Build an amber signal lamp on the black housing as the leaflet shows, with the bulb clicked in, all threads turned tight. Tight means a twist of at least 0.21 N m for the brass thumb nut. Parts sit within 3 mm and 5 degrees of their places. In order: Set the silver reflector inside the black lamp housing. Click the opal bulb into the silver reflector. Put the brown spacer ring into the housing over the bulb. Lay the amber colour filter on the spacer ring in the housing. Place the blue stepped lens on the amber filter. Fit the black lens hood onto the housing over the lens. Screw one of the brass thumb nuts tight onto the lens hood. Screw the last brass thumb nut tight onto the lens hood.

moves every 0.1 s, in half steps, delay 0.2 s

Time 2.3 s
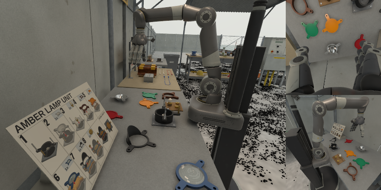C519 R498533528500600500465500406152t500408676i530590678m500590678r470590678e591467494

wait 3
Re496500492
hold
hold
Re497500491
hold
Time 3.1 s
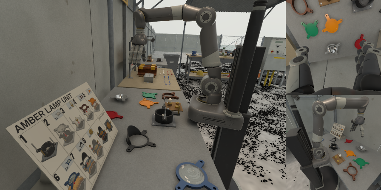C519 R498533528500600500465500406152t500408676i530590678m500590678r470590678e590467493

hold
Re497500491
R503498497
R511492472500498500500
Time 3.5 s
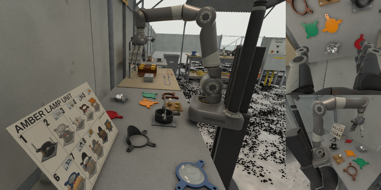C519 R498533528500600500465500406152t500408676i530590678m500590678r470590678e590467492

R524484451500498500500
R538476430500494500500
R541474419500490500500
R541474413500488500500
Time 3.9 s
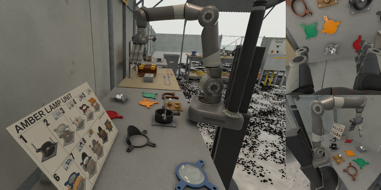C519 R501531523500600500466500406152t500408676i530590678m500590678r470590678e594466489

R543472413501486498500
R544472411499486497500
R544472411498488499500
R544472411498488499500
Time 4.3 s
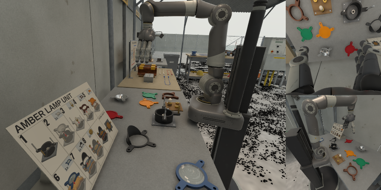C519 R510525504499600501474501403152t500408676i530590678m500590678r470590678e607464487

R544474411499488497500
R541474413499488497500
R541472413498486499500e528502509
R544472411500486500500
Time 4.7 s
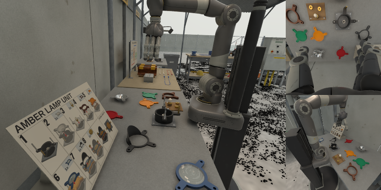C519 R520519484500600500483500401152t500408676i530590678m500590678r470590678e618464486

R545472414500488500500
R544474411499488497500
R544472411499488497500
R542472411498488499500
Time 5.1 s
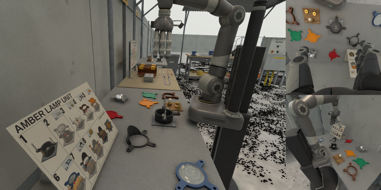C519 R529513465499600501493501400152t500408676i530590678m500590678r470590678e624465488

R544474411498486499500
R543474413498486499500
R541474413498488499500
R543474413499488497500
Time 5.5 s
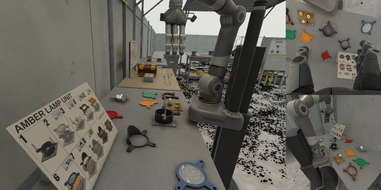C519 R539507445499600501503501400152t500408676i530590678m500590678r470590678e624465487

R543474415499488497500
R538476422498488499500
R533478431498490499500
R530482442498494499500
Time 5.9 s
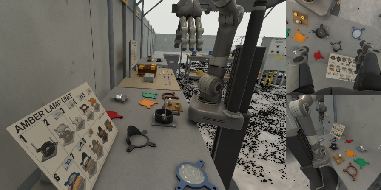C519 R549501425500600501513501401152t500408676i530590678m500590678r470590678e620465485

R523486455
R514492477
R504498495
R499500502500498500500
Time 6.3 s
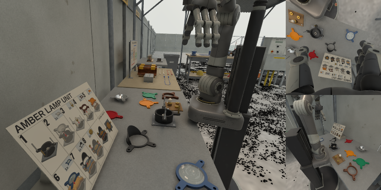C519 R555497412500600500517500402152t500408676i530590678m500590678r470590678e615464482

hold
hold
R485516520500506500500t500505500i500495500m500495500r500495500
R469532542500516500500t500512500i500488500m500488500r500488500
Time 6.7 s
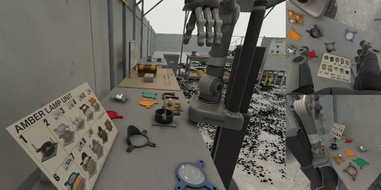C519 R556497412500600500518500402152t500408676i530590678m500590678r470590678e614464482

R457542560498534499500
R452548570500554500500t500510499i500489499m500489499r500489499
R448552575500566500500t500507499i500496499m500496499r500496499
R446552575500570500500i500496500m500496500r500496500
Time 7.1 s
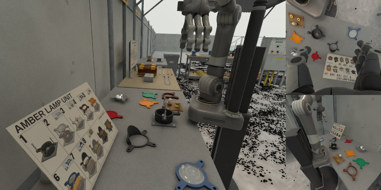C519 R550503419500600500504500400139t500417677i530580679m500580679r470580679e618464484

R448552575500570500500t500500502i500498501m500498501r500498501
R448554575501570503500t500515504i500489502m500489502r500489502
R448554575501572503500t500502500i500499500m500499500r500499500
R448554575500572500500t500515501i500493501m500493501r500493501
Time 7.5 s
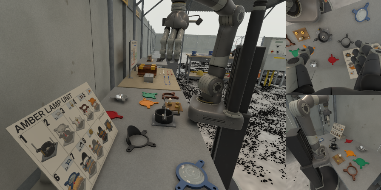C519 R538515436501600500454500411128t500423676i530574678m500574678r470574678e622465485

R446554575500570500500t500495497i500504499m500504499r500504499
R445554577501570503500t500495498
R447552577501570503500
R448552575500570500500
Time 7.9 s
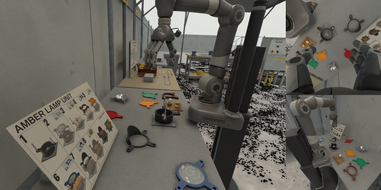C519 R526527453501600500414500449113t500432678i530569679m500569679r470569679e620465484

R446552575500570500500
R446554575501570503500
R448554575501572503500
R448554575501572503500
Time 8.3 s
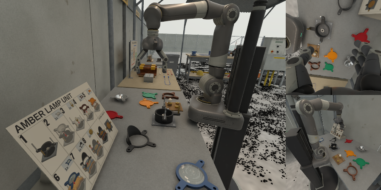C519 R515539470501600499400501501124t500425676i530572678m500572678r470572678e612464484

R446554575501570503500
R446554575500570500500
R446554575500570500500
R446554575501570503500
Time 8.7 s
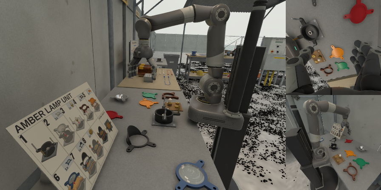C519 R503551487500600500416500554124t500425676i530572678m500572678r470572678e600465485

R448552575501572503500
R446552573501572503500
R446554575501570503500
R446554575501570503500
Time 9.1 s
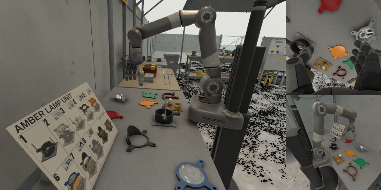C519 R491563503501600499457501590124t500425676i530572678m500572678r470572678e585468489

R446552575501570503500
R444554574502570501500
R445554572502570501500
R446554573501568503500
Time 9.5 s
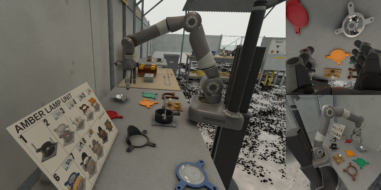C519 R480575520501600500510500599124t500425676i530572678m500572678r470572678e569474494

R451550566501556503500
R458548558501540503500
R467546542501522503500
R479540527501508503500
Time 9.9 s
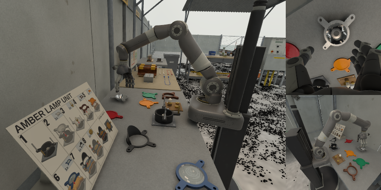C519 R468587536501600500557500582124t500425676i530572678m500572678r470572678e553485499

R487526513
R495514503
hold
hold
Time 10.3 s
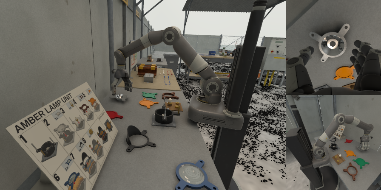C519 R463596543501600500565500576124t500425676i530572678m500572678r470572678e546492503

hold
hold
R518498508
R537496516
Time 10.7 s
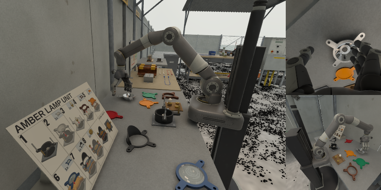C519 R463596543500600500565500576124t500425676i530572678m500572678r470572678e546492503

R544492521
R539494517
R522500509
R508506503
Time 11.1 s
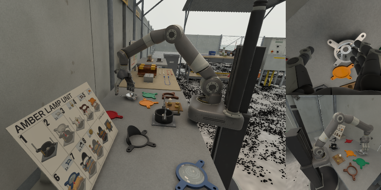C519 R469596546500600500565500576124t500425676i530572678m500572678r470572678e550488503

hold
hold
hold
hold
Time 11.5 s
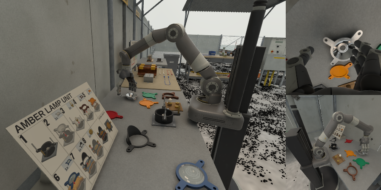C519 R472596547500600500565500576124t500425676i530572678m500572678r470572678e552487503

R516502509
R534502518500502500500
R541500522
R536500518
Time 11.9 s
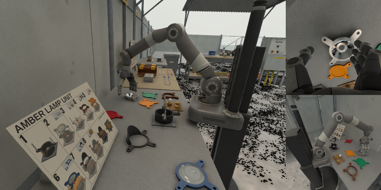C519 R474596548500600500565500576124t500425676i530572678m500572678r470572678e552487504

R529500516
R525502513
R515516507
R504528501
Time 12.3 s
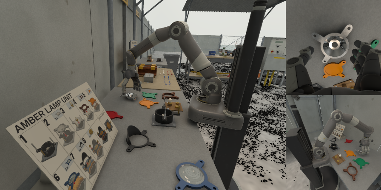C519 R482596552500600500565500576124t500425676i530572678m500572678r470572678e556483505

R498534499
R500532500
R502524501
R500516500
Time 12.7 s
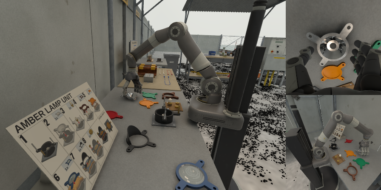C519 R483603553500600500565500576124t500425676i530572678m500572678r470572678e555484505

R500508500
hold
hold
Rt500507500i500497500m500497500r500497500
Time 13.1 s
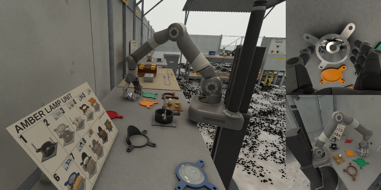C519 R483606553500600500565500576124t500425676i530572678m500572678r470572678e554486506

Rt500514500i500489500m500489500r500489500
Ri500489500m500489500r500489500
Ri500489500m500489500r500489500
Rt500493500i500489500m500501500r500489500
Ri500489500r500489500
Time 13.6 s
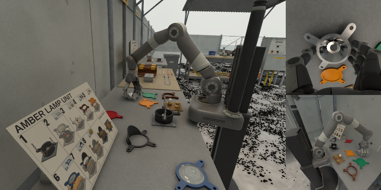C519 R483606553500600500565500576107t500435676i530563678m500565678r470563678e554486506

Rt500500501i500501500m500498500r500501500
Rt500510501i500501500m500494500r500501500
Rt500517501i500499500m500491500r500499500
Rt500519500i500492500m500488500r500492500
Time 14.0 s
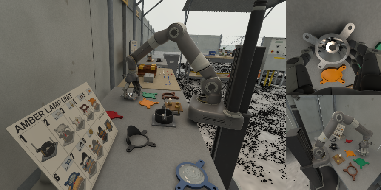C519 R483605553500600500565500576111t500430676i530556678m500565678r470556678e554486506

R500496500i500491499m500486500r500490499
R500474500i500490499m500485500
R500448500
R500430500i500493500m500487500r500492500
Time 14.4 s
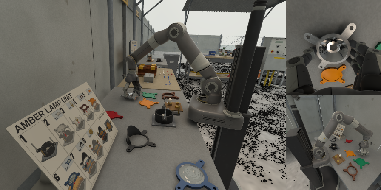C519 R483605553500600500565500576105t500435677i530556678m500563678r470556678e554486506

R500432500
R500458500
R500486500
hold
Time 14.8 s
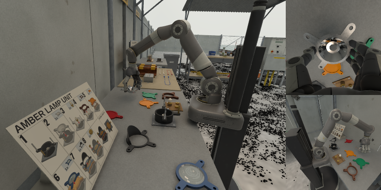C519 R483591553499600500565500576104t500434676i530555678m500562678r470555678e559482504

R500500500
B499500500
B491500500
B476500500
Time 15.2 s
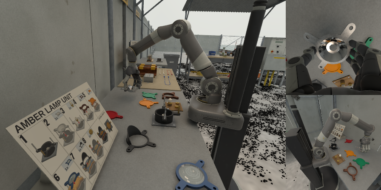C519 R483590553500600500565500576104t500434676i530555678m500562678r470555678e559481504

B461500500
B452500500
B451500500
B456500500
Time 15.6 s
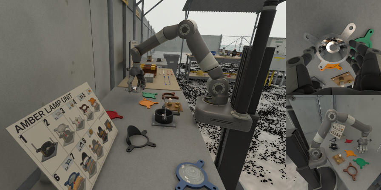C519 R495590549500600500565500576104t500434676i530555678m500562678r470555678e568482500

B466500499
B482500499
hold
hold
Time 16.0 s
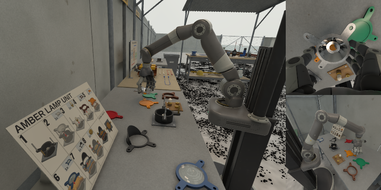C519 R512590542500600500566500575104t500434676i530555678m500562678r470555678e586481494

hold
hold
hold
hold
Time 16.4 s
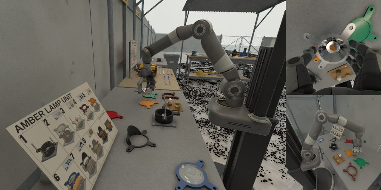C519 R511590543500600500566500575104t500434676i530555678m500562678r470555678e587481493

hold
R499498496500498500500
R498494474500490500500
R498486449500480500500
R498482436500462500500
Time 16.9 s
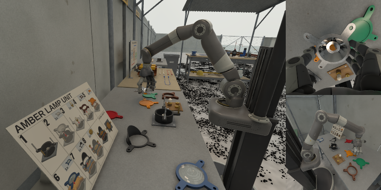C519 R511590542500600500565500576104t500434676i530555678m500562678r470555678e587481493

R497482434500446500500
R497484434500438500500
R495484433500438500500
R497484434499438497500
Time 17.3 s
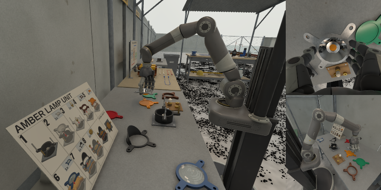C519 R510587530500600500542500591104t500434676i530555678m500562678r470555678e592478489

R497482434498438499500
R499482432498438499500
R502482431498438499500
R505482434500438500500
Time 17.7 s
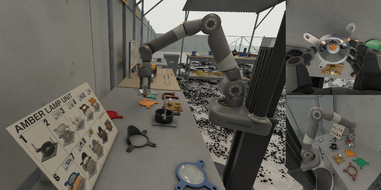C519 R509584515500600500494500600104t500434676i530555678m500562678r470555678e596475486

R512482437500438500500
R521482437498440499500
R524482439498438499500
R530482440500438500500
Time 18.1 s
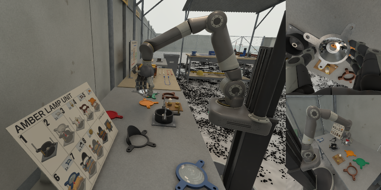C519 R511580500500600500448500586104t500434676i530555678m500562678r470555678e601472483

R534482442500438500500
R539482445499438497500
R542482451499438497500
R543482451500438500500
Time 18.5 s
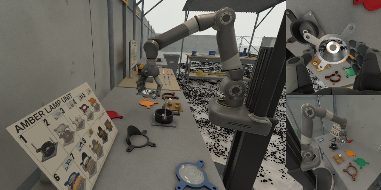C519 R517576487499600500414499552104t500434676i530555678m500562678r470555678e609469480

R546482450500438500500
R544484449499438497500
R544488449499440497500
R544496449500444500500
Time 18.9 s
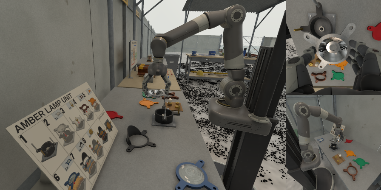C519 R527572475499600500400499506104t500434676i530555678m500562678r470555678e619466477

R544504449500450500500
R531522464499468497500
R514538484
R504532495
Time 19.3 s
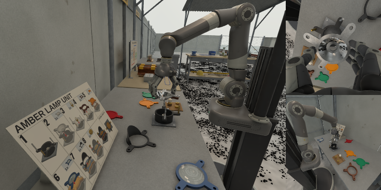C519 R537571464500600500407500463104t500434676i530555678m500562678r470555678e628465474

R503516499500500500500
hold
hold
hold
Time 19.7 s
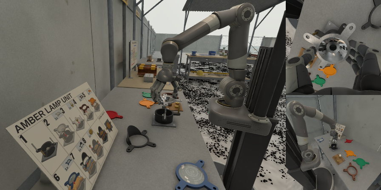C519 R539577462501600500409501458104t500434676i530555678m500562678r470555678e627465474

hold
R497504501500498500500
R497506501
R499508502
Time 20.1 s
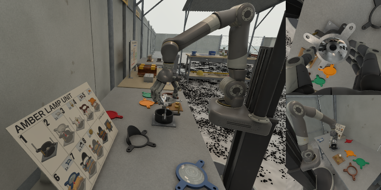C519 R539577462500600500409500458104t500434676i530555678m500562678r470555678e627465474

R502508501
R500508500
R500510500
R500520500
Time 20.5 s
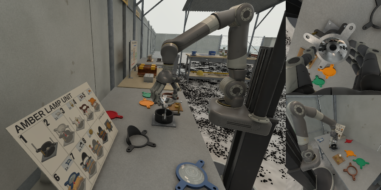C519 R539579462500600500410500457104t500434676i530555678m500562678r470555678e626465474

R500528500
R500532500
R500532500
R500532500
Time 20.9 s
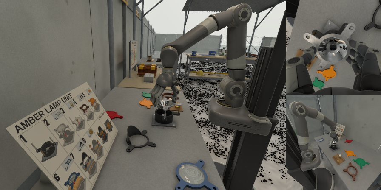C519 R538584462501600500410501457104t500434676i530555678m500562678r470555678e623466474

R500534500
R502532501
R502532501
R500524500
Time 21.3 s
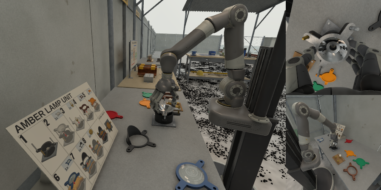C519 R538592462501600500410501457104t500434676i530555678m500562678r470555678e619466475

R500518500
hold
R500502500
hold
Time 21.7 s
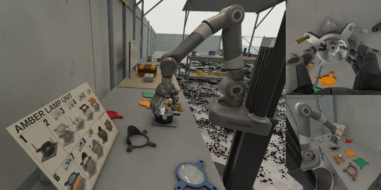C519 R539597462501600500410501457104t500434676i530555678m500562678r470555678e615467475

hold
Rt500515501i500497501m500490501r500497501
Rt500505503i500516502m500500503r500515502
Rt500488503i500541496m500509503r500540497
Rt500476500i500554488m500523501r500554488
Rt500474498i500547484m500525498r500547484
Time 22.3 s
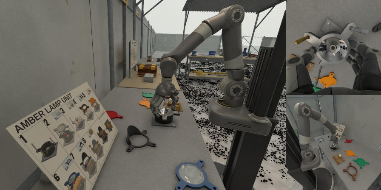C519 R539597462501600500410500457105t500435677i530558679m500563678r470558679e615467475

Ri500529485r500527486
Ri500516489r500516489
Ri500507494r500510491
Rr500508493
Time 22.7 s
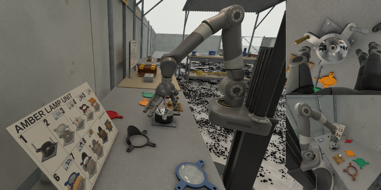C519 R538597462500600500410500457152t500410677i530615665m500588679r470614666e615467475

R499490510t500508499i500506495m500491500
R493474527t500512500m500488500
R488468551m500488500
R483474578t500509499m500489500
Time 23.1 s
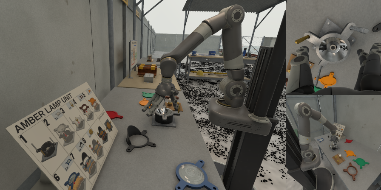C519 R538596462500600500410500457152t500409677i530620661m500588678r470620661e616467475

R481482597t500508499m500489500
R486488605t500507500m500489500
R500490603t500507500m500489500
R520490599t500507500m500489500
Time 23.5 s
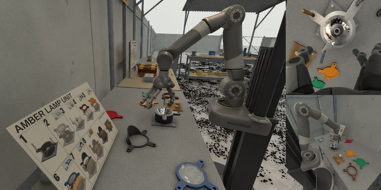C519 R535590478500600500410500457127t500422676i530623658m500572678r470620661e617467478

R541490593t500507500m500489500
R558490585502502501500t500508500m500489500
R569492573t500508500m500489500
R568494562t500509500m500488500
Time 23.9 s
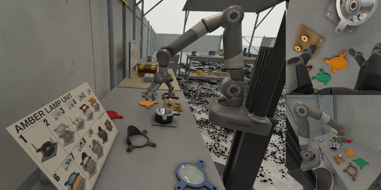C519 R539588500500600499410500457106t500430677i530623658m500559678r470620661e620466481

R557504550t500509500m500488500
R543516537t500509500m500488500
R524518523t500510500m500488500
R510514509t500509500m500489500
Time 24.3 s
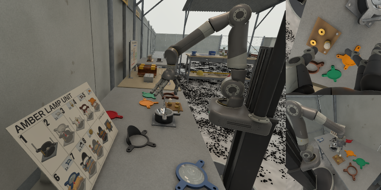C519 R553587515499600500409499458084t500438677i530623658m500546678r470620661e629465480

R501508503500500500500t500509499m500494499
Rt500511499m500496499
R500500500t500512500m500498500
R500500500t500512500
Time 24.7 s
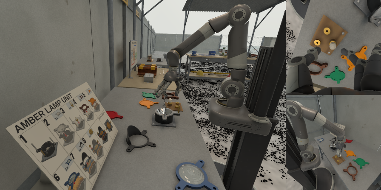C519 R556591518500600500409500458062t500448676i530623658m500534678r470620661e628465480

Rt500512500
Rt500502499i500501499m500495499r500504496
Rt500506498i500498501m500488497r500502499
R500508500t500502500i500501499m500498500r500505495
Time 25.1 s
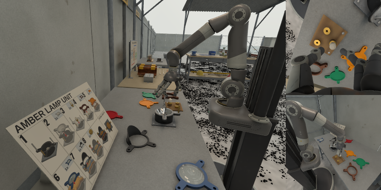C519 R556591518500600500409500458048t500461676i530623658m500532678r470620661e628465480

R500522500t500508499i500500499m500493498r500503497
R500532500t500502501i500505496m500507502r500504496
R500534500m500506501
R503528499i500503497
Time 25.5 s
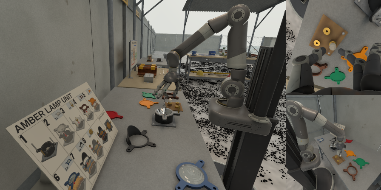C519 R556593518500600500409500458037t500465675i530620661m500526677r470622659e627465481

R501518498i500505496
R500510500
hold
hold
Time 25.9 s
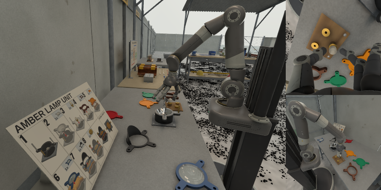C519 R556599517500600500409500458041t500466676i530620661m500531678r470624657e623466483

R500500500
hold
Rt500509500i500501499m500492500
Rt500512500m500488500
Rt500512500m500488500
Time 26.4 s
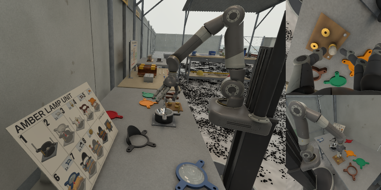C519 R556600518500600500409500458042t500466676i530624658m500531678r470625657e623466483

Rt500503499m500497499
Rt500509497i500499501m500487495r500496504
Rt500517493i500496503m500474488r500494505
Rt500523490i500492506m500466483r500493506
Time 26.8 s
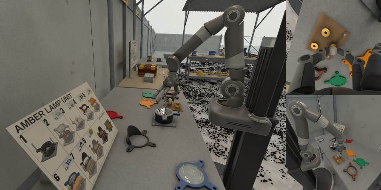C519 R556600518500600500409500458023t500476676i530623659m500522678r470624657e623466483

Ri500491507m500468485r500492506
R500484500t500522491i500492506m500468485r500492506
R500456500i500492505r500492506
R499428496i500492505r500492505
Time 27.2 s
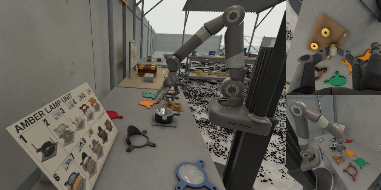C519 R556599518500600500409500458018t500478675i530615665m500520677r470617663e623466483

R496410486i500492505r500492505
R490408467i500492505r500492505
R481418441i500492505r500492505
R474438420i500494503r500492505
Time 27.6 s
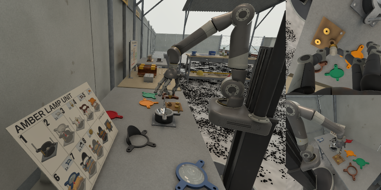C519 R556583515499600500409499458018t500478675i530606671m500520677r470607670e632465478

R470460406
R468476399
R466480398i500498501
R466482398
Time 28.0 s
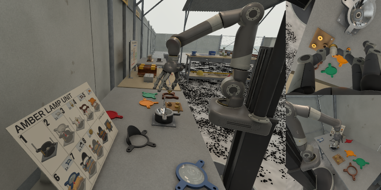C519 R550571497500600500409500458018t500478675i530598675m500520677r470599675e638464474

R469484397i500497501
R469500401
R471526408
R477552429
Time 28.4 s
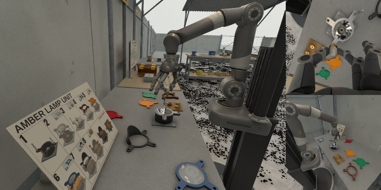C519 R543567475500600501409500458018t500478675i530596676m500520677r470598675e636464473

R486572460
R495578484
R501570498
R501550503
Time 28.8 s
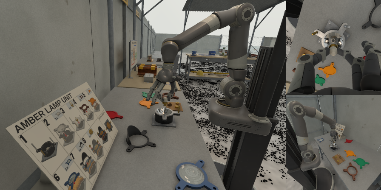C519 R538580462500600500409501458018t500478675i530595676m500520677r470598675e626465474

R501526503
R502510501
R500502500
hold
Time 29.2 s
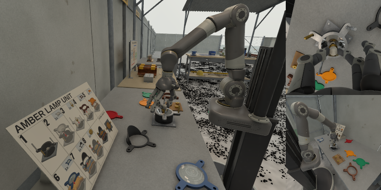C519 R539589461500600500409500458018t500478675i530595676m500520677r470598675e621466475

hold
hold
R501508503
R503516503
R502516501
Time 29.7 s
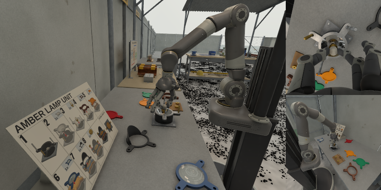C519 R538589461500600500409500458018t500478675i530595676m500520677r470598675e620466475

R500514500
R500516500
R502518501
R502518501
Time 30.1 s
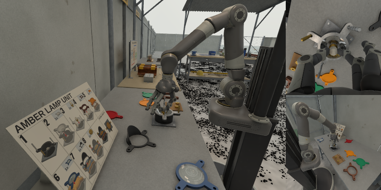C519 R539593462500600500409500458018t500478675i530595676m500520677r470598675e619466475

R500516500
R500514500
R500512500
R500518500
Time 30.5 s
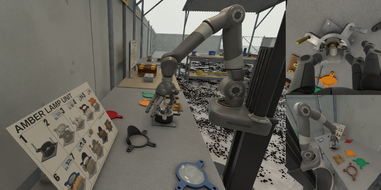C519 R539596462500600500409500458018t500478675i530595676m500520677r470598675e616467476

R500522500
R500524500
R500526500
hold
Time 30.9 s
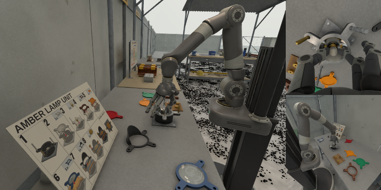C519 R539597462499600500409499458018t500478674i530595676m500520676r470598675e616467476

hold
R499514502
R500506500
R500500500
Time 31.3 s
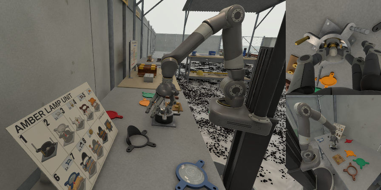C519 R539597462499600500409499458018t500478674i530595676m500519676r470598675e615467476

R500498500
R499498502
hold
hold
R500498500t500512496m500483494
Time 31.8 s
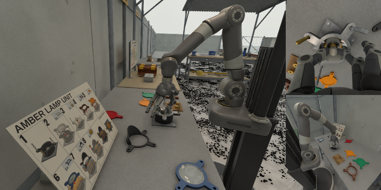C519 R539597462500600500409499458018t500477675i530595676m500519676r470598675e616467476

R500496500t500500499m500499500
Rt500499500m500501500
R500490500t500497500m500502500
R500468500t500497500m500503500
R501444503t500492500i500508496m500508500r500508496
R502422507501504498500t500484500i500519490m500518500r500515491
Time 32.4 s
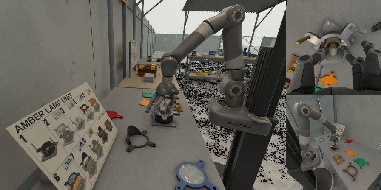C519 R539596462500600500409500458023t500475675i530595676m500521677r470598675e617467476

R504412518501506498500t500477500i500520488m500524501r500515491
R510424547500508500500t500472500i500516489m500528501r500512492
R517446575500508500500t500470500i500511491m500529500r500510492
R520478593501508498500t500470500i500512490m500529500
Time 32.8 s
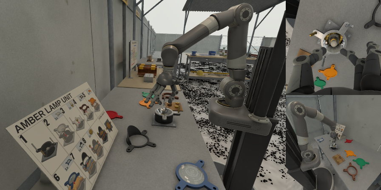C519 R539580464500600500408500460050t500462676i530612668m500536677r470610669e627465474

R520504599501510498500r500505496
R521516602501510498500i500508493
R521518602501508498500
R521520602503508499500r500505496
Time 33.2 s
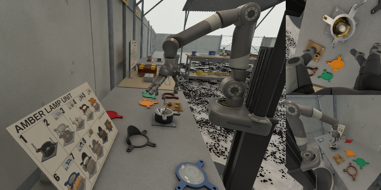C519 R543573482500600499406499466116t500430676i530621660m500570678r470616665e634464474

R522520600502510501500i500501499r500505495
R522518600502510501500r500504496
R522518600503508499500r500504496
R521520602503508499500r500503497
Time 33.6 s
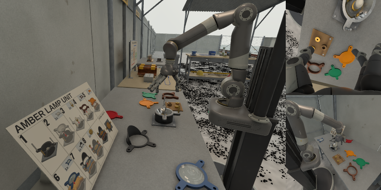C519 R548578505500600499404500473124t500426676i530624658m500573678r470621660e632464477

R521518602500510500500i500502498
R522518600500510500500
R522518600502508501500r500503497
R522518600502508501500
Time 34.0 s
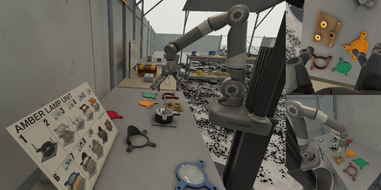C519 R553582527500600499402500479125t500425676i530623659m500573678r470620661e627465482

R522518600502508501500i500503497r500503497
R522520600502508501500r500503497
R521522595503508499500r500503497
R518528586503508499500r500507494
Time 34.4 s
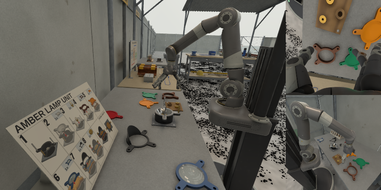C519 R558586550500600499401500486125t500425676i530623659m500573678r470619662e620468491

R514536572502506501500
R510544546r500507494
R506548521
R501534504
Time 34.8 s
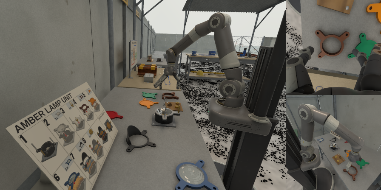C519 R562592569500600499400500491125t500425676i530622659m500573678r470621660e613472502

R498516499
hold
hold
R500500500
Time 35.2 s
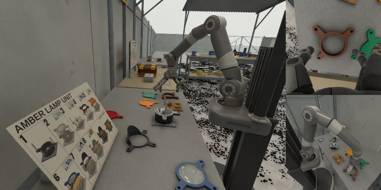C519 R563600572500600500400500491125t500425676i530622659m500573678r470625657e610474506

hold
R500502500
R499516497
R499532497
R498536499
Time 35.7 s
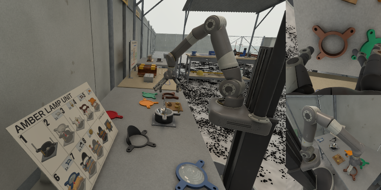C519 R563600572500600500400500491125t500425676i530622659m500573678r470625657e610474506

R500532500
R500524500
R500516500
R500508500
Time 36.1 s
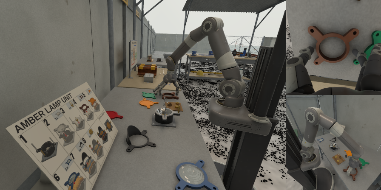C519 R562608571500600500400500491125t500425676i530622659m500573678r470625657e607476508

hold
hold
Rt500508500i500502498m500492500
Rt500512500m500488500
Rm500488500
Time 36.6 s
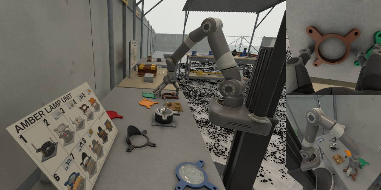C519 R562609571500600500400500491125t500425676i530622659m500573678r470625657e606477509

Rt500503500m500497500
Rt500502501i500502498m500490501r500499501
Rt500512501i500499501m500474500r500496504
Rt500523501i500495504m500460497r500492507
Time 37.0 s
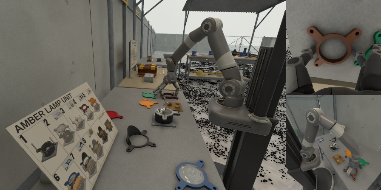C519 R562609571500600500400500491110t500433676i530621660m500566678r470625657e606477509

Rt500524500i500492506r500491508
Rt500529499i500491506m500459495r500492506
Ri500492506r500491506
Ri500492505r500492505
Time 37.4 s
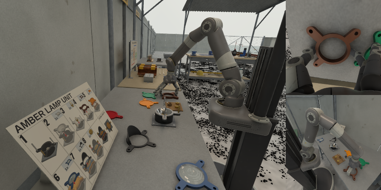C519 R562609571500600500400500491105t500433676i530615665m500562678r470617664e606477509

Ri500492505r500492505
Ri500495503m500458495r500492505
R500486500t500527499i500495503r500492505
R500458500i500495503r500493504
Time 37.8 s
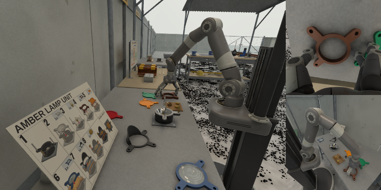C519 R562609571500600500400500491105t500434676i530605672m500562678r470607670e606477509

R501428498
R499406496500496500500
R495400484500492500500i500499500r500498501
R492404461498488499500
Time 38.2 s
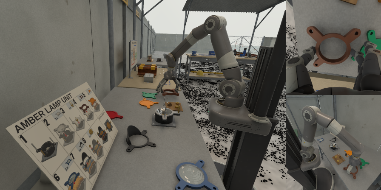C519 R563598571500600500400500491105t500434676i530601674m500562678r470600674e610474506

R485422436499484497500
R481446416501484498500i500497501r500498500
R478468402500484500500
R477480396498484499500
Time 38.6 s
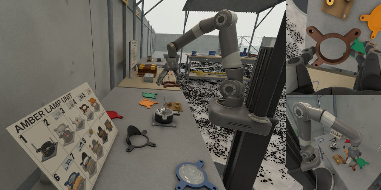C519 R560579561500600501402500481105t500434676i530600674m500562678r470598675e619469495

R477486396498486499500i500497501r500498501
R477488396498486499500
R477486396498484499500
R477486396498484499500
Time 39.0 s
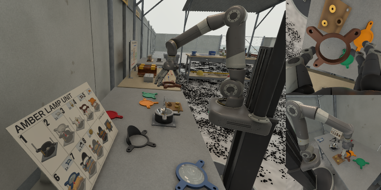C519 R555575538500600501405500470105t500434676i530596676m500562678r470596676e627465484

R477486398498484499500
R477486396498484499500
R477486396498486499500
R477486396500486500500
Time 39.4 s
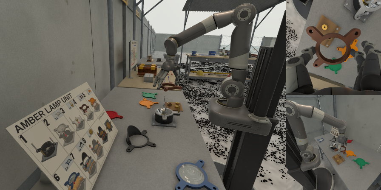C519 R550572515500600501409500458105t500434676i530595676m500562678r470595676e633464478

R479488398498484499500
R479486398498484499500
R477486398497484501500
R477488396497484501500
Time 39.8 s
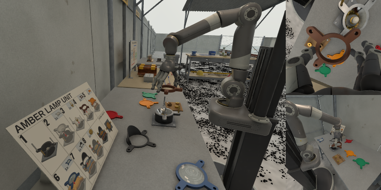C519 R545569491501600501415501448105t500434676i530595676m500562678r470595676e635464474

R478494400498486499500
R481504412498488499500
R484520434499492502500
R492536461499496502500
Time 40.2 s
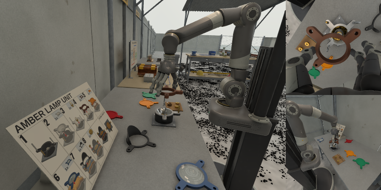C519 R540567469501600501421501439105t500434676i530595676m500562678r470595676e633464473

R497538482
R499524496
R500510500
hold
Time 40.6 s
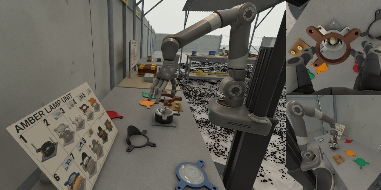C519 R538574461500600501423501436105t500434676i530595676m500562678r470595676e628465474

hold
hold
R501502503498500499500
R501508503496502501500
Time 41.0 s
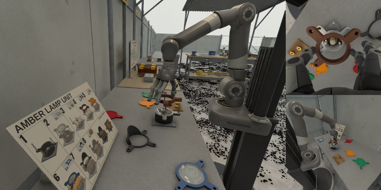C519 R538575461500600500423500436105t500434676i530595676m500562678r470595676e628465474

R501510503
R501506503
R500506500
R500510500
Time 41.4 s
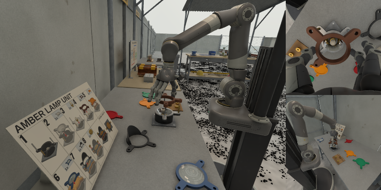C519 R539577462500600498422499437105t500434676i530595676m500562678r470595676e628465474

R500518500
R500526500
R500528500
R500528500
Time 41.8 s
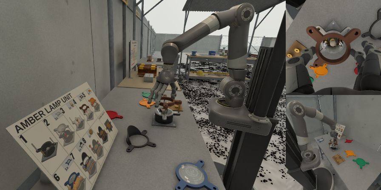C519 R539580462500600498422499437105t500434676i530595676m500562678r470595676e626465474

R500528500
R500530500
R502530501
R502528501
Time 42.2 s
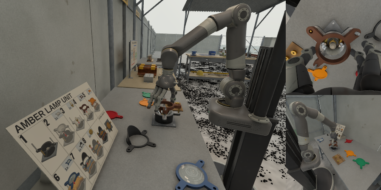C519 R538587462500600498422499437105t500434676i530595676m500562678r470595676e623466475

R500522500
R500516500
R500508500
R500502500
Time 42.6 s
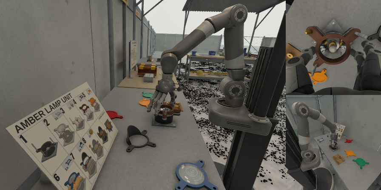C519 R539592462500600498422499437105t500434676i530595676m500562678r470595676e619466476

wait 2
Rt500514500m500479499
R500496500t500501500m500500501
Rt500498500m500501500
R499492502t500497500m500502500
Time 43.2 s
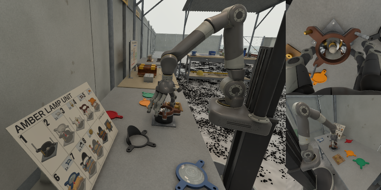C519 R539593462500600499422499437106t500433676i530595676m500562678r470595676e618466476

R497474508t500496501m500502500
R496456518t500490501i500509496m500512500r500509496
R486464548500508500500t500480501i500517491m500521500r500517491
R474482578500516500500i500517491m500523500r500520488
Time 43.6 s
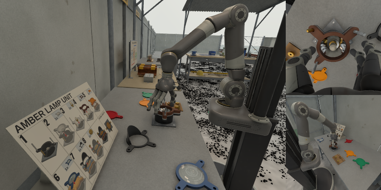C519 R538589463499600498422499437113t500430676i530595676m500566678r470595676e620466476

R471504594501520498500t500486499i500516489m500515499r500519486
R471514596500522500500t500493499i500514489r500514490
R471520596502524501500i500512491r500510492
R471520596502524501500
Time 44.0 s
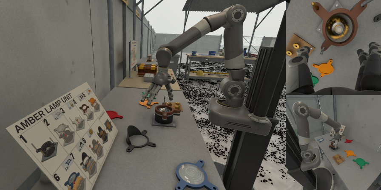C519 R533586480500600498415499447152t500410677i530614665m500590678r470616663e619466478

R471520594502524501500i500504497
R471520596502524501500i500501499r500501499
R471520594502524501500r500501499e461518542
R472520592502522501500e463520543
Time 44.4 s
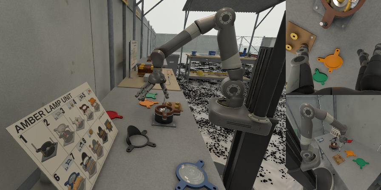C519 R527591501499600499407499463152t500407676i530624657m500590678r470624658e610469484

R474520584502520501500
R478522573502516501500
R482526555501510503500
R487528538
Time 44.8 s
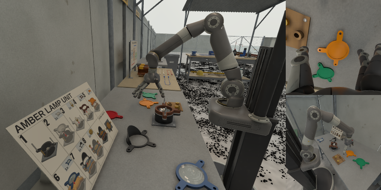C519 R521595520500600500402500479152t500407676i530624657m500590678r470624657e601474493

R494522519
R499514504
R501504498500500500500
R501500498
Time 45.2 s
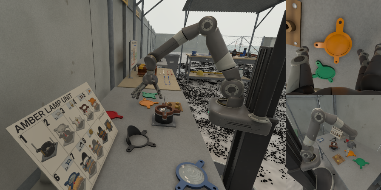C519 R518601528499600500402499482152t500407676i530624657m500590678r470624657e596477498

hold
hold
R500514500
R500530500
R500536500
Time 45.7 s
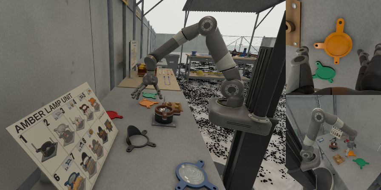C519 R518601527499600500402499482152t500407676i530624657m500590678r470624657e596477498

R501530498
R500522500
R500516500
R500508500
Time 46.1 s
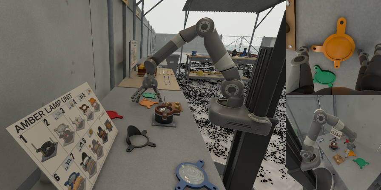C519 R518608527499600500402499482152t500407676i530624657m500590678r470625657e593480500

hold
Rt500501500
hold
Rt500505499m500495500
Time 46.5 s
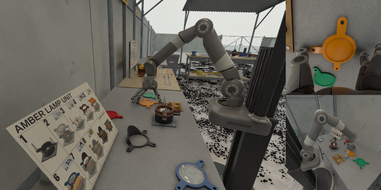C519 R518610527500600500402500482152t500407676i530624657m500590678r470625657e592480500

Rt500513500m500488500
hold
Rt500505502i500499501m500494502r500499501
Rt500506504i500493506m500489505r500494505
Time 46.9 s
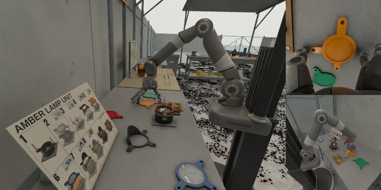C519 R518610527499600500402499482149t500412675i530624657m500584678r470625657e592480500

Rt500510505m500483506r500493506
R500498500i500492506r500492506
R502476501t500511503i500492506m500483503r500492506
R500448500i500492506r500492506
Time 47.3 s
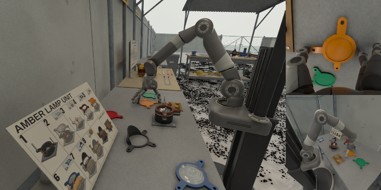C519 R518609527499600500402499482147t500413676i530619662m500583679r470619661e592480500

R500418500i500492505m500484503r500492505
R501404498500504500500i500492505r500492505
R503398491500508500500i500492505r500492505
R509400480500510500500i500492505r500492505
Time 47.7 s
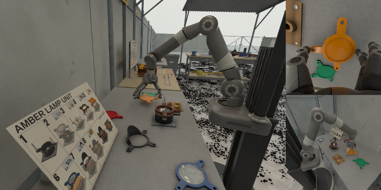C519 R518596527499600500402499483146t500413676i530609669m500583679r470610668e597477498

R518416458500510500500i500492505r500492505
R524436432498510499500i500494503r500491504
R532462416499510497500
R535482406501510498500
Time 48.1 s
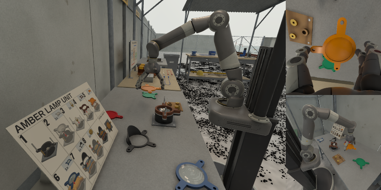C519 R521577520498600500401498490146t500413676i530600674m500582679r470601674e607471491

R538492405501510498500i500497501r500498501
R538494403498510499500
R536496402498510499500
R536496404498508499500
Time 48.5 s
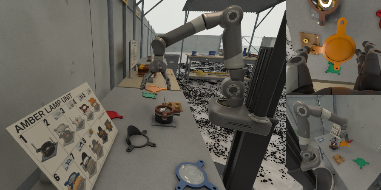C519 R529572500499600501400499498146t500413676i530597676m500582679r470595676e618467482

R538494405498508499500
R537496407498510499500
R535498413501508498500
R529502423501506498500
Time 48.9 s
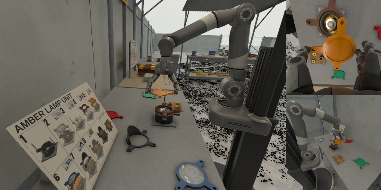C519 R537571478498600500400498505146t500413676i530595676m500583679r470595676e628465475

R522512440498504499500
R516520459
R507518479
R502512494
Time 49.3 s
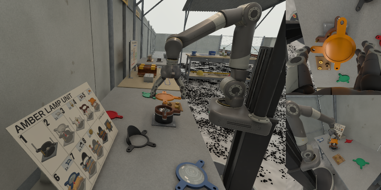C519 R543573463499600501400499510146t500413676i530595676m500582679r470594676e634464473

hold
hold
hold
R500502500
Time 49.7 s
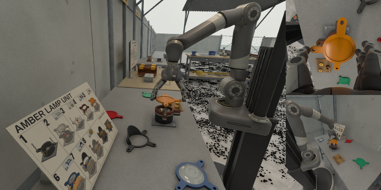C519 R544576461499600500400499509146t500413676i530595676m500583679r470594676e633464473

R500506500499500497500
R500506500
R499506502
R500508500
R500510500
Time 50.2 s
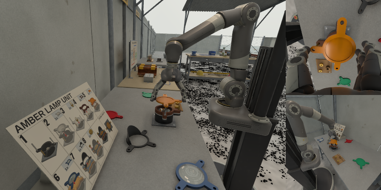C519 R544577461500600500400500509146t500413676i530595676m500583679r470594676e632464473

R500518500
R500524500
R500524500
R500524500
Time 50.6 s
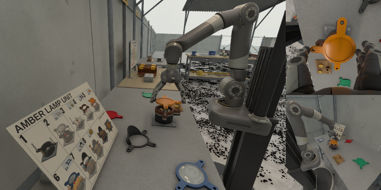C519 R544579461500600500400500510146t500413676i530595676m500583679r470594676e630465473

R502526501
R500526500
R500520500
R500516500
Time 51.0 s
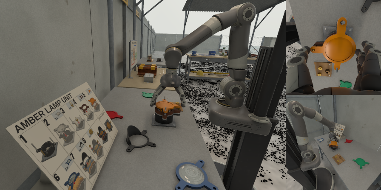C519 R544585461500600500400500509146t500413676i530595676m500583679r470594676e627465474

hold
R500502500
hold
hold
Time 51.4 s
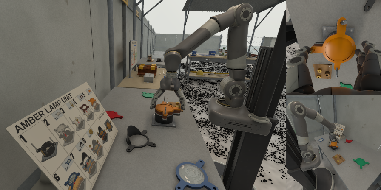C519 R543589461500600500400500509146t500413676i530595676m500583679r470594676e625465474

Rt500505502m500492502
R500498500t500501500m500500501
R500496500t500498500m500502500
R500492500t500497500m500503500
R502472494t500496500m500503500
R504454480500502500500i500507497m500504500r500507497
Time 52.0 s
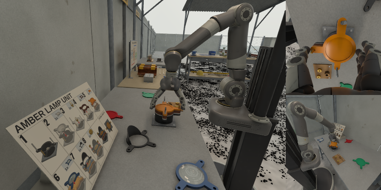C519 R543588461500600500400500509150t500412676i530595676m500585679r470594676e625465474

R507462447500508500500i500516491m500503500r500518490
R509484416500512500500t500499500i500519489m500502500r500520489
R511502403500516500500i500516490m500501500r500519488
R512512399500520500500i500515489r500514489
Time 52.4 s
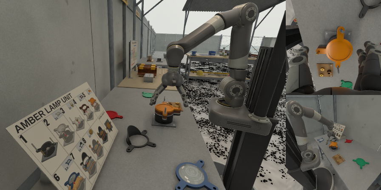C519 R545581453500600500401500513152t500408676i530605671m500589678r470605671e629465473

R512516399500520500500i500511492r500509492
R512518399500520500500r500506495
R513518397497520501500i500504497r500504497
R512518399497520501500
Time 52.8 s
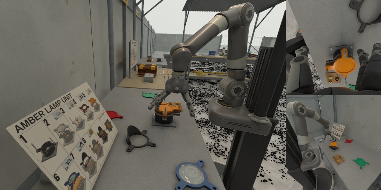C519 R547584431500600501404500528152t500407676i530623659m500590678r470622659e624465471

R512518399500520500500
R512518399500520500500
R512516399497520501500
R514516399497520501500
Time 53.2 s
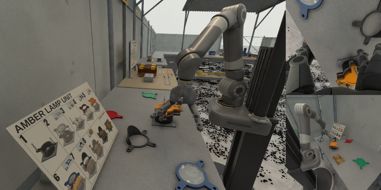C519 R550588408500600501409499542152t500408676i530624657m500590678r470625657e614468466

R514518399497520501500
R512518399499520502500
R512516399500520500500
R512518401498520499500
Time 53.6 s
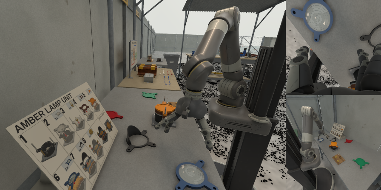C519 R553592385499600501417499556152t500408676i530624657m500590678r470625657e603473457

R510520411497518501500
R511520422497514501500
R509524440
R505528460
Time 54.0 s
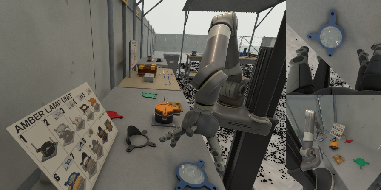C519 R555596364500600501426499568152t500408676i530624657m500590678r470625657e595480444

R502522482
R499512496499500502500
hold
hold
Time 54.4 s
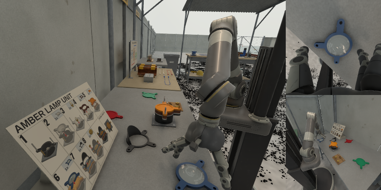C519 R556601357500600501428499569152t500408676i530624657m500590678r470625657e592486436

hold
hold
R502516501
R499530502
R499534502
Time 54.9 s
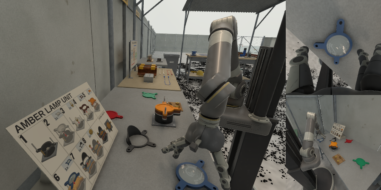C519 R556601357499600501428498569152t500408676i530624657m500590678r470625657e592486436

R500530500
R502524501e485510499
R499516502e489508503
Re497502501
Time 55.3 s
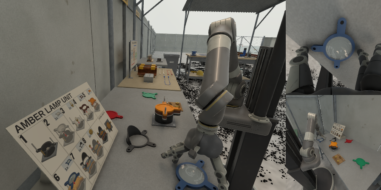C519 R556608357499600501428499569152t500408676i530624657m500590678r470625657e590488434

hold
hold
hold
Rt500505500m500496499
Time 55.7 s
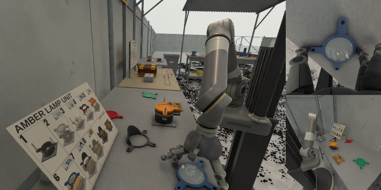C519 R556610357499600501428499569152t500407676i530624657m500590678r470625657e588489435

Rt500512500m500488499
Rt500513501m500489500
Rt500505502i500499501m500495502
Rt500507504i500495505m500490505r500496503
Rt500511505i500493506m500483506r500492507
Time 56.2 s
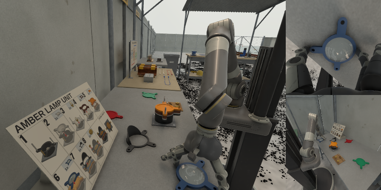C519 R556610357499600500427499569148t500412675i530624657m500583677r470625657e588489435

R500498500i500492506r500492507
R500474500t500513503i500490507m500483503r500492506
R499444504i500493505r500492506
R497418522500498500500i500497502r500493505
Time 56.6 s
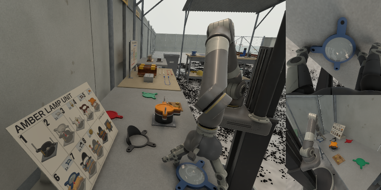C519 R556609357499600501428499569147t500412676i530616664m500582679r470619662e588489435

R496410543500492500500r500492505
R493422567500486500500
R490440587500482500500t500511503i500502498m500482504r500494504
R488454601501482498500r500494503
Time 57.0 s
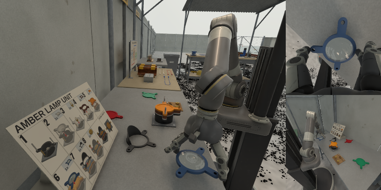C519 R555594362499600500426499567146t500413676i530606672m500583679r470610669e594482442

R487462603503482499500
R487466603502482501500
R488468606502482501500r500496502
R488468608503480499500r500495502
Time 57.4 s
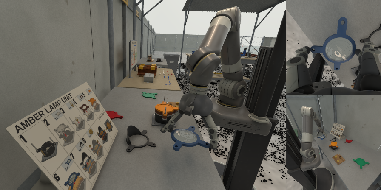C519 R553583382499600500417499556147t500413676i530602674m500583679r470602673e604473456

R486466605503480499500
R487466603503482499500
R489468604502482501500m500483504r500498501
R486468605502482501500
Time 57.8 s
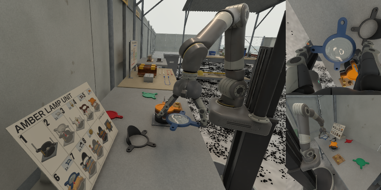C519 R550576406499600500410499543147t500413676i530602674m500583679r470596676e618467466

R486466605503482499500
R487466603501482498500
R486468605503482499500
R486472605502482501500
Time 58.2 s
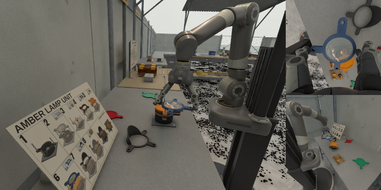C519 R547569429499600500405499530146t500413676i530602674m500583679r470595676e631465470

R488480601502482501500
R490506589503484499500
R492532569503488499500
R494550538502492501500
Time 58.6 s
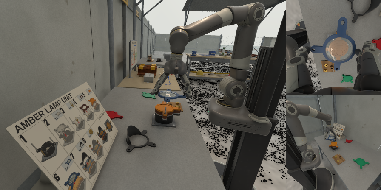C519 R545564452498600499401499516146t500413676i530602674m500583679r470595676e638464472

R498552512
R500536500
R500516500
R502504501
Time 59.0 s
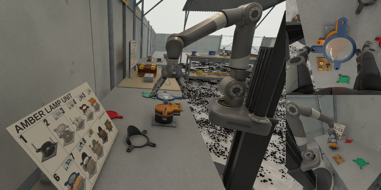C519 R544573461499600500400499509146t500413676i530602674m500583679r470595676e634464473

hold
hold
R500500500
R502504501
R502506501498498499500
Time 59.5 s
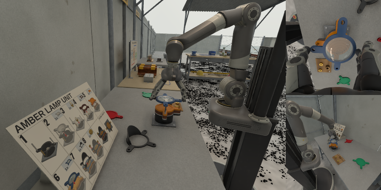C519 R544576461499600500400499509146t500413676i530602674m500583679r470595676e633464473

R500506500
R500506500500500500500
R500510500
R500516500
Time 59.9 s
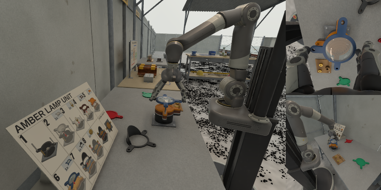C519 R544577461499600500400499509146t500413676i530602674m500583679r470595676e632464473

R500524500
R500528500
R500528500
R500522500
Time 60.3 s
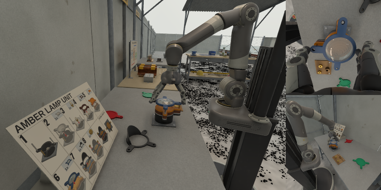C519 R544581461499600500400499509146t500413676i530602674m500583679r470595676e630465473

R502514501
R502508501
hold
R500498500
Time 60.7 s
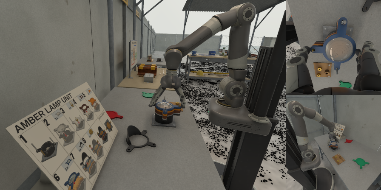C519 R544586461499600500400499509146t500413676i530602674m500583679r470595676e627465474

hold
R500500500t500508502i500505497m500488502
Rt500503501i500502499m500496501
R500498500t500499500i500501500m500500501
R500496500t500498501i500499500m500501501
R500494500t500497501m500501501
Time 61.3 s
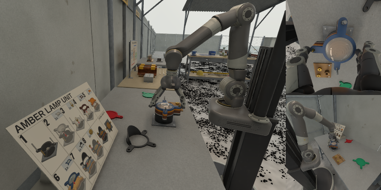C519 R544587461499600500400499509146t500413676i530603674m500583679r470595676e627465474

R500484500t500497501i500498501m500502501
R500472500t500498500i500501500m500503500r500506497
R500464500i500511493m500503499r500516491
R500464500t500499500i500514491m500503499r500520489
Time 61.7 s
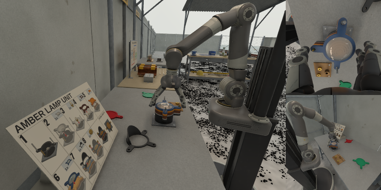C519 R544585461499600500400499509152t500410677i530601674m500586679r470595676e628465473

R500476500t500499499i500518486r500519488
Rt500499499i500514489m500502499r500515489
Rr500510492
Ri500506495r500507494
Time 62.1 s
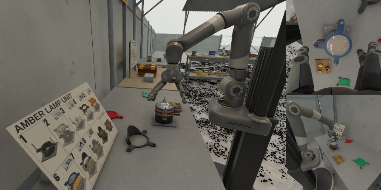C519 R544578461499600500400499509152t500408676i530614666m500590679r470614666e632464473

R501498498t500504500m500496500
R494488485t500512500i500502498m500488500r500501499
R485478468500502500500t500512500m500488500r500502498
R478486444500512500500t500511499i500501499m500489499
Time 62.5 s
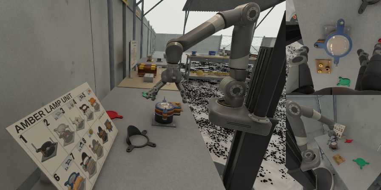C519 R544578461499600500400499509152t500409676i530623658m500589678r470623659e632464473

R471502429500522500500t500508499m500490499
R468512424500530500500t500507500m500489500
R467516426500534500500t500506500m500488500
R462516429498534499500t500506500m500487500
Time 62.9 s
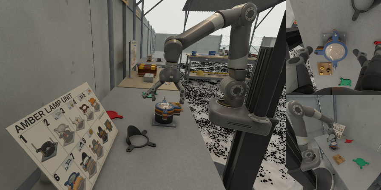C519 R539575450499600500402499518128t500422676i530625657m500574678r470622659e627465472

R454516434498534499500t500507500m500488500
R445518442500534500500t500508500m500488500
R440518451499532502500t500509500m500488500
R433518459499532502500t500509500m500488500
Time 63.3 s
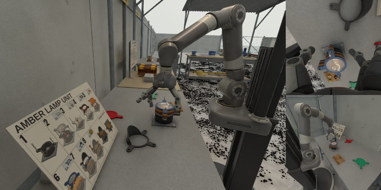C519 R530579434500600500410500543107t500429676i530625657m500559678r470622660e612468471

R428516470497534501500t500509500m500488500
R423516477497534501500t500509500m500488500
R422516483499534502500t500510500m500488500
R425518486499532502500t500510500m500488500
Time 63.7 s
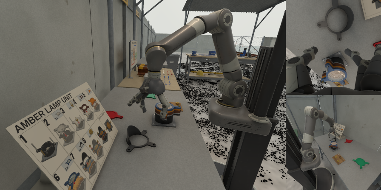C519 R516583425501600500424500565084t500438676i530625657m500546678r470622660e596475467

R430520488499526502500t500509500m500488500
R446524491499516502500t500511500m500494500
R462528494t500512500m500495500
R482522496t500512500m500496500
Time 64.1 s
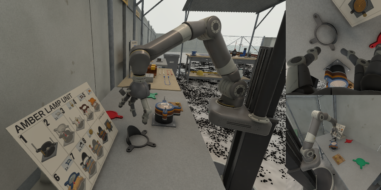C519 R499587421501600500441500581060t500448676i530625657m500532678r470622660e582484462

R494512500t500512500
R500504500t500513500m500498500
Rt500502499m500498499
Rt500504499i500497503m500493498r500501499
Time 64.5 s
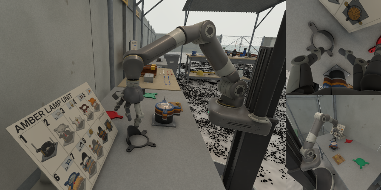C519 R494592420500600500443500582042t500461676i530625657m500526678r470622660e577488461

Rt500505499i500500501m500500501r500503497
Ri500498501m500496499r500502498
R500502500t500509498i500496503m500492497r500499501
R502518501t500500501i500501499m500502500r500504497
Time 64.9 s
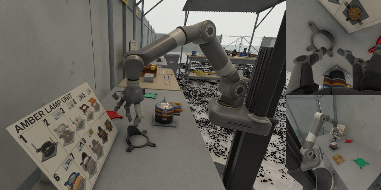C519 R494592420500600500443500582032t500467676i530624658m500522677r470621660e577488461

R502536501t500501501i500503497r500505496
R500542500i500507494r500504496
R500540500m500504501
R502528501
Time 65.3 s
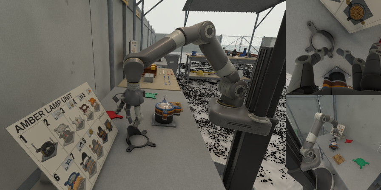C519 R494596420500600500443500582027t500471676i530619662m500522677r470623659e576489460

R499516502
R499506502
hold
hold
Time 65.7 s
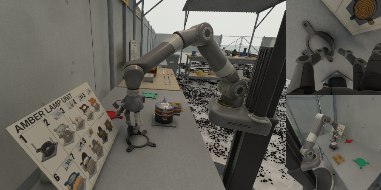C519 R494602420500600500443500582030t500472676i530624658m500525678r470624657e574491460

hold
Rt500506500m500496501
hold
Rm500495500
Rt500506500m500494500
Rt500506500m500494500
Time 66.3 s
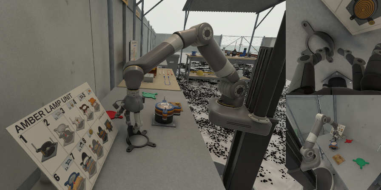C519 R494603420500600500443500582023t500476676i530624658m500523679r470624657e574491460

Rm500494500
Rt500506500m500494500
Rt500506500m500494500
Rt500506500m500494500
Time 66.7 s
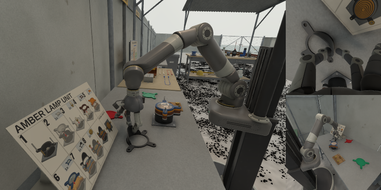C519 R494603420500600500443500582011t500482676i530624658m500516679r470624657e574491460

Rt500506500m500494500
R500484500t500501499m500498499
R500456500t500510495i500499501m500484492r500497503
R502428501500498500500t500519490i500495504m500469482r500493506
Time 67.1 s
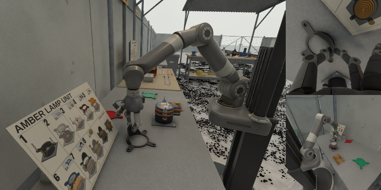C519 R494602420500600500443500582000t500487676i530624658m500511679r470624657e574491460

R502406501500494500500t500527485i500491507m500460474r500493506
R503396505500492500500i500491507m500462475r500492506e527476515
R510394514500488500500i500492506r500492506
R523406533501486498500i500492505m500462476r500492506
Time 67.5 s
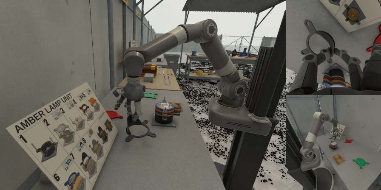C519 R494585420499600500441500581000t500489675i530618663m500508677r470618662e579486461

R537422552501486498500i500492505r500492505
R550446571501486498500i500492505r500492505
R559466583499486497500i500492505r500492505
R562480588499486497500i500492505r500492505
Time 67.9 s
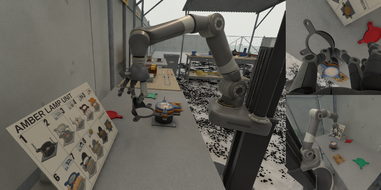C519 R500566429499600500433499574000t500489675i530608669m500509677r470609669e588479466

R561486590501486498500i500492504r500492505
R564488588501486498500
R564488588501486498500
R558494585503486499500i500496501r500499500
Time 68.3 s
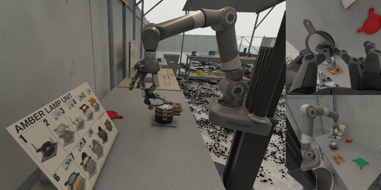C519 R514562448499600499425500567000t500489675i530599674m500509677r470600674e605470473

R553504576501488498500
R540518557501492498500
R523536533r500498500
R510540514
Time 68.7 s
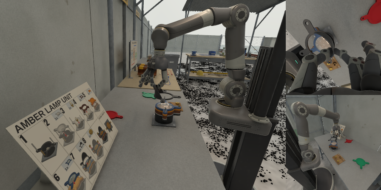C519 R526562466499600499419500559000t500489675i530594676m500509677r470598675e621466475

R503526505501500498500r500497501
hold
R500502500
R499500497
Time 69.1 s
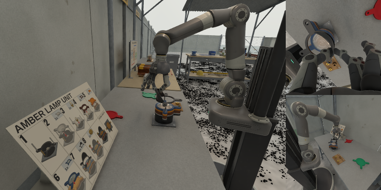C519 R529568469500600500419500558000t500489675i530594676m500509677r470595676e622466475

hold
R500498500
R502500501497496503500
R502502501494488506500
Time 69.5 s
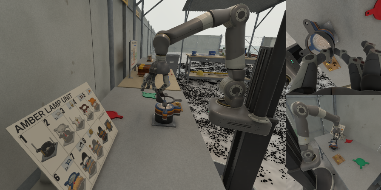C519 R529568469500600500419500558000t500489675i530594676m500509677r470595676e621466475

R502504501494488506500
R499506502
R500506500
R500506500
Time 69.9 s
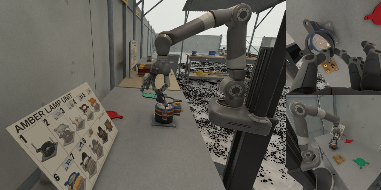C519 R529569469496600496415499553000t500489675i530594676m500509677r470595676e623466475

R502508501
R502508501
R500516500
R500526500
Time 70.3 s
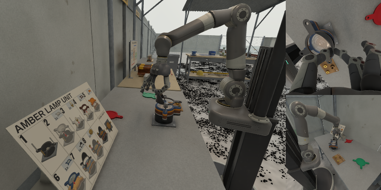C519 R529571469496600496415499553000t500489675i530594676m500509677r470595676e623466475

R500530500
R500522500
R500512500
R500504500
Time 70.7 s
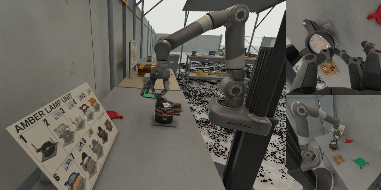C519 R529577469497600496415499553000t500489675i530594676m500509677r470595676e621466476

hold
hold
Rt500519490m500470483
Rt500507497m500489495
R500496500t500499500m500501500
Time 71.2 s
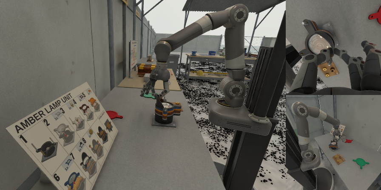C519 R529578469496600496415499553000t500489675i530594676m500509677r470595676e620466476

R501492503t500498500m500502500
R506472508t500497500m500502500
R515456520500498500500t500496500m500503500
R536474545500492500500t500486500i500514493m500513500r500514493
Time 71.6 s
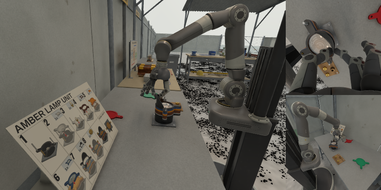C519 R529576469497600496415499553001t500487675i530594676m500511678r470595676e621466476

R553504568501484498500t500480500i500517491m500520500r500520489
R562524579501480498500i500521488m500517500r500522486
R562534581503480499500t500489500i500515490r500516489
R562538581503480497500i500512492r500512491
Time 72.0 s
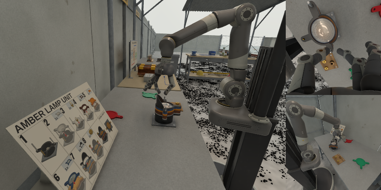C519 R538573481497600496411499545028t500474675i530607670m500525678r470609669e629465475

R562538579503480497500i500509493r500508494
R562538579503480497500i500506495
R562538579503480499500i500503497
R560538579503478499500i500504496
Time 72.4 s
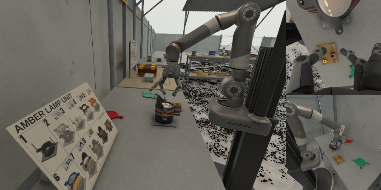C519 R552581498498600497405499531041t500466675i530622659m500531678r470624658e635464475

R558538578505480497500
R555536571505482497500
R549536562503484499500
R537538548
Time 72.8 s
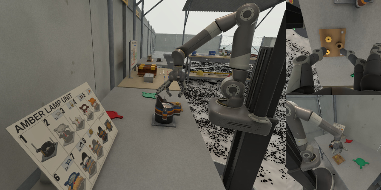C519 R565590516499600499401500515042t500466675i530621660m500531678r470624657e636464477

R525538533503498499500
R511526516
R504514506
hold
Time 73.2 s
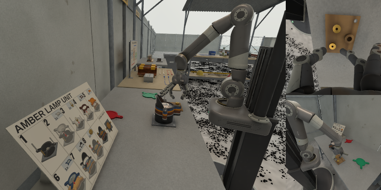C519 R572598525500600499400500509042t500466675i530621660m500531678r470624657e633465480

hold
hold
R501514498
R501530498
R500534500
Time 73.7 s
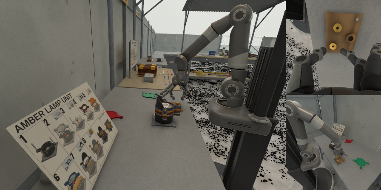C519 R572599525500600500400500510042t500466675i530621660m500531678r470624657e632465481

R500528500
R500520500
R500516500
R500508500
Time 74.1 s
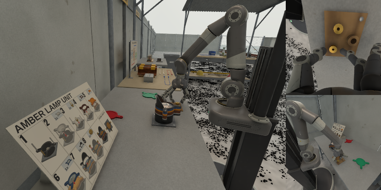C519 R572605525500600500400500509042t500466675i530621660m500531678r470624657e627465483

hold
hold
Rt500507500i500503497m500492500
Rt500511500m500489500
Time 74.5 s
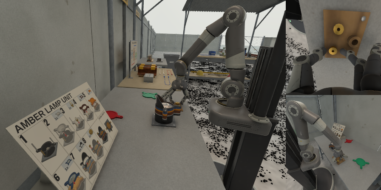C519 R572608525500600500400500510042t500466675i530621660m500531678r470624657e625466484

Rt500511500m500489500
Rt500503500i500503497m500495499
Rt500504499i500501499m500493498r500497502
Rt500506498i500499500m500490497r500495504
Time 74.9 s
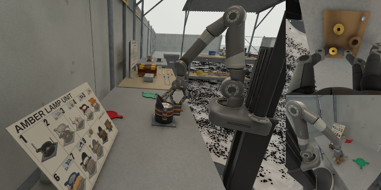C519 R572607525500600500400500510025t500474676i530620661m500523678r470624657e625466484

Rt500507498i500498501m500489497r500494505
Rt500508498i500498501m500489497r500492506
Rt500509497i500500499m500488496r500492506
Rt500510497i500501499m500487495r500492506
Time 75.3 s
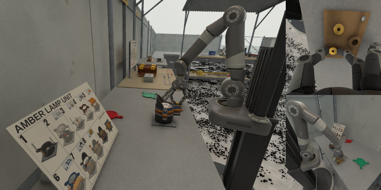C519 R572607525500600500400500510023t500474676i530614666m500521678r470619662e625466484

Rt500510497i500502498m500486495r500492505
Rt500511496i500502498m500484494r500493505
hold
Rt500512496i500503498m500482493r500494503
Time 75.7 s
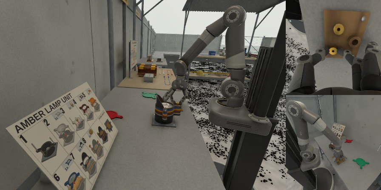C519 R572607525500600500400500510023t500475675i530609669m500521678r470609669e625466484

hold
Rt500513496i500503498m500480492r500496502
Rt500514495i500501499m500479491r500494503
hold
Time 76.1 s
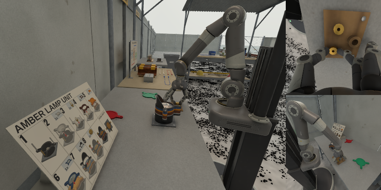C519 R572608525500600500400500510022t500475675i530609670m500521678r470602672e625466484

R496486499r500494503
R491460497i500502499m500479492r500496502
R473442491500498500500
R449436481500494500500
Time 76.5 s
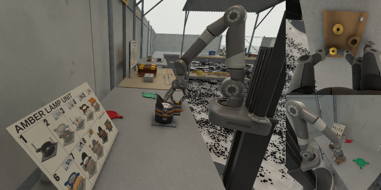C519 R572605525500600500400500510022t500476675i530605672m500521678r470597675e626466484

R429440472500488500500
R420446469500482500500
R420448461498480499500
R427448453498480499500
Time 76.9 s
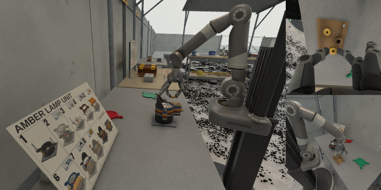C519 R560592520500600500400500503022t500476675i530608670m500521678r470595676e630465480

R438446440500480500500
R454446428500480500500
R469448420499482502500
R482450414499482502500
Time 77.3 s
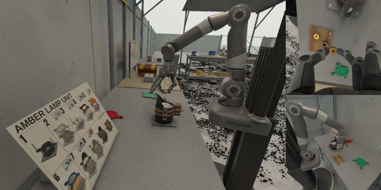C519 R545580509501600500401501487022t500476675i530608670m500521678r470595676e627465479

R491458413498482499500
R493470418498482499500
R495496437500488500500
R498524461
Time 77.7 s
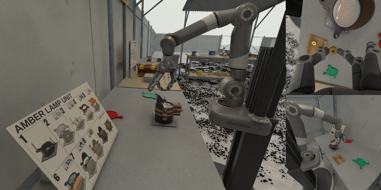C519 R541570490500600500404500474022t500476675i530608670m500521678r470595676e631465476

R499534483498498499500
R499524496
hold
R502502501
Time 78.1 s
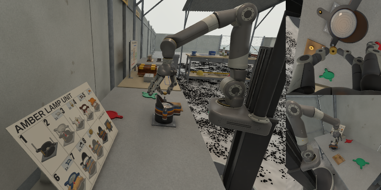C519 R540574482501600500405501469022t500476675i530608670m500521678r470595676e631465475

hold
hold
hold
R500506500
R502510501
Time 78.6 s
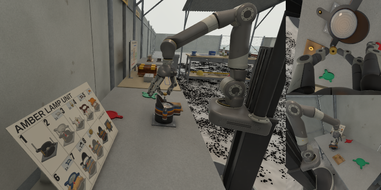C519 R541575482500600500405500469022t500476675i530608670m500521678r470595676e630465475

R502510501
R502506501
R500508500
R500510500
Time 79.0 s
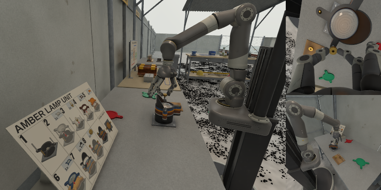C519 R541577482500600500405500469022t500476675i530608670m500521678r470595676e629465475

R500512500
R500512500
R500514500
R500512500500506500500
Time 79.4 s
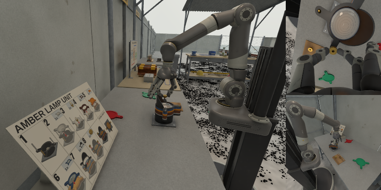C519 R541579482500600500405500469022t500476675i530608670m500521678r470595676e629465476

R500508500500530500500
R500502500499554502500
R500500500499566502500
R500500500500564500500
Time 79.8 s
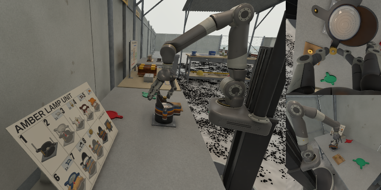C519 R541581482500600500402500479022t500476675i530608670m500521678r470595676e627465476

R500500500500540500500
hold
hold
Rt500511497m500484494
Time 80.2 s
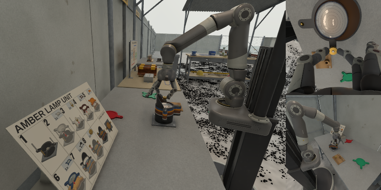C519 R541581483500600500402500521022t500476675i530608670m500521678r470595676e628465476

Rt500504499m500494498
Rt500499500m500501500
Rt500498500m500502500
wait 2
R501500503
R504498518501500498500
R506496533
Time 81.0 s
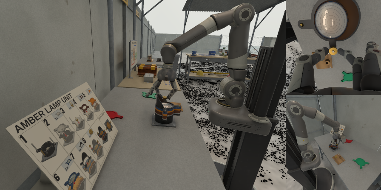C519 R541581483499600500402499521027t500473676i530608670m500524678r470595676e628465476

R489496528t500501500i500503498m500501500r500505497
R472498510t500501500i500509494r500516491
R473500480t500500501i500508494r500517491
R480500458t500501500i500506495r500516490
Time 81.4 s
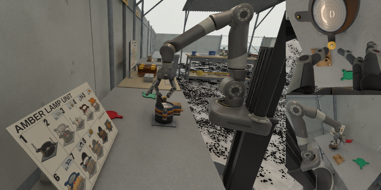C519 R540580488500600500402500521027t500473676i530609669m500524678r470597675e627465477

R479502443t500505499i500505496r500512492
R482504446t500510497i500505496
R522502471t500512497
R562500497t500507498i500508493r500501499
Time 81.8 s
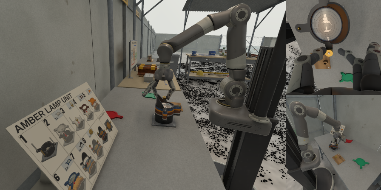C519 R536580479501600500402501521034t500467677i530614666m500524678r470617663e623466476

R556498523t500501500i500508493r500502498
R526500542t500498501i500509492r500504496
R517502558r500505496
R515502556i500505496m500488498
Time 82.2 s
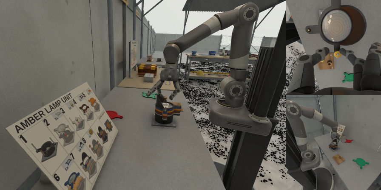C519 R544580479499600500402499520035t500475675i530618663m500533679r470618663e631465475

R478500529i500505496m500487497r500505496
R436500502i500503497m500494499r500504496
R442502477m500499500
R475502456i500502498m500502501
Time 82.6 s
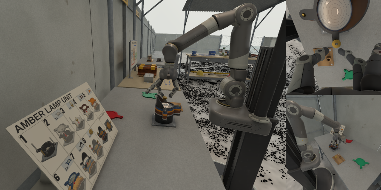C519 R542580488500600500402500521027t500473676i530624658m500523677r470622659e630465476

R481500441
R481502448t500510498
R521502473t500510498
R563500500
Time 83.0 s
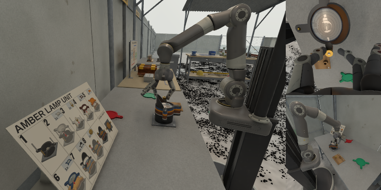C519 R536581479501600500402501521033t500467677i530622659m500524678r470624657e623466476

R556498523t500501500
R526500542t500499500
R517504556t500498500
R516502554m500488497
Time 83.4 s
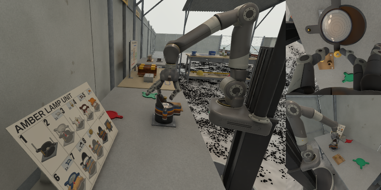C519 R544580479499600500402499520035t500475676i530623659m500533680r470624657e631465475

R478500529m500487497
R436500502m500493498
R442502477m500499500
R474500458m500502500
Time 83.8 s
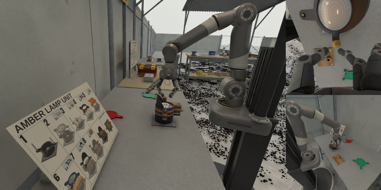C519 R542581488500600500402500521027t500473676i530623659m500523678r470624657e630465476

R481500443t500507499m500502501
R483502448t500510498
R523502474t500511498
R563500500t500506499
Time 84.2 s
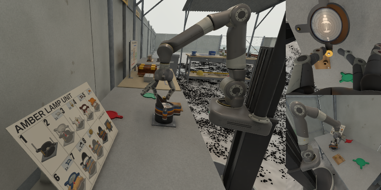C519 R536581479501600500402501521033t500468677i530623659m500524678r470624657e623466476

R556498523t500501500
R526500542t500498501
R517504556m500494498
R515502556t500498500m500488497
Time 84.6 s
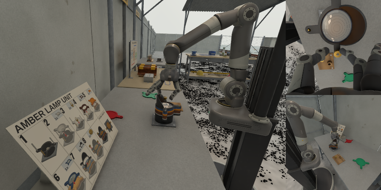C519 R544580479499600500402499520035t500475675i530623659m500533680r470624657e631465475

R478500529m500487497
R436500502
R442502477m500499500
R474500458m500502500
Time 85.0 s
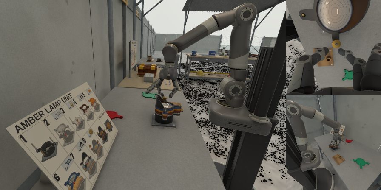C519 R542581488500600500402500521027t500473676i530623659m500524678r470624657e630465476

R481500443t500506499m500502501
R482504446t500510499
R521504473t500511498
R563500500t500506499
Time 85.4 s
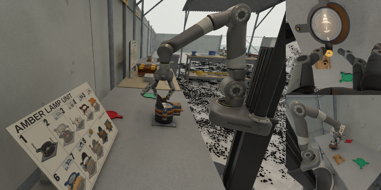C519 R536581479501600500402501521034t500467677i530623659m500524678r470624657e623466476

R558496523t500501500
R528500543t500498500
R517504556m500494498
R514502553m500488497
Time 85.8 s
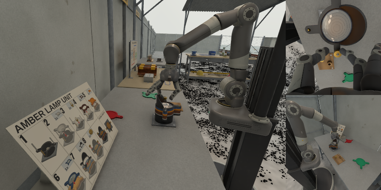C519 R544581479499600500402499521036t500475676i530623659m500533680r470624657e631465475

R476500528m500487496
R438500503m500494498
R444502477m500499500
R474500458m500502501
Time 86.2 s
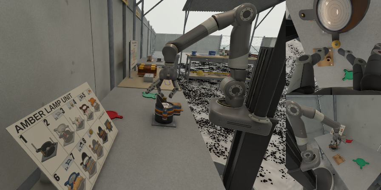C519 R542581488500600500402500521027t500473676i530623659m500523677r470624657e630465476

R481500443t500506499
R480502447t500510499
R506502475t500511498
R534500501t500507499
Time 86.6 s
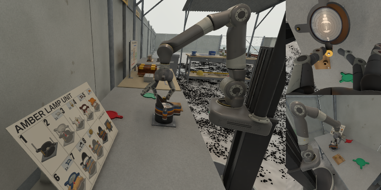C519 R536581479501600500402501521034t500467677i530623659m500524678r470624657e623466476

R530498525t500501499
R513500536t500499500
R505500525t500498500
hold
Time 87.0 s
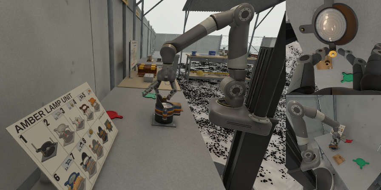C519 R540581481500600500402500521026t500475675i530623658m500524678r470624657e627465476

hold
hold
R496502482
R497500465
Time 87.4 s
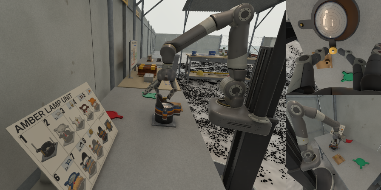C519 R541581482500600500402500521028t500473676i530623658m500524678r470624657e627465476

R514500471
R530500491
R527500520
R516500541
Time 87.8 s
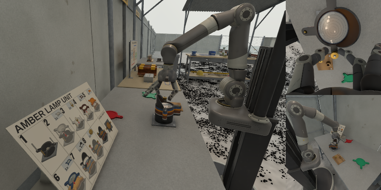C519 R542581477500600500402500521028t500473676i530623658m500524678r470624657e628465475

R517502556
R515502556m500489498
R477500530m500486497
R438500503m500493499
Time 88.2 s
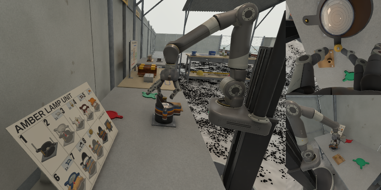C519 R546581486500600500402500521036t500473676i530623658m500532679r470624657e632464475

R444502477m500499500
R474500458m500502500
R481500443t500506499m500503500
R482504446t500510498
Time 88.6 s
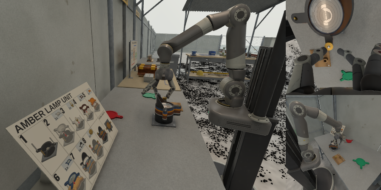C519 R538581486501600500402501521034t500466677i530623658m500523678r470624657e624465477

R521504473t500511498
R563500500t500506499
R557496525t500501500
R526500542t500498500
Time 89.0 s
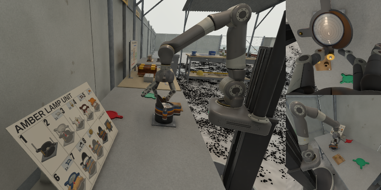C519 R540582477501600500402501521028t500474675i530623658m500525678r470624657e624465476

R516504554m500493499
R514502553m500488498
R478500529m500487498
R438500503m500494499
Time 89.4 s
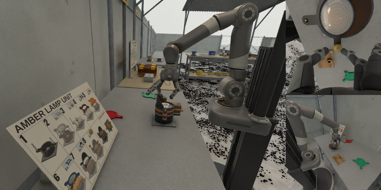C519 R546581486500600500402500521035t500473675i530623658m500532679r470624657e632465475

R444502477m500499500
R474500458m500502500
R481500441t500506499
R482502446t500510499
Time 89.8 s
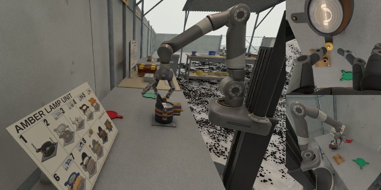C519 R538581486501600500402501521034t500466677i530623658m500523678r470624657e624465477

R521502473t500511499
R563500500t500506499
R558498523t500501500
R526500542t500498500
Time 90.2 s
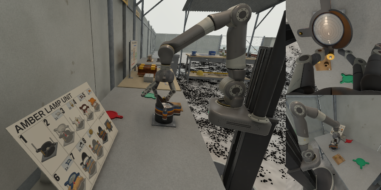C519 R540582477501600500402501521027t500474676i530623658m500525678r470624657e624465476

R517504556m500494499
R516504554m500489498
R478500529m500487498
R436500502m500494499
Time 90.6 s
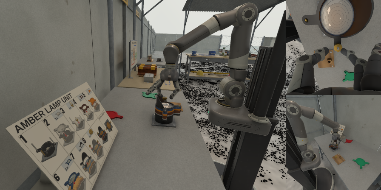C519 R546582486500600500402500521035t500473676i530623658m500532679r470624657e632464475

R444502477m500499500
R474500458m500502500
R481500443t500506499
R482502446t500510498
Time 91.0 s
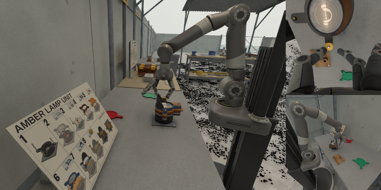C519 R538581486501600500402501521034t500466677i530623658m500523678r470624657e624465477

R521502473t500511498
R563500500t500506499
R558498523t500501500
R526500542t500499500
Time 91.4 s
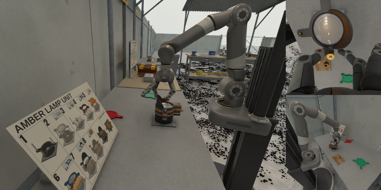C519 R540582477501600500402501521027t500474676i530623658m500525678r470624657e624465476

R517504556t500498500
R516504554m500489498
R478500529m500487498
R438500503m500494499
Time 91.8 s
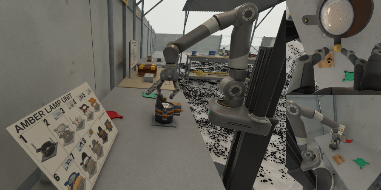C519 R546582486500600500402500521035t500474676i530623658m500532679r470624657e632464475

R444502477m500499500
R474500458m500502500
R480500441
R481504443t500509499
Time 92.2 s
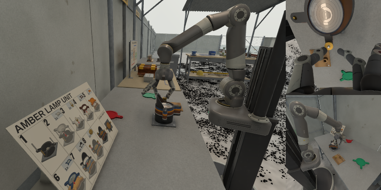C519 R538581486501600500402501521034t500466677i530623658m500523678r470624657e624465477

R520504471t500511498
R563500500t500506499
R558496523t500501500
R527500540
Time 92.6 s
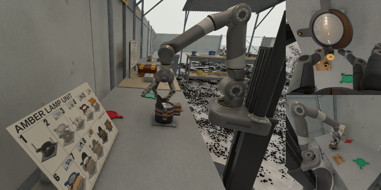C519 R540582477501600500402501521028t500473676i530623658m500525678r470624657e624465476

R517504558
R515504568m500492499
R482504536t500499500m500487498
R439502501
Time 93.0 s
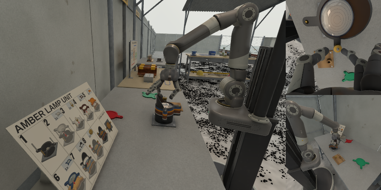C519 R546581486500600500402500520035t500474676i530623658m500532679r470624657e632464475

R443502475m500499500
R471500459
R482500439m500502500
R478504432t500509498
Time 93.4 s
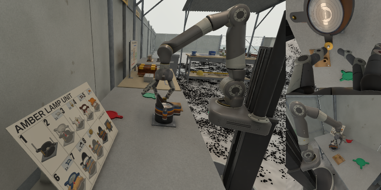C519 R538582487501600500402501521033t500467677i530623658m500523678r470624657e624466477

R500504468t500511498m500501500
R534500505t500505499
R532498525t500501500
R514500534499496502500
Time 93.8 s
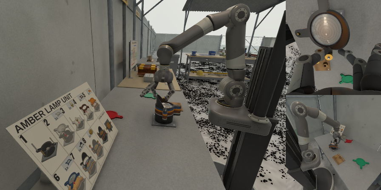C519 R537582477501600500402501521028t500473676i530623658m500525678r470624657e623466476

R503504524500474500500t500499500
R501504509500450500500
R500504500500438500500
R500504500500440500500
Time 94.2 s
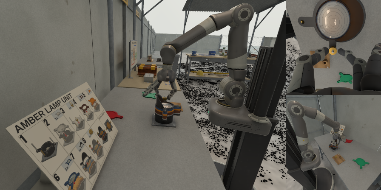C519 R540582483500600500400500507029t500473676i530623658m500525678r470624657e627465476

R500502500500464500500
hold
hold
R500500500500500500500
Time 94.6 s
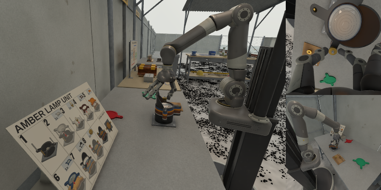C519 R540583482500600500404500473029t500472676i530623658m500525678r470624657e626465476

Rt500501500
Rt500500501i500501499m500497500
Rt500499500m500496500
hold
Ri500502498m500496501
Rm500496501
Rt500505499i500502498m500494498
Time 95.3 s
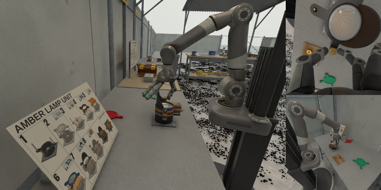C519 R540583482500600500404500473027t500471676i530622659m500521678r470624657e626465476

Rt500516495i500499501m500479490r500495504
Rt500525490i500496504m500465481r500493506
Rt500527488i500492506m500461478r500492506
R500498500t500528488i500491507m500460478r500492506
Ri500492506r500492506
Rt500527489i500492505r500492505
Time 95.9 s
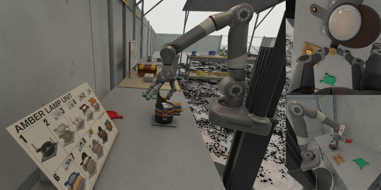C519 R540583482500600500404500473021t500475675i530618663m500519677r470619662e626465476

Ri500493504r500492505
Ri500494504r500492505
Ri500493504r500492505
R499496502i500493504r500492504
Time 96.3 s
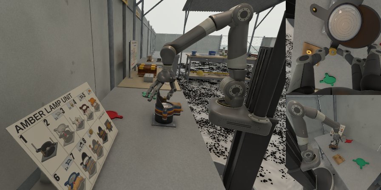C519 R540583482500600500404500473021t500475675i530607670m500519677r470609668e626465476

Ri500497502r500492504
Ri500497501r500492504
hold
Ri500499500m500461479
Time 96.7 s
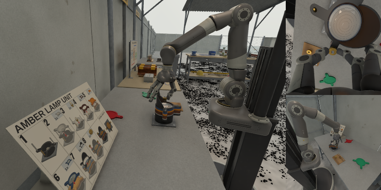C519 R540583482500600500404500473021t500475675i530601674m500519677r470600673e626465476

Ri500497501
R500496500500510500500
R499496502500530500500i500496502
R499496502500546500500
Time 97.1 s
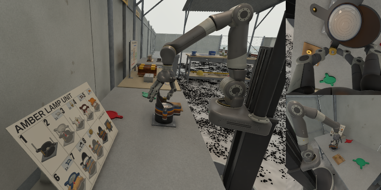C519 R540583482500600500404500473021t500475675i530599675m500519677r470594676e626465476

R498496499500550500500
R500496500501548498500
R500496500501548498500
R500498500500548500500
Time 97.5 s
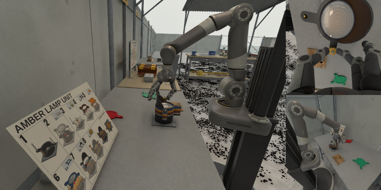C519 R540583483500600500400500503019t500475675i530595676m500518677r470594676e626465476

R500498500500550500500
R500498500500550500500
R500498500500550500500
R500498500500540500500
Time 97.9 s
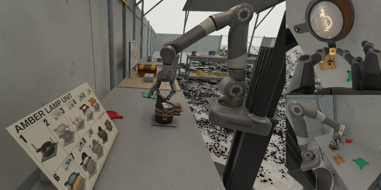C519 R540583483500600500408500539019t500475675i530595676m500518677r470594676e626465476

hold
hold
hold
R500496500t500514495m500480492
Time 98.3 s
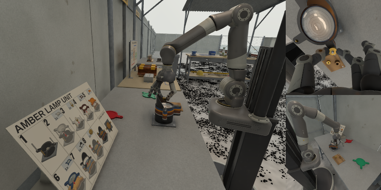C519 R540583483500600500421500561019t500475675i530595676m500518677r470594676e626465476

Rt500499500m500499500
R500494500t500498500m500501500
R501494503t500497500m500502500
R513488513t500497499m500503499
R526486523500498500500t500493500i500508496m500510500r500509496
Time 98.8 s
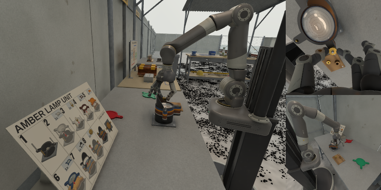C519 R540582483500600500421500561023t500473675i530595676m500520678r470594676e627465476

R541500537500482500500i500517491m500511500r500517491
R548518545500462500500t500496501i500517490m500508501r500517491
R551528550500448500500i500516490r500516490
R551530549501444498500i500511492m500501500r500515489
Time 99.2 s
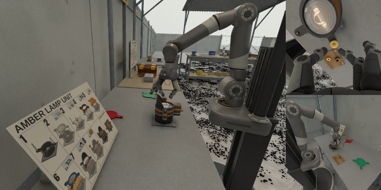C519 R546581488500600500418500557036t500468675i530602673m500528678r470602673e632464475

R551532549501442498500i500512491r500512491
R548532547500442500500i500508493r500508493
R548532545500444500500
R545534542501450498500i500504496r500503498
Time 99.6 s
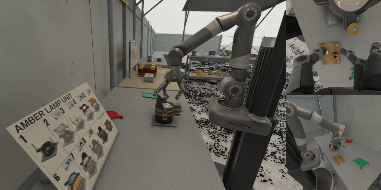C519 R557587498500600500402500518041t500466676i530619662m500531678r470621661e637464476

R534536532503470499500i500504496r500504496
R522536522i500505496r500503497
R511524510i500503497
R503512503i500504496
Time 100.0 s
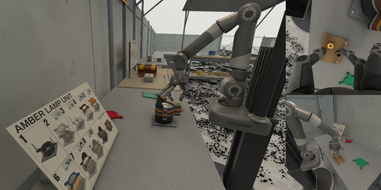C519 R566595507500600500401500484041t500466676i530621660m500531678r470623658e637464477

R500504500500500500500i500501499
R500502500
hold
hold
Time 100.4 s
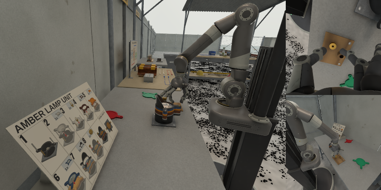C519 R568599509500600500401500483041t500466676i530625657m500531678r470625657e635464477

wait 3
R500502500
hold
R500500500
hold
hold
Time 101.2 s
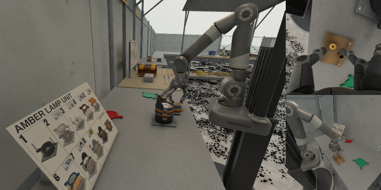C519 R568599509500600500401500483041t500466676i530625657m500531678r470625657e635464477

R500514500
R500530500
R500534500
R500528500
R502520501
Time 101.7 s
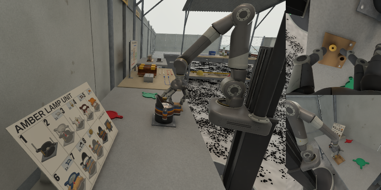C519 R567603509500600500401500483041t500466676i530625657m500531678r470625657e632465478

R502514501
R500508500
hold
hold
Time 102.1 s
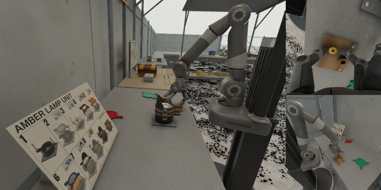C519 R568607509500600500401500483041t500466676i530625657m500531678r470625657e628465480

Rt500504500m500496500
Rt500512500m500488500
Rt500504499i500499501m500495499r500499501
Rt500509497i500494505m500487496r500493506
Rt500515495i500493506m500480492
Ri500493506m500480493r500492506
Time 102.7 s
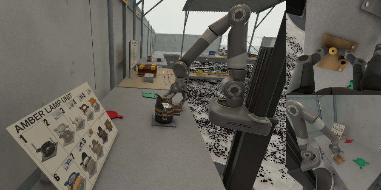C519 R568607509500600500401500483028t500473676i530625657m500524678r470625657e627465480

Rt500514496i500492506r500492506
Ri500492506r500492506
Rt500512496i500492506r500492505
Ri500492505r500492505
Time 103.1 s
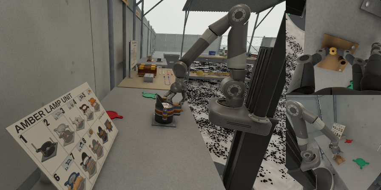C519 R568607509500600500401500483020t500476675i530617664m500520676r470616664e627465480

Ri500492505m500482493r500492505
R500496500r500492505
R500472500i500493504r500492505
R500446500r500492504
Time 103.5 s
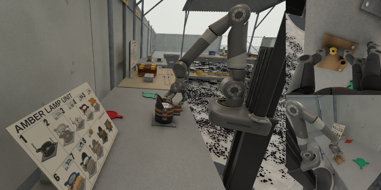C519 R568607509500600500401500483020t500477675i530607671m500520676r470607670e627465480

R500422500500498500500
R500408500500496500500
R500402500500492500500i500498501r500497501
R499400496501490498500
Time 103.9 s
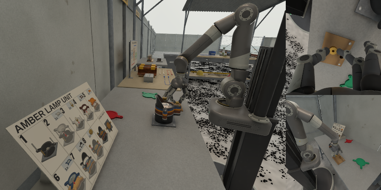C519 R568597509500600500401500483020t500477675i530600674m500520676r470597675e637464477

R492402485499488497500
R485410470499488497500
R475428448501488498500
R466448425501488498500
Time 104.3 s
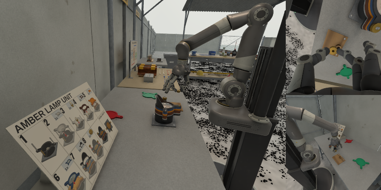C519 R567575507499600500403499476020t500477675i530599675m500520676r470594676e651465472

R459470413499488497500
R458486410498488499500
R459492408498488499500
R459494407498490499500
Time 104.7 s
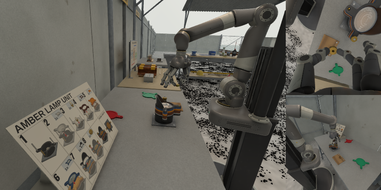C519 R560563492500600501406500467020t500477675i530599675m500520676r470594676e653465472

R457494408499490502500
R457494408499488502500
R459494408497488501500
R458496410497488501500
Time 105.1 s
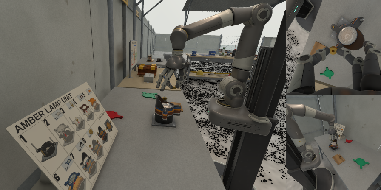C519 R551561472500600501409501459020t500477675i530599675m500520676r470594676e646464472

R460502411497488501500
R461512413499488502500
R468532431500490500500
R478548453498494499500
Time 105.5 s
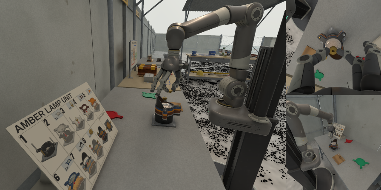C519 R542560452500600500413500451020t500477675i530599675m500520676r470594676e634464472

R489556477497496501500
R497552495
R501534503
R501516503
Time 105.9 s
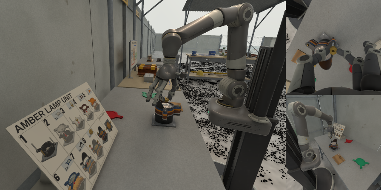C519 R536570440501600501416501446020t500477675i530599675m500520676r470594676e623466471

R499506502
hold
hold
hold
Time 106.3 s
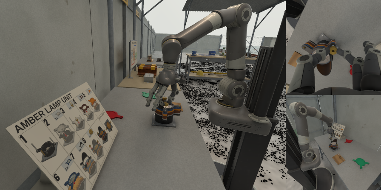C519 R537575440500600500416500446020t500477675i530599675m500520676r470594676e621466471

R502504501
R502510501
R501510503
R501508503
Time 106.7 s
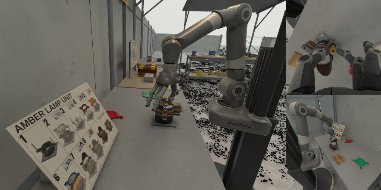C519 R537576441500600500416500446020t500477675i530599675m500520676r470594676e621466471

R502506501
R500508500
R500512500
R500514500
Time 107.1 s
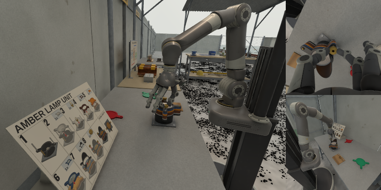C519 R537577441500600500416500446020t500477675i530599675m500520676r470594676e621466471

R500514500
R500512500500504500500
R500508500500524500500
R500502500500546500500
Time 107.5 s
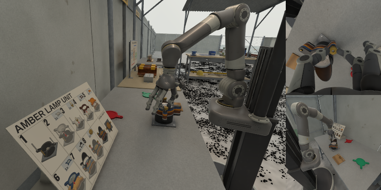C519 R537581441500600500416500446020t500477675i530599675m500520676r470594676e619466471

R500500500499556502500
R500500500499552502500
R500500500500532500500
hold
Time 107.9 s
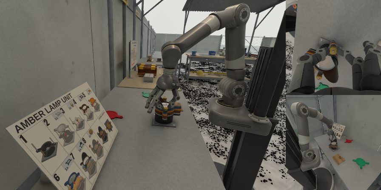C519 R537581441500600500403500478020t500477675i530599675m500520676r470594676e619466471

hold
Rt500509497i500499500m500486495
Rt500503499m500495499
R499500502t500499500i500501500m500501500
R498498518i500501500
R493496534
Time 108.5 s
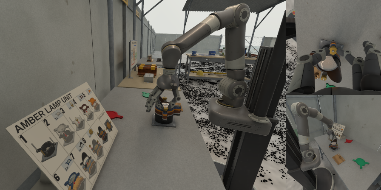C519 R537581441500600500401500487021t500476675i530598675m500520676r470594676e619466471

R480496523
R471498499i500507496m500501500r500509496
R482502473t500499501i500514491m500502501r500517491
R496500454i500514491r500517491
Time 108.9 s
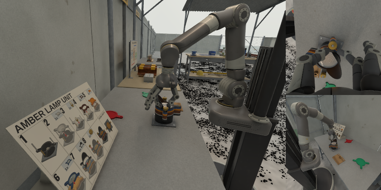C519 R535580445500600500401500487023t500475675i530599675m500521676r470594676e619466472

R502502437i500512492r500513492
R502506437t500509498
R528506478t500511497
R559500519t500507498i500502498r500503498
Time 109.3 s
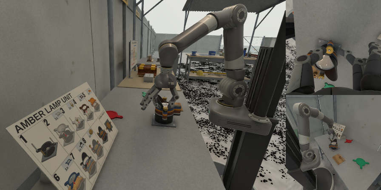C519 R534580438501600500401501486034t500466677i530613666m500523677r470611667e615467470

R546496540t500501500i500505496m500501501r500506495
R512500548t500498501i500507495r500507494
R497504560r500506495
R496504558m500489498
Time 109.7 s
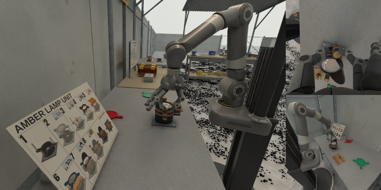C519 R541580438499600500401499486030t500476675i530617663m500529679r470616664e623466471

R468500519m500487497
R439500480i500502498m500494498r500501499
R457502458m500500499r500501499
R491502451i500503497m500502500r500502498
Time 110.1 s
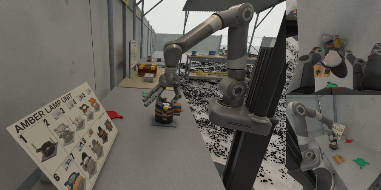C519 R538580447499600499401499486027t500474676i530622660m500524678r470622659e622466472

R502500437
R500504441t500510498i500504496r500501499
R529504482t500511498m500501501
R560500522
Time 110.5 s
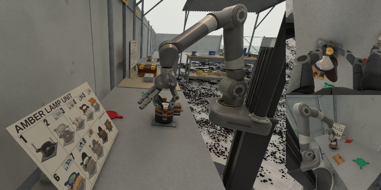C519 R534580437501600500401501486035t500465677i530621660m500524677r470624658e615467470

R545496542t500501500i500505496
R511498550t500499500
R496504558t500498500i500503497
R496502556m500488497
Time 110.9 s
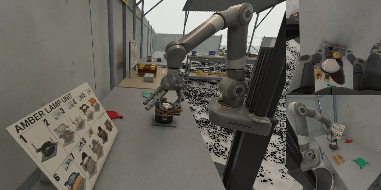C519 R541580438499600500401499486032t500475676i530622660m500530680r470624657e623466471

R469500517m500487497
R441500481m500494498
R454502460m500500501r500501500
R488500452m500502501
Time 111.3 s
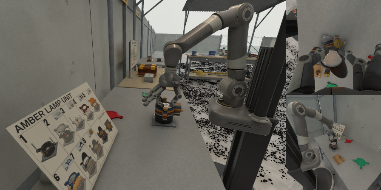C519 R538580447499600499401499486028t500473676i530625657m500524678r470624657e622466472

R502500437
R502504442t500510498m500501500
R530504480t500512498
R561500520t500507499
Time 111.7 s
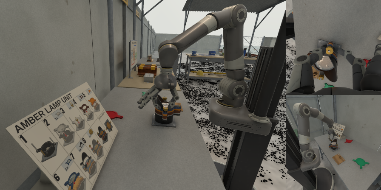C519 R534580437501600500401501486036t500465677i530625657m500524678r470625657e615467470

R546498540t500501500
R509500549
R495504559t500498500
R496502558m500489497
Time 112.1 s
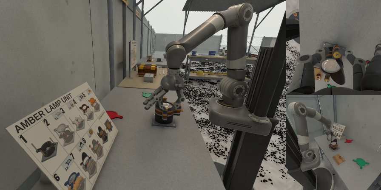C519 R541580438499600500401499486032t500475675i530625657m500530679r470625657e623466471

R470498520m500488497
R441500481m500495498
R455502458m500500501
R489500450m500502501
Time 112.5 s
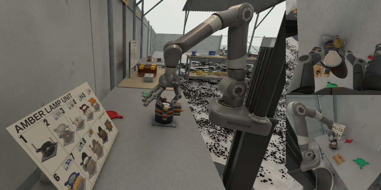C519 R538581447499600499401499486028t500473676i530625657m500525678r470625657e622466472

R502500437
R502504444t500510498
R529504482t500511498
R561500520
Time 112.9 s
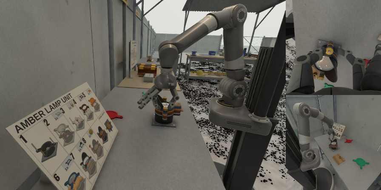C519 R534580437501600500401501486036t500465677i530625657m500525678r470625657e615467470

R546498540t500501500
R509500549
R495504559t500498501m500495499
R496502558m500489498
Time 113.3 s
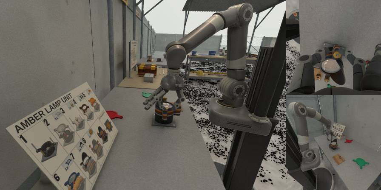C519 R541581438499600500401499486032t500475675i530625657m500530679r470625657e623466471

R470498520m500487497
R441500481m500494498
R454502460m500499500
R488500452m500502501
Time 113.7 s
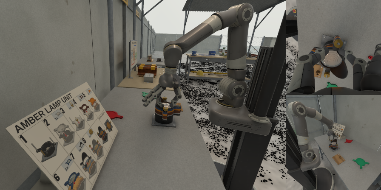C519 R538581447500600499401499486028t500473676i530625657m500525678r470625657e622466472

R502500437
R499504441t500510497
R514504477t500512497m500501500
R532500513
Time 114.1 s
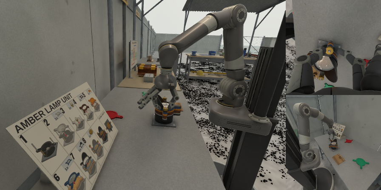C519 R534581437501600500401501486036t500465678i530625657m500524678r470625657e615467470

R521498532t500501500
R500500538
R494500525
Rt500499501
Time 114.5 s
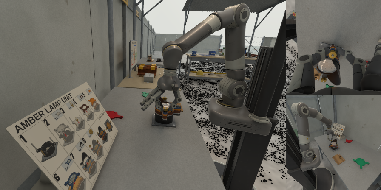C519 R537581437500600500401500486026t500475675i530625657m500525678r470625657e618467470

hold
hold
R504500482
R511500468
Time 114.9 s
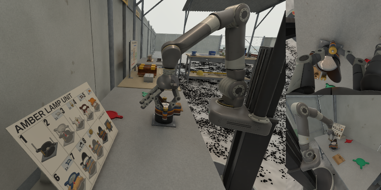C519 R536581441500600500401500486029t500473676i530625657m500525678r470625657e619466471

R522502478t500500499
R531500502
R520498528
R502500545
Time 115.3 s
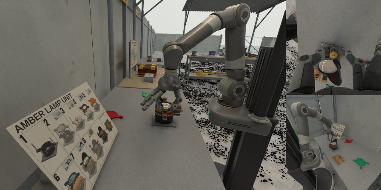C519 R539581436500600500401500486029t500473676i530625657m500525678r470625657e620466470

R496502558501502498500m500494498
R495502555m500488497
R468500519m500487497
R440500482m500494499
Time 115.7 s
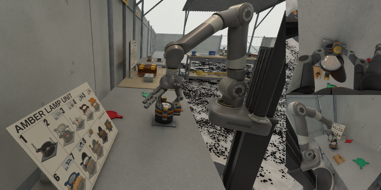C519 R540581444500600500401500486038t500473676i530625657m500534680r470625657e624466471

R456502460m500500501
R491500451m500502501
R502500437t500506500
R502504442t500510499
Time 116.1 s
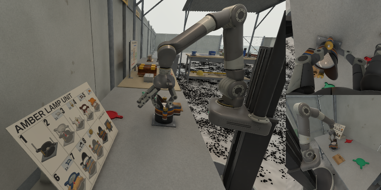C519 R532581444501600501401501487032t500467676i530625657m500523677r470625657e616467471

R531504483t500511498
R561500520
R546496540t500501500
R509500549
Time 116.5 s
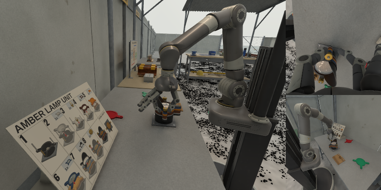C519 R536582434501600501401501487029t500472676i530625657m500525678r470625657e616467470

R495504559
R496502558t500499500m500489497
R470498520t500499500m500487497
R441500481m500494499
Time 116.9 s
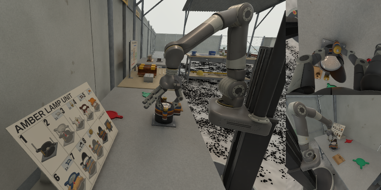C519 R540581444500600500401500486037t500474676i530625657m500534680r470625657e624466471

R454502460m500499500
R488500452m500502501
R502500437t500506499
R502504442t500510498
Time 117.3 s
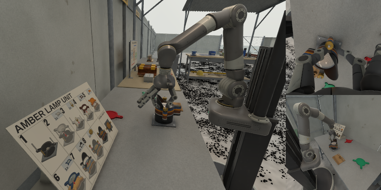C519 R533581444501600501401501487032t500468677i530625657m500523678r470625657e616467471

R529504482t500511498
R561500520
R546496540t500501500
R511498550t500499500
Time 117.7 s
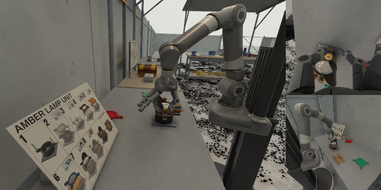C519 R536582435501600501401501487029t500472676i530625657m500524678r470625657e616467469

R495504559t500498500
R495502555m500488497
R468500519m500487497
R441500481m500494498
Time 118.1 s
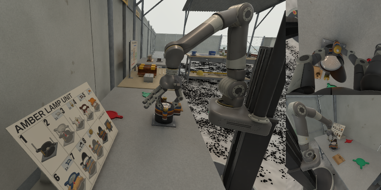C519 R540581444500600500401500486037t500474676i530625657m500534680r470625657e624466471

R456504460m500500501
R490500453m500502501
R502500437t500506499
R502504442t500510499m500501500
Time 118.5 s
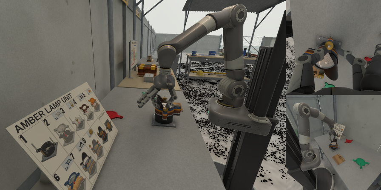C519 R533581444501600501401501487032t500468677i530625657m500523677r470625657e616467471

R529504482t500511498
R561500520t500506499
R546496540t500501500
R511500550t500499500
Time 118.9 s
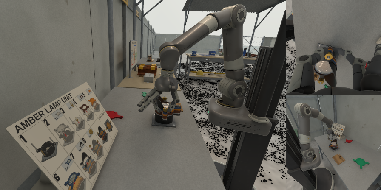C519 R536582434501600501401501487029t500473676i530625657m500525678r470625657e616467469

R495504559t500498500
R494502557m500488497
R468500519m500487497
R441500481m500495499
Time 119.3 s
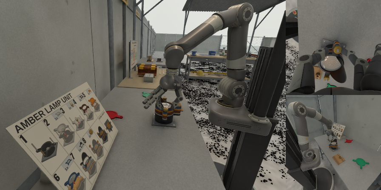C519 R540582444500600500401500486037t500474676i530625657m500534680r470625657e624466471

R456502460m500500501
R490500453m500502501
R502500437t500506499
R504504438t500510499
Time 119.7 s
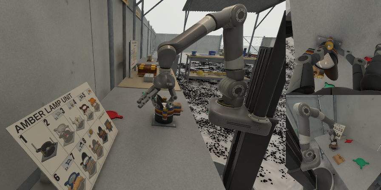C519 R533582444501600501401501487032t500468677i530625657m500523678r470625657e616467471

R528504478t500512498
R559500519
R546496540t500501500
R512500548t500498500
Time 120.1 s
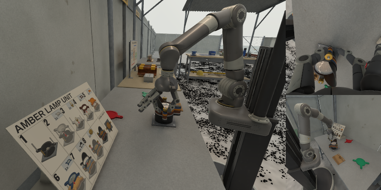C519 R536582434501600501401501487029t500473676i530625657m500525678r470625657e616467469

R495504559
R493504567m500491498
R468502527m500486497
R441500481m500495498
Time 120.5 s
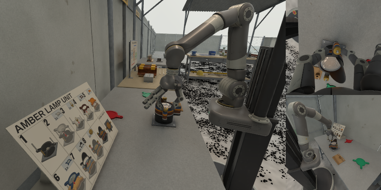C519 R540581443499600500401499486039t500474676i530625657m500535680r470625657e624466471

R455502458m500499500
R491500451m500502500
R504500436t500505499
R503506434t500509499
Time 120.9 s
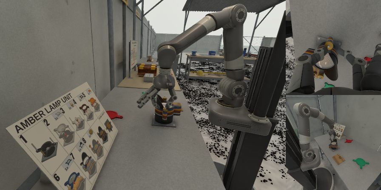C519 R532582444501600501401501487032t500468676i530625657m500523677r470625657e615467471

R513506473t500511498
R529500514t500505499
R521498532t500501500
R501502536500498500500
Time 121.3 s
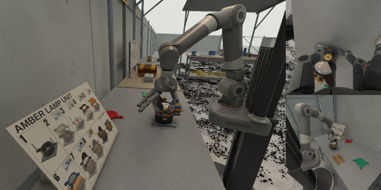C519 R534582434501600501401501486029t500472676i530625657m500525678r470625657e615468469

R494504525500484500500t500499500
R499504510500470500500t500499500
R502504501500462500500
R500504500500464500500
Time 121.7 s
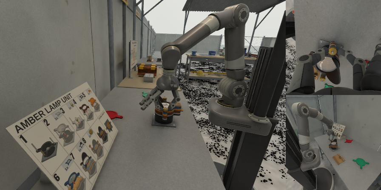C519 R536582440500600500402500482029t500473676i530625657m500525678r470625657e618467471

R500500500500478500500
R500500500
hold
hold
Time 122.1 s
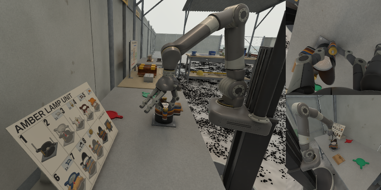C519 R537583441500600500409500459029t500472676i530625657m500525678r470625657e618467471

Rm500497500
Rm500496500
hold
Rm500496500
Rm500496500
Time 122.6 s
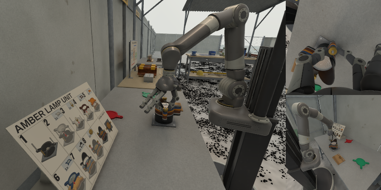C519 R537583441500600500409500459027t500472676i530625657m500522678r470625657e618467471

Rt500501500m500499500
Rt500511496i500496503m500485494r500496503
Rt500522492i500493506m500470486r500493506
Rt500529488i500493506m500461479r500493506
Rt500527488i500492506r500492506
Rt500527488i500492506m500461479r500492506
Ri500492506r500492506
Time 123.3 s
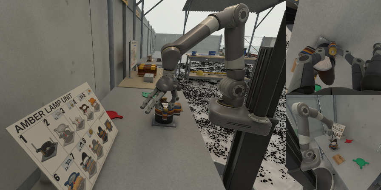C519 R537583441500600500409500459021t500475675i530619661m500519677r470619661e618467471

Ri500492505r500492505
R498498499500502500500i500492505r500492505
R498498499500520500500i500492505r500492505
R500498500500538500500i500492505r500492505
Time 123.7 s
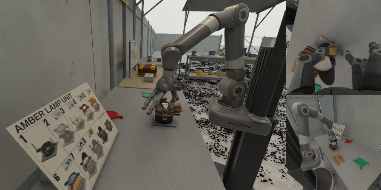C519 R537583441500600500409500459021t500475675i530610668m500519677r470610668e618467471

R500498500500546500500i500492504r500492504
R499498502500548500500
R499498502500550500500t500526489i500495502
R500498500500550500500i500496502r500497501
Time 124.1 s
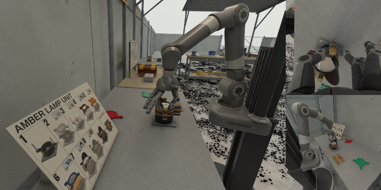C519 R537583440500600500402500482019t500476675i530601674m500518677r470601674e618467471

R500498500500550500500
R500498500500550500500
R500500500500550500500
R499500502500546500500
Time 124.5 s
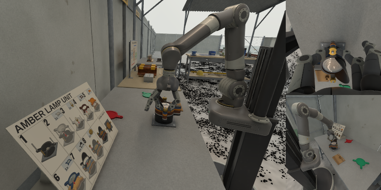C519 R536583441500600500402500520019t500476675i530595676m500518677r470596676e618467470

R500498500500530500500
R500498500
hold
hold
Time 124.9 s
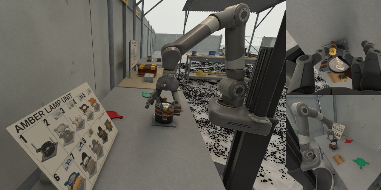C519 R536583441500600500412500548019t500476675i530595676m500518677r470595676e618467470

Rt500514495m500479491
R500496500t500499500m500499500
Rt500498500m500501500
R500490500t500497500m500502500
R502468501t500497500m500503500
R506442502t500492500i500509496m500510500r500508496
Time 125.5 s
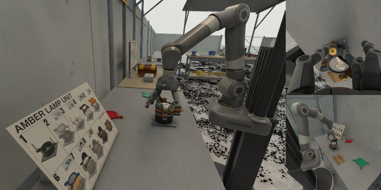C519 R536583441500600500413500549023t500473675i530595676m500520678r470595676e619467470

R517422506t500484500i500517491m500519500r500518490
R528410511t500487500i500517490r500520488
R536412512i500516490m500512500r500519488
R540424513i500514490r500513490
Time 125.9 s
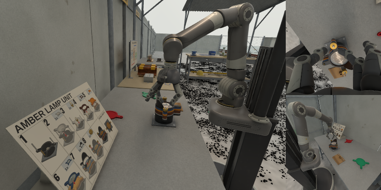C519 R538571441499600500413499549039t500467675i530602673m500529678r470602673e626465471

R535438514i500512491r500509493
R530450512
R517472506i500504496r500503497
Ri500503497r500501499
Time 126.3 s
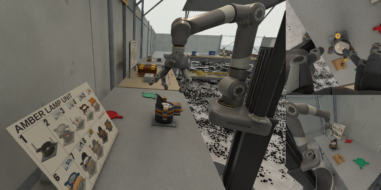C519 R546554444499600500413499549059t500458675i530620661m500540678r470621660e639464472

Ri500503497
Ri500505496
hold
Ri500504497
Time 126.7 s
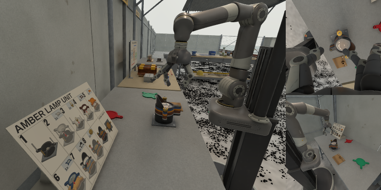C519 R548550445500600500413500549059t500458675i530621660m500540678r470624657e642464473

Ri500501499
hold
hold
hold
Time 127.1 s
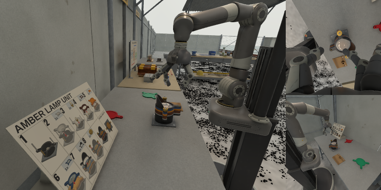C519 R548550445500600500413500549059t500458675i530626656m500540678r470625657e642464473

hold
hold
hold
hold
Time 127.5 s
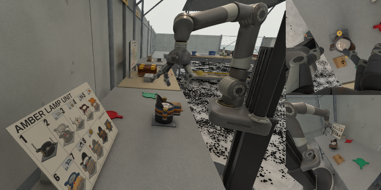C519 R548550445500600500413500549059t500458675i530623658m500540678r470625657e642464473

hold
hold
hold
hold
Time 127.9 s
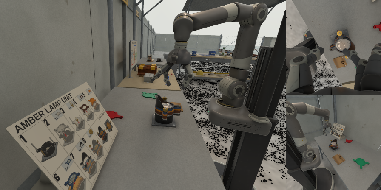C519 R548550445500600500413500549059t500458675i530623659m500540678r470625657e642464473

done
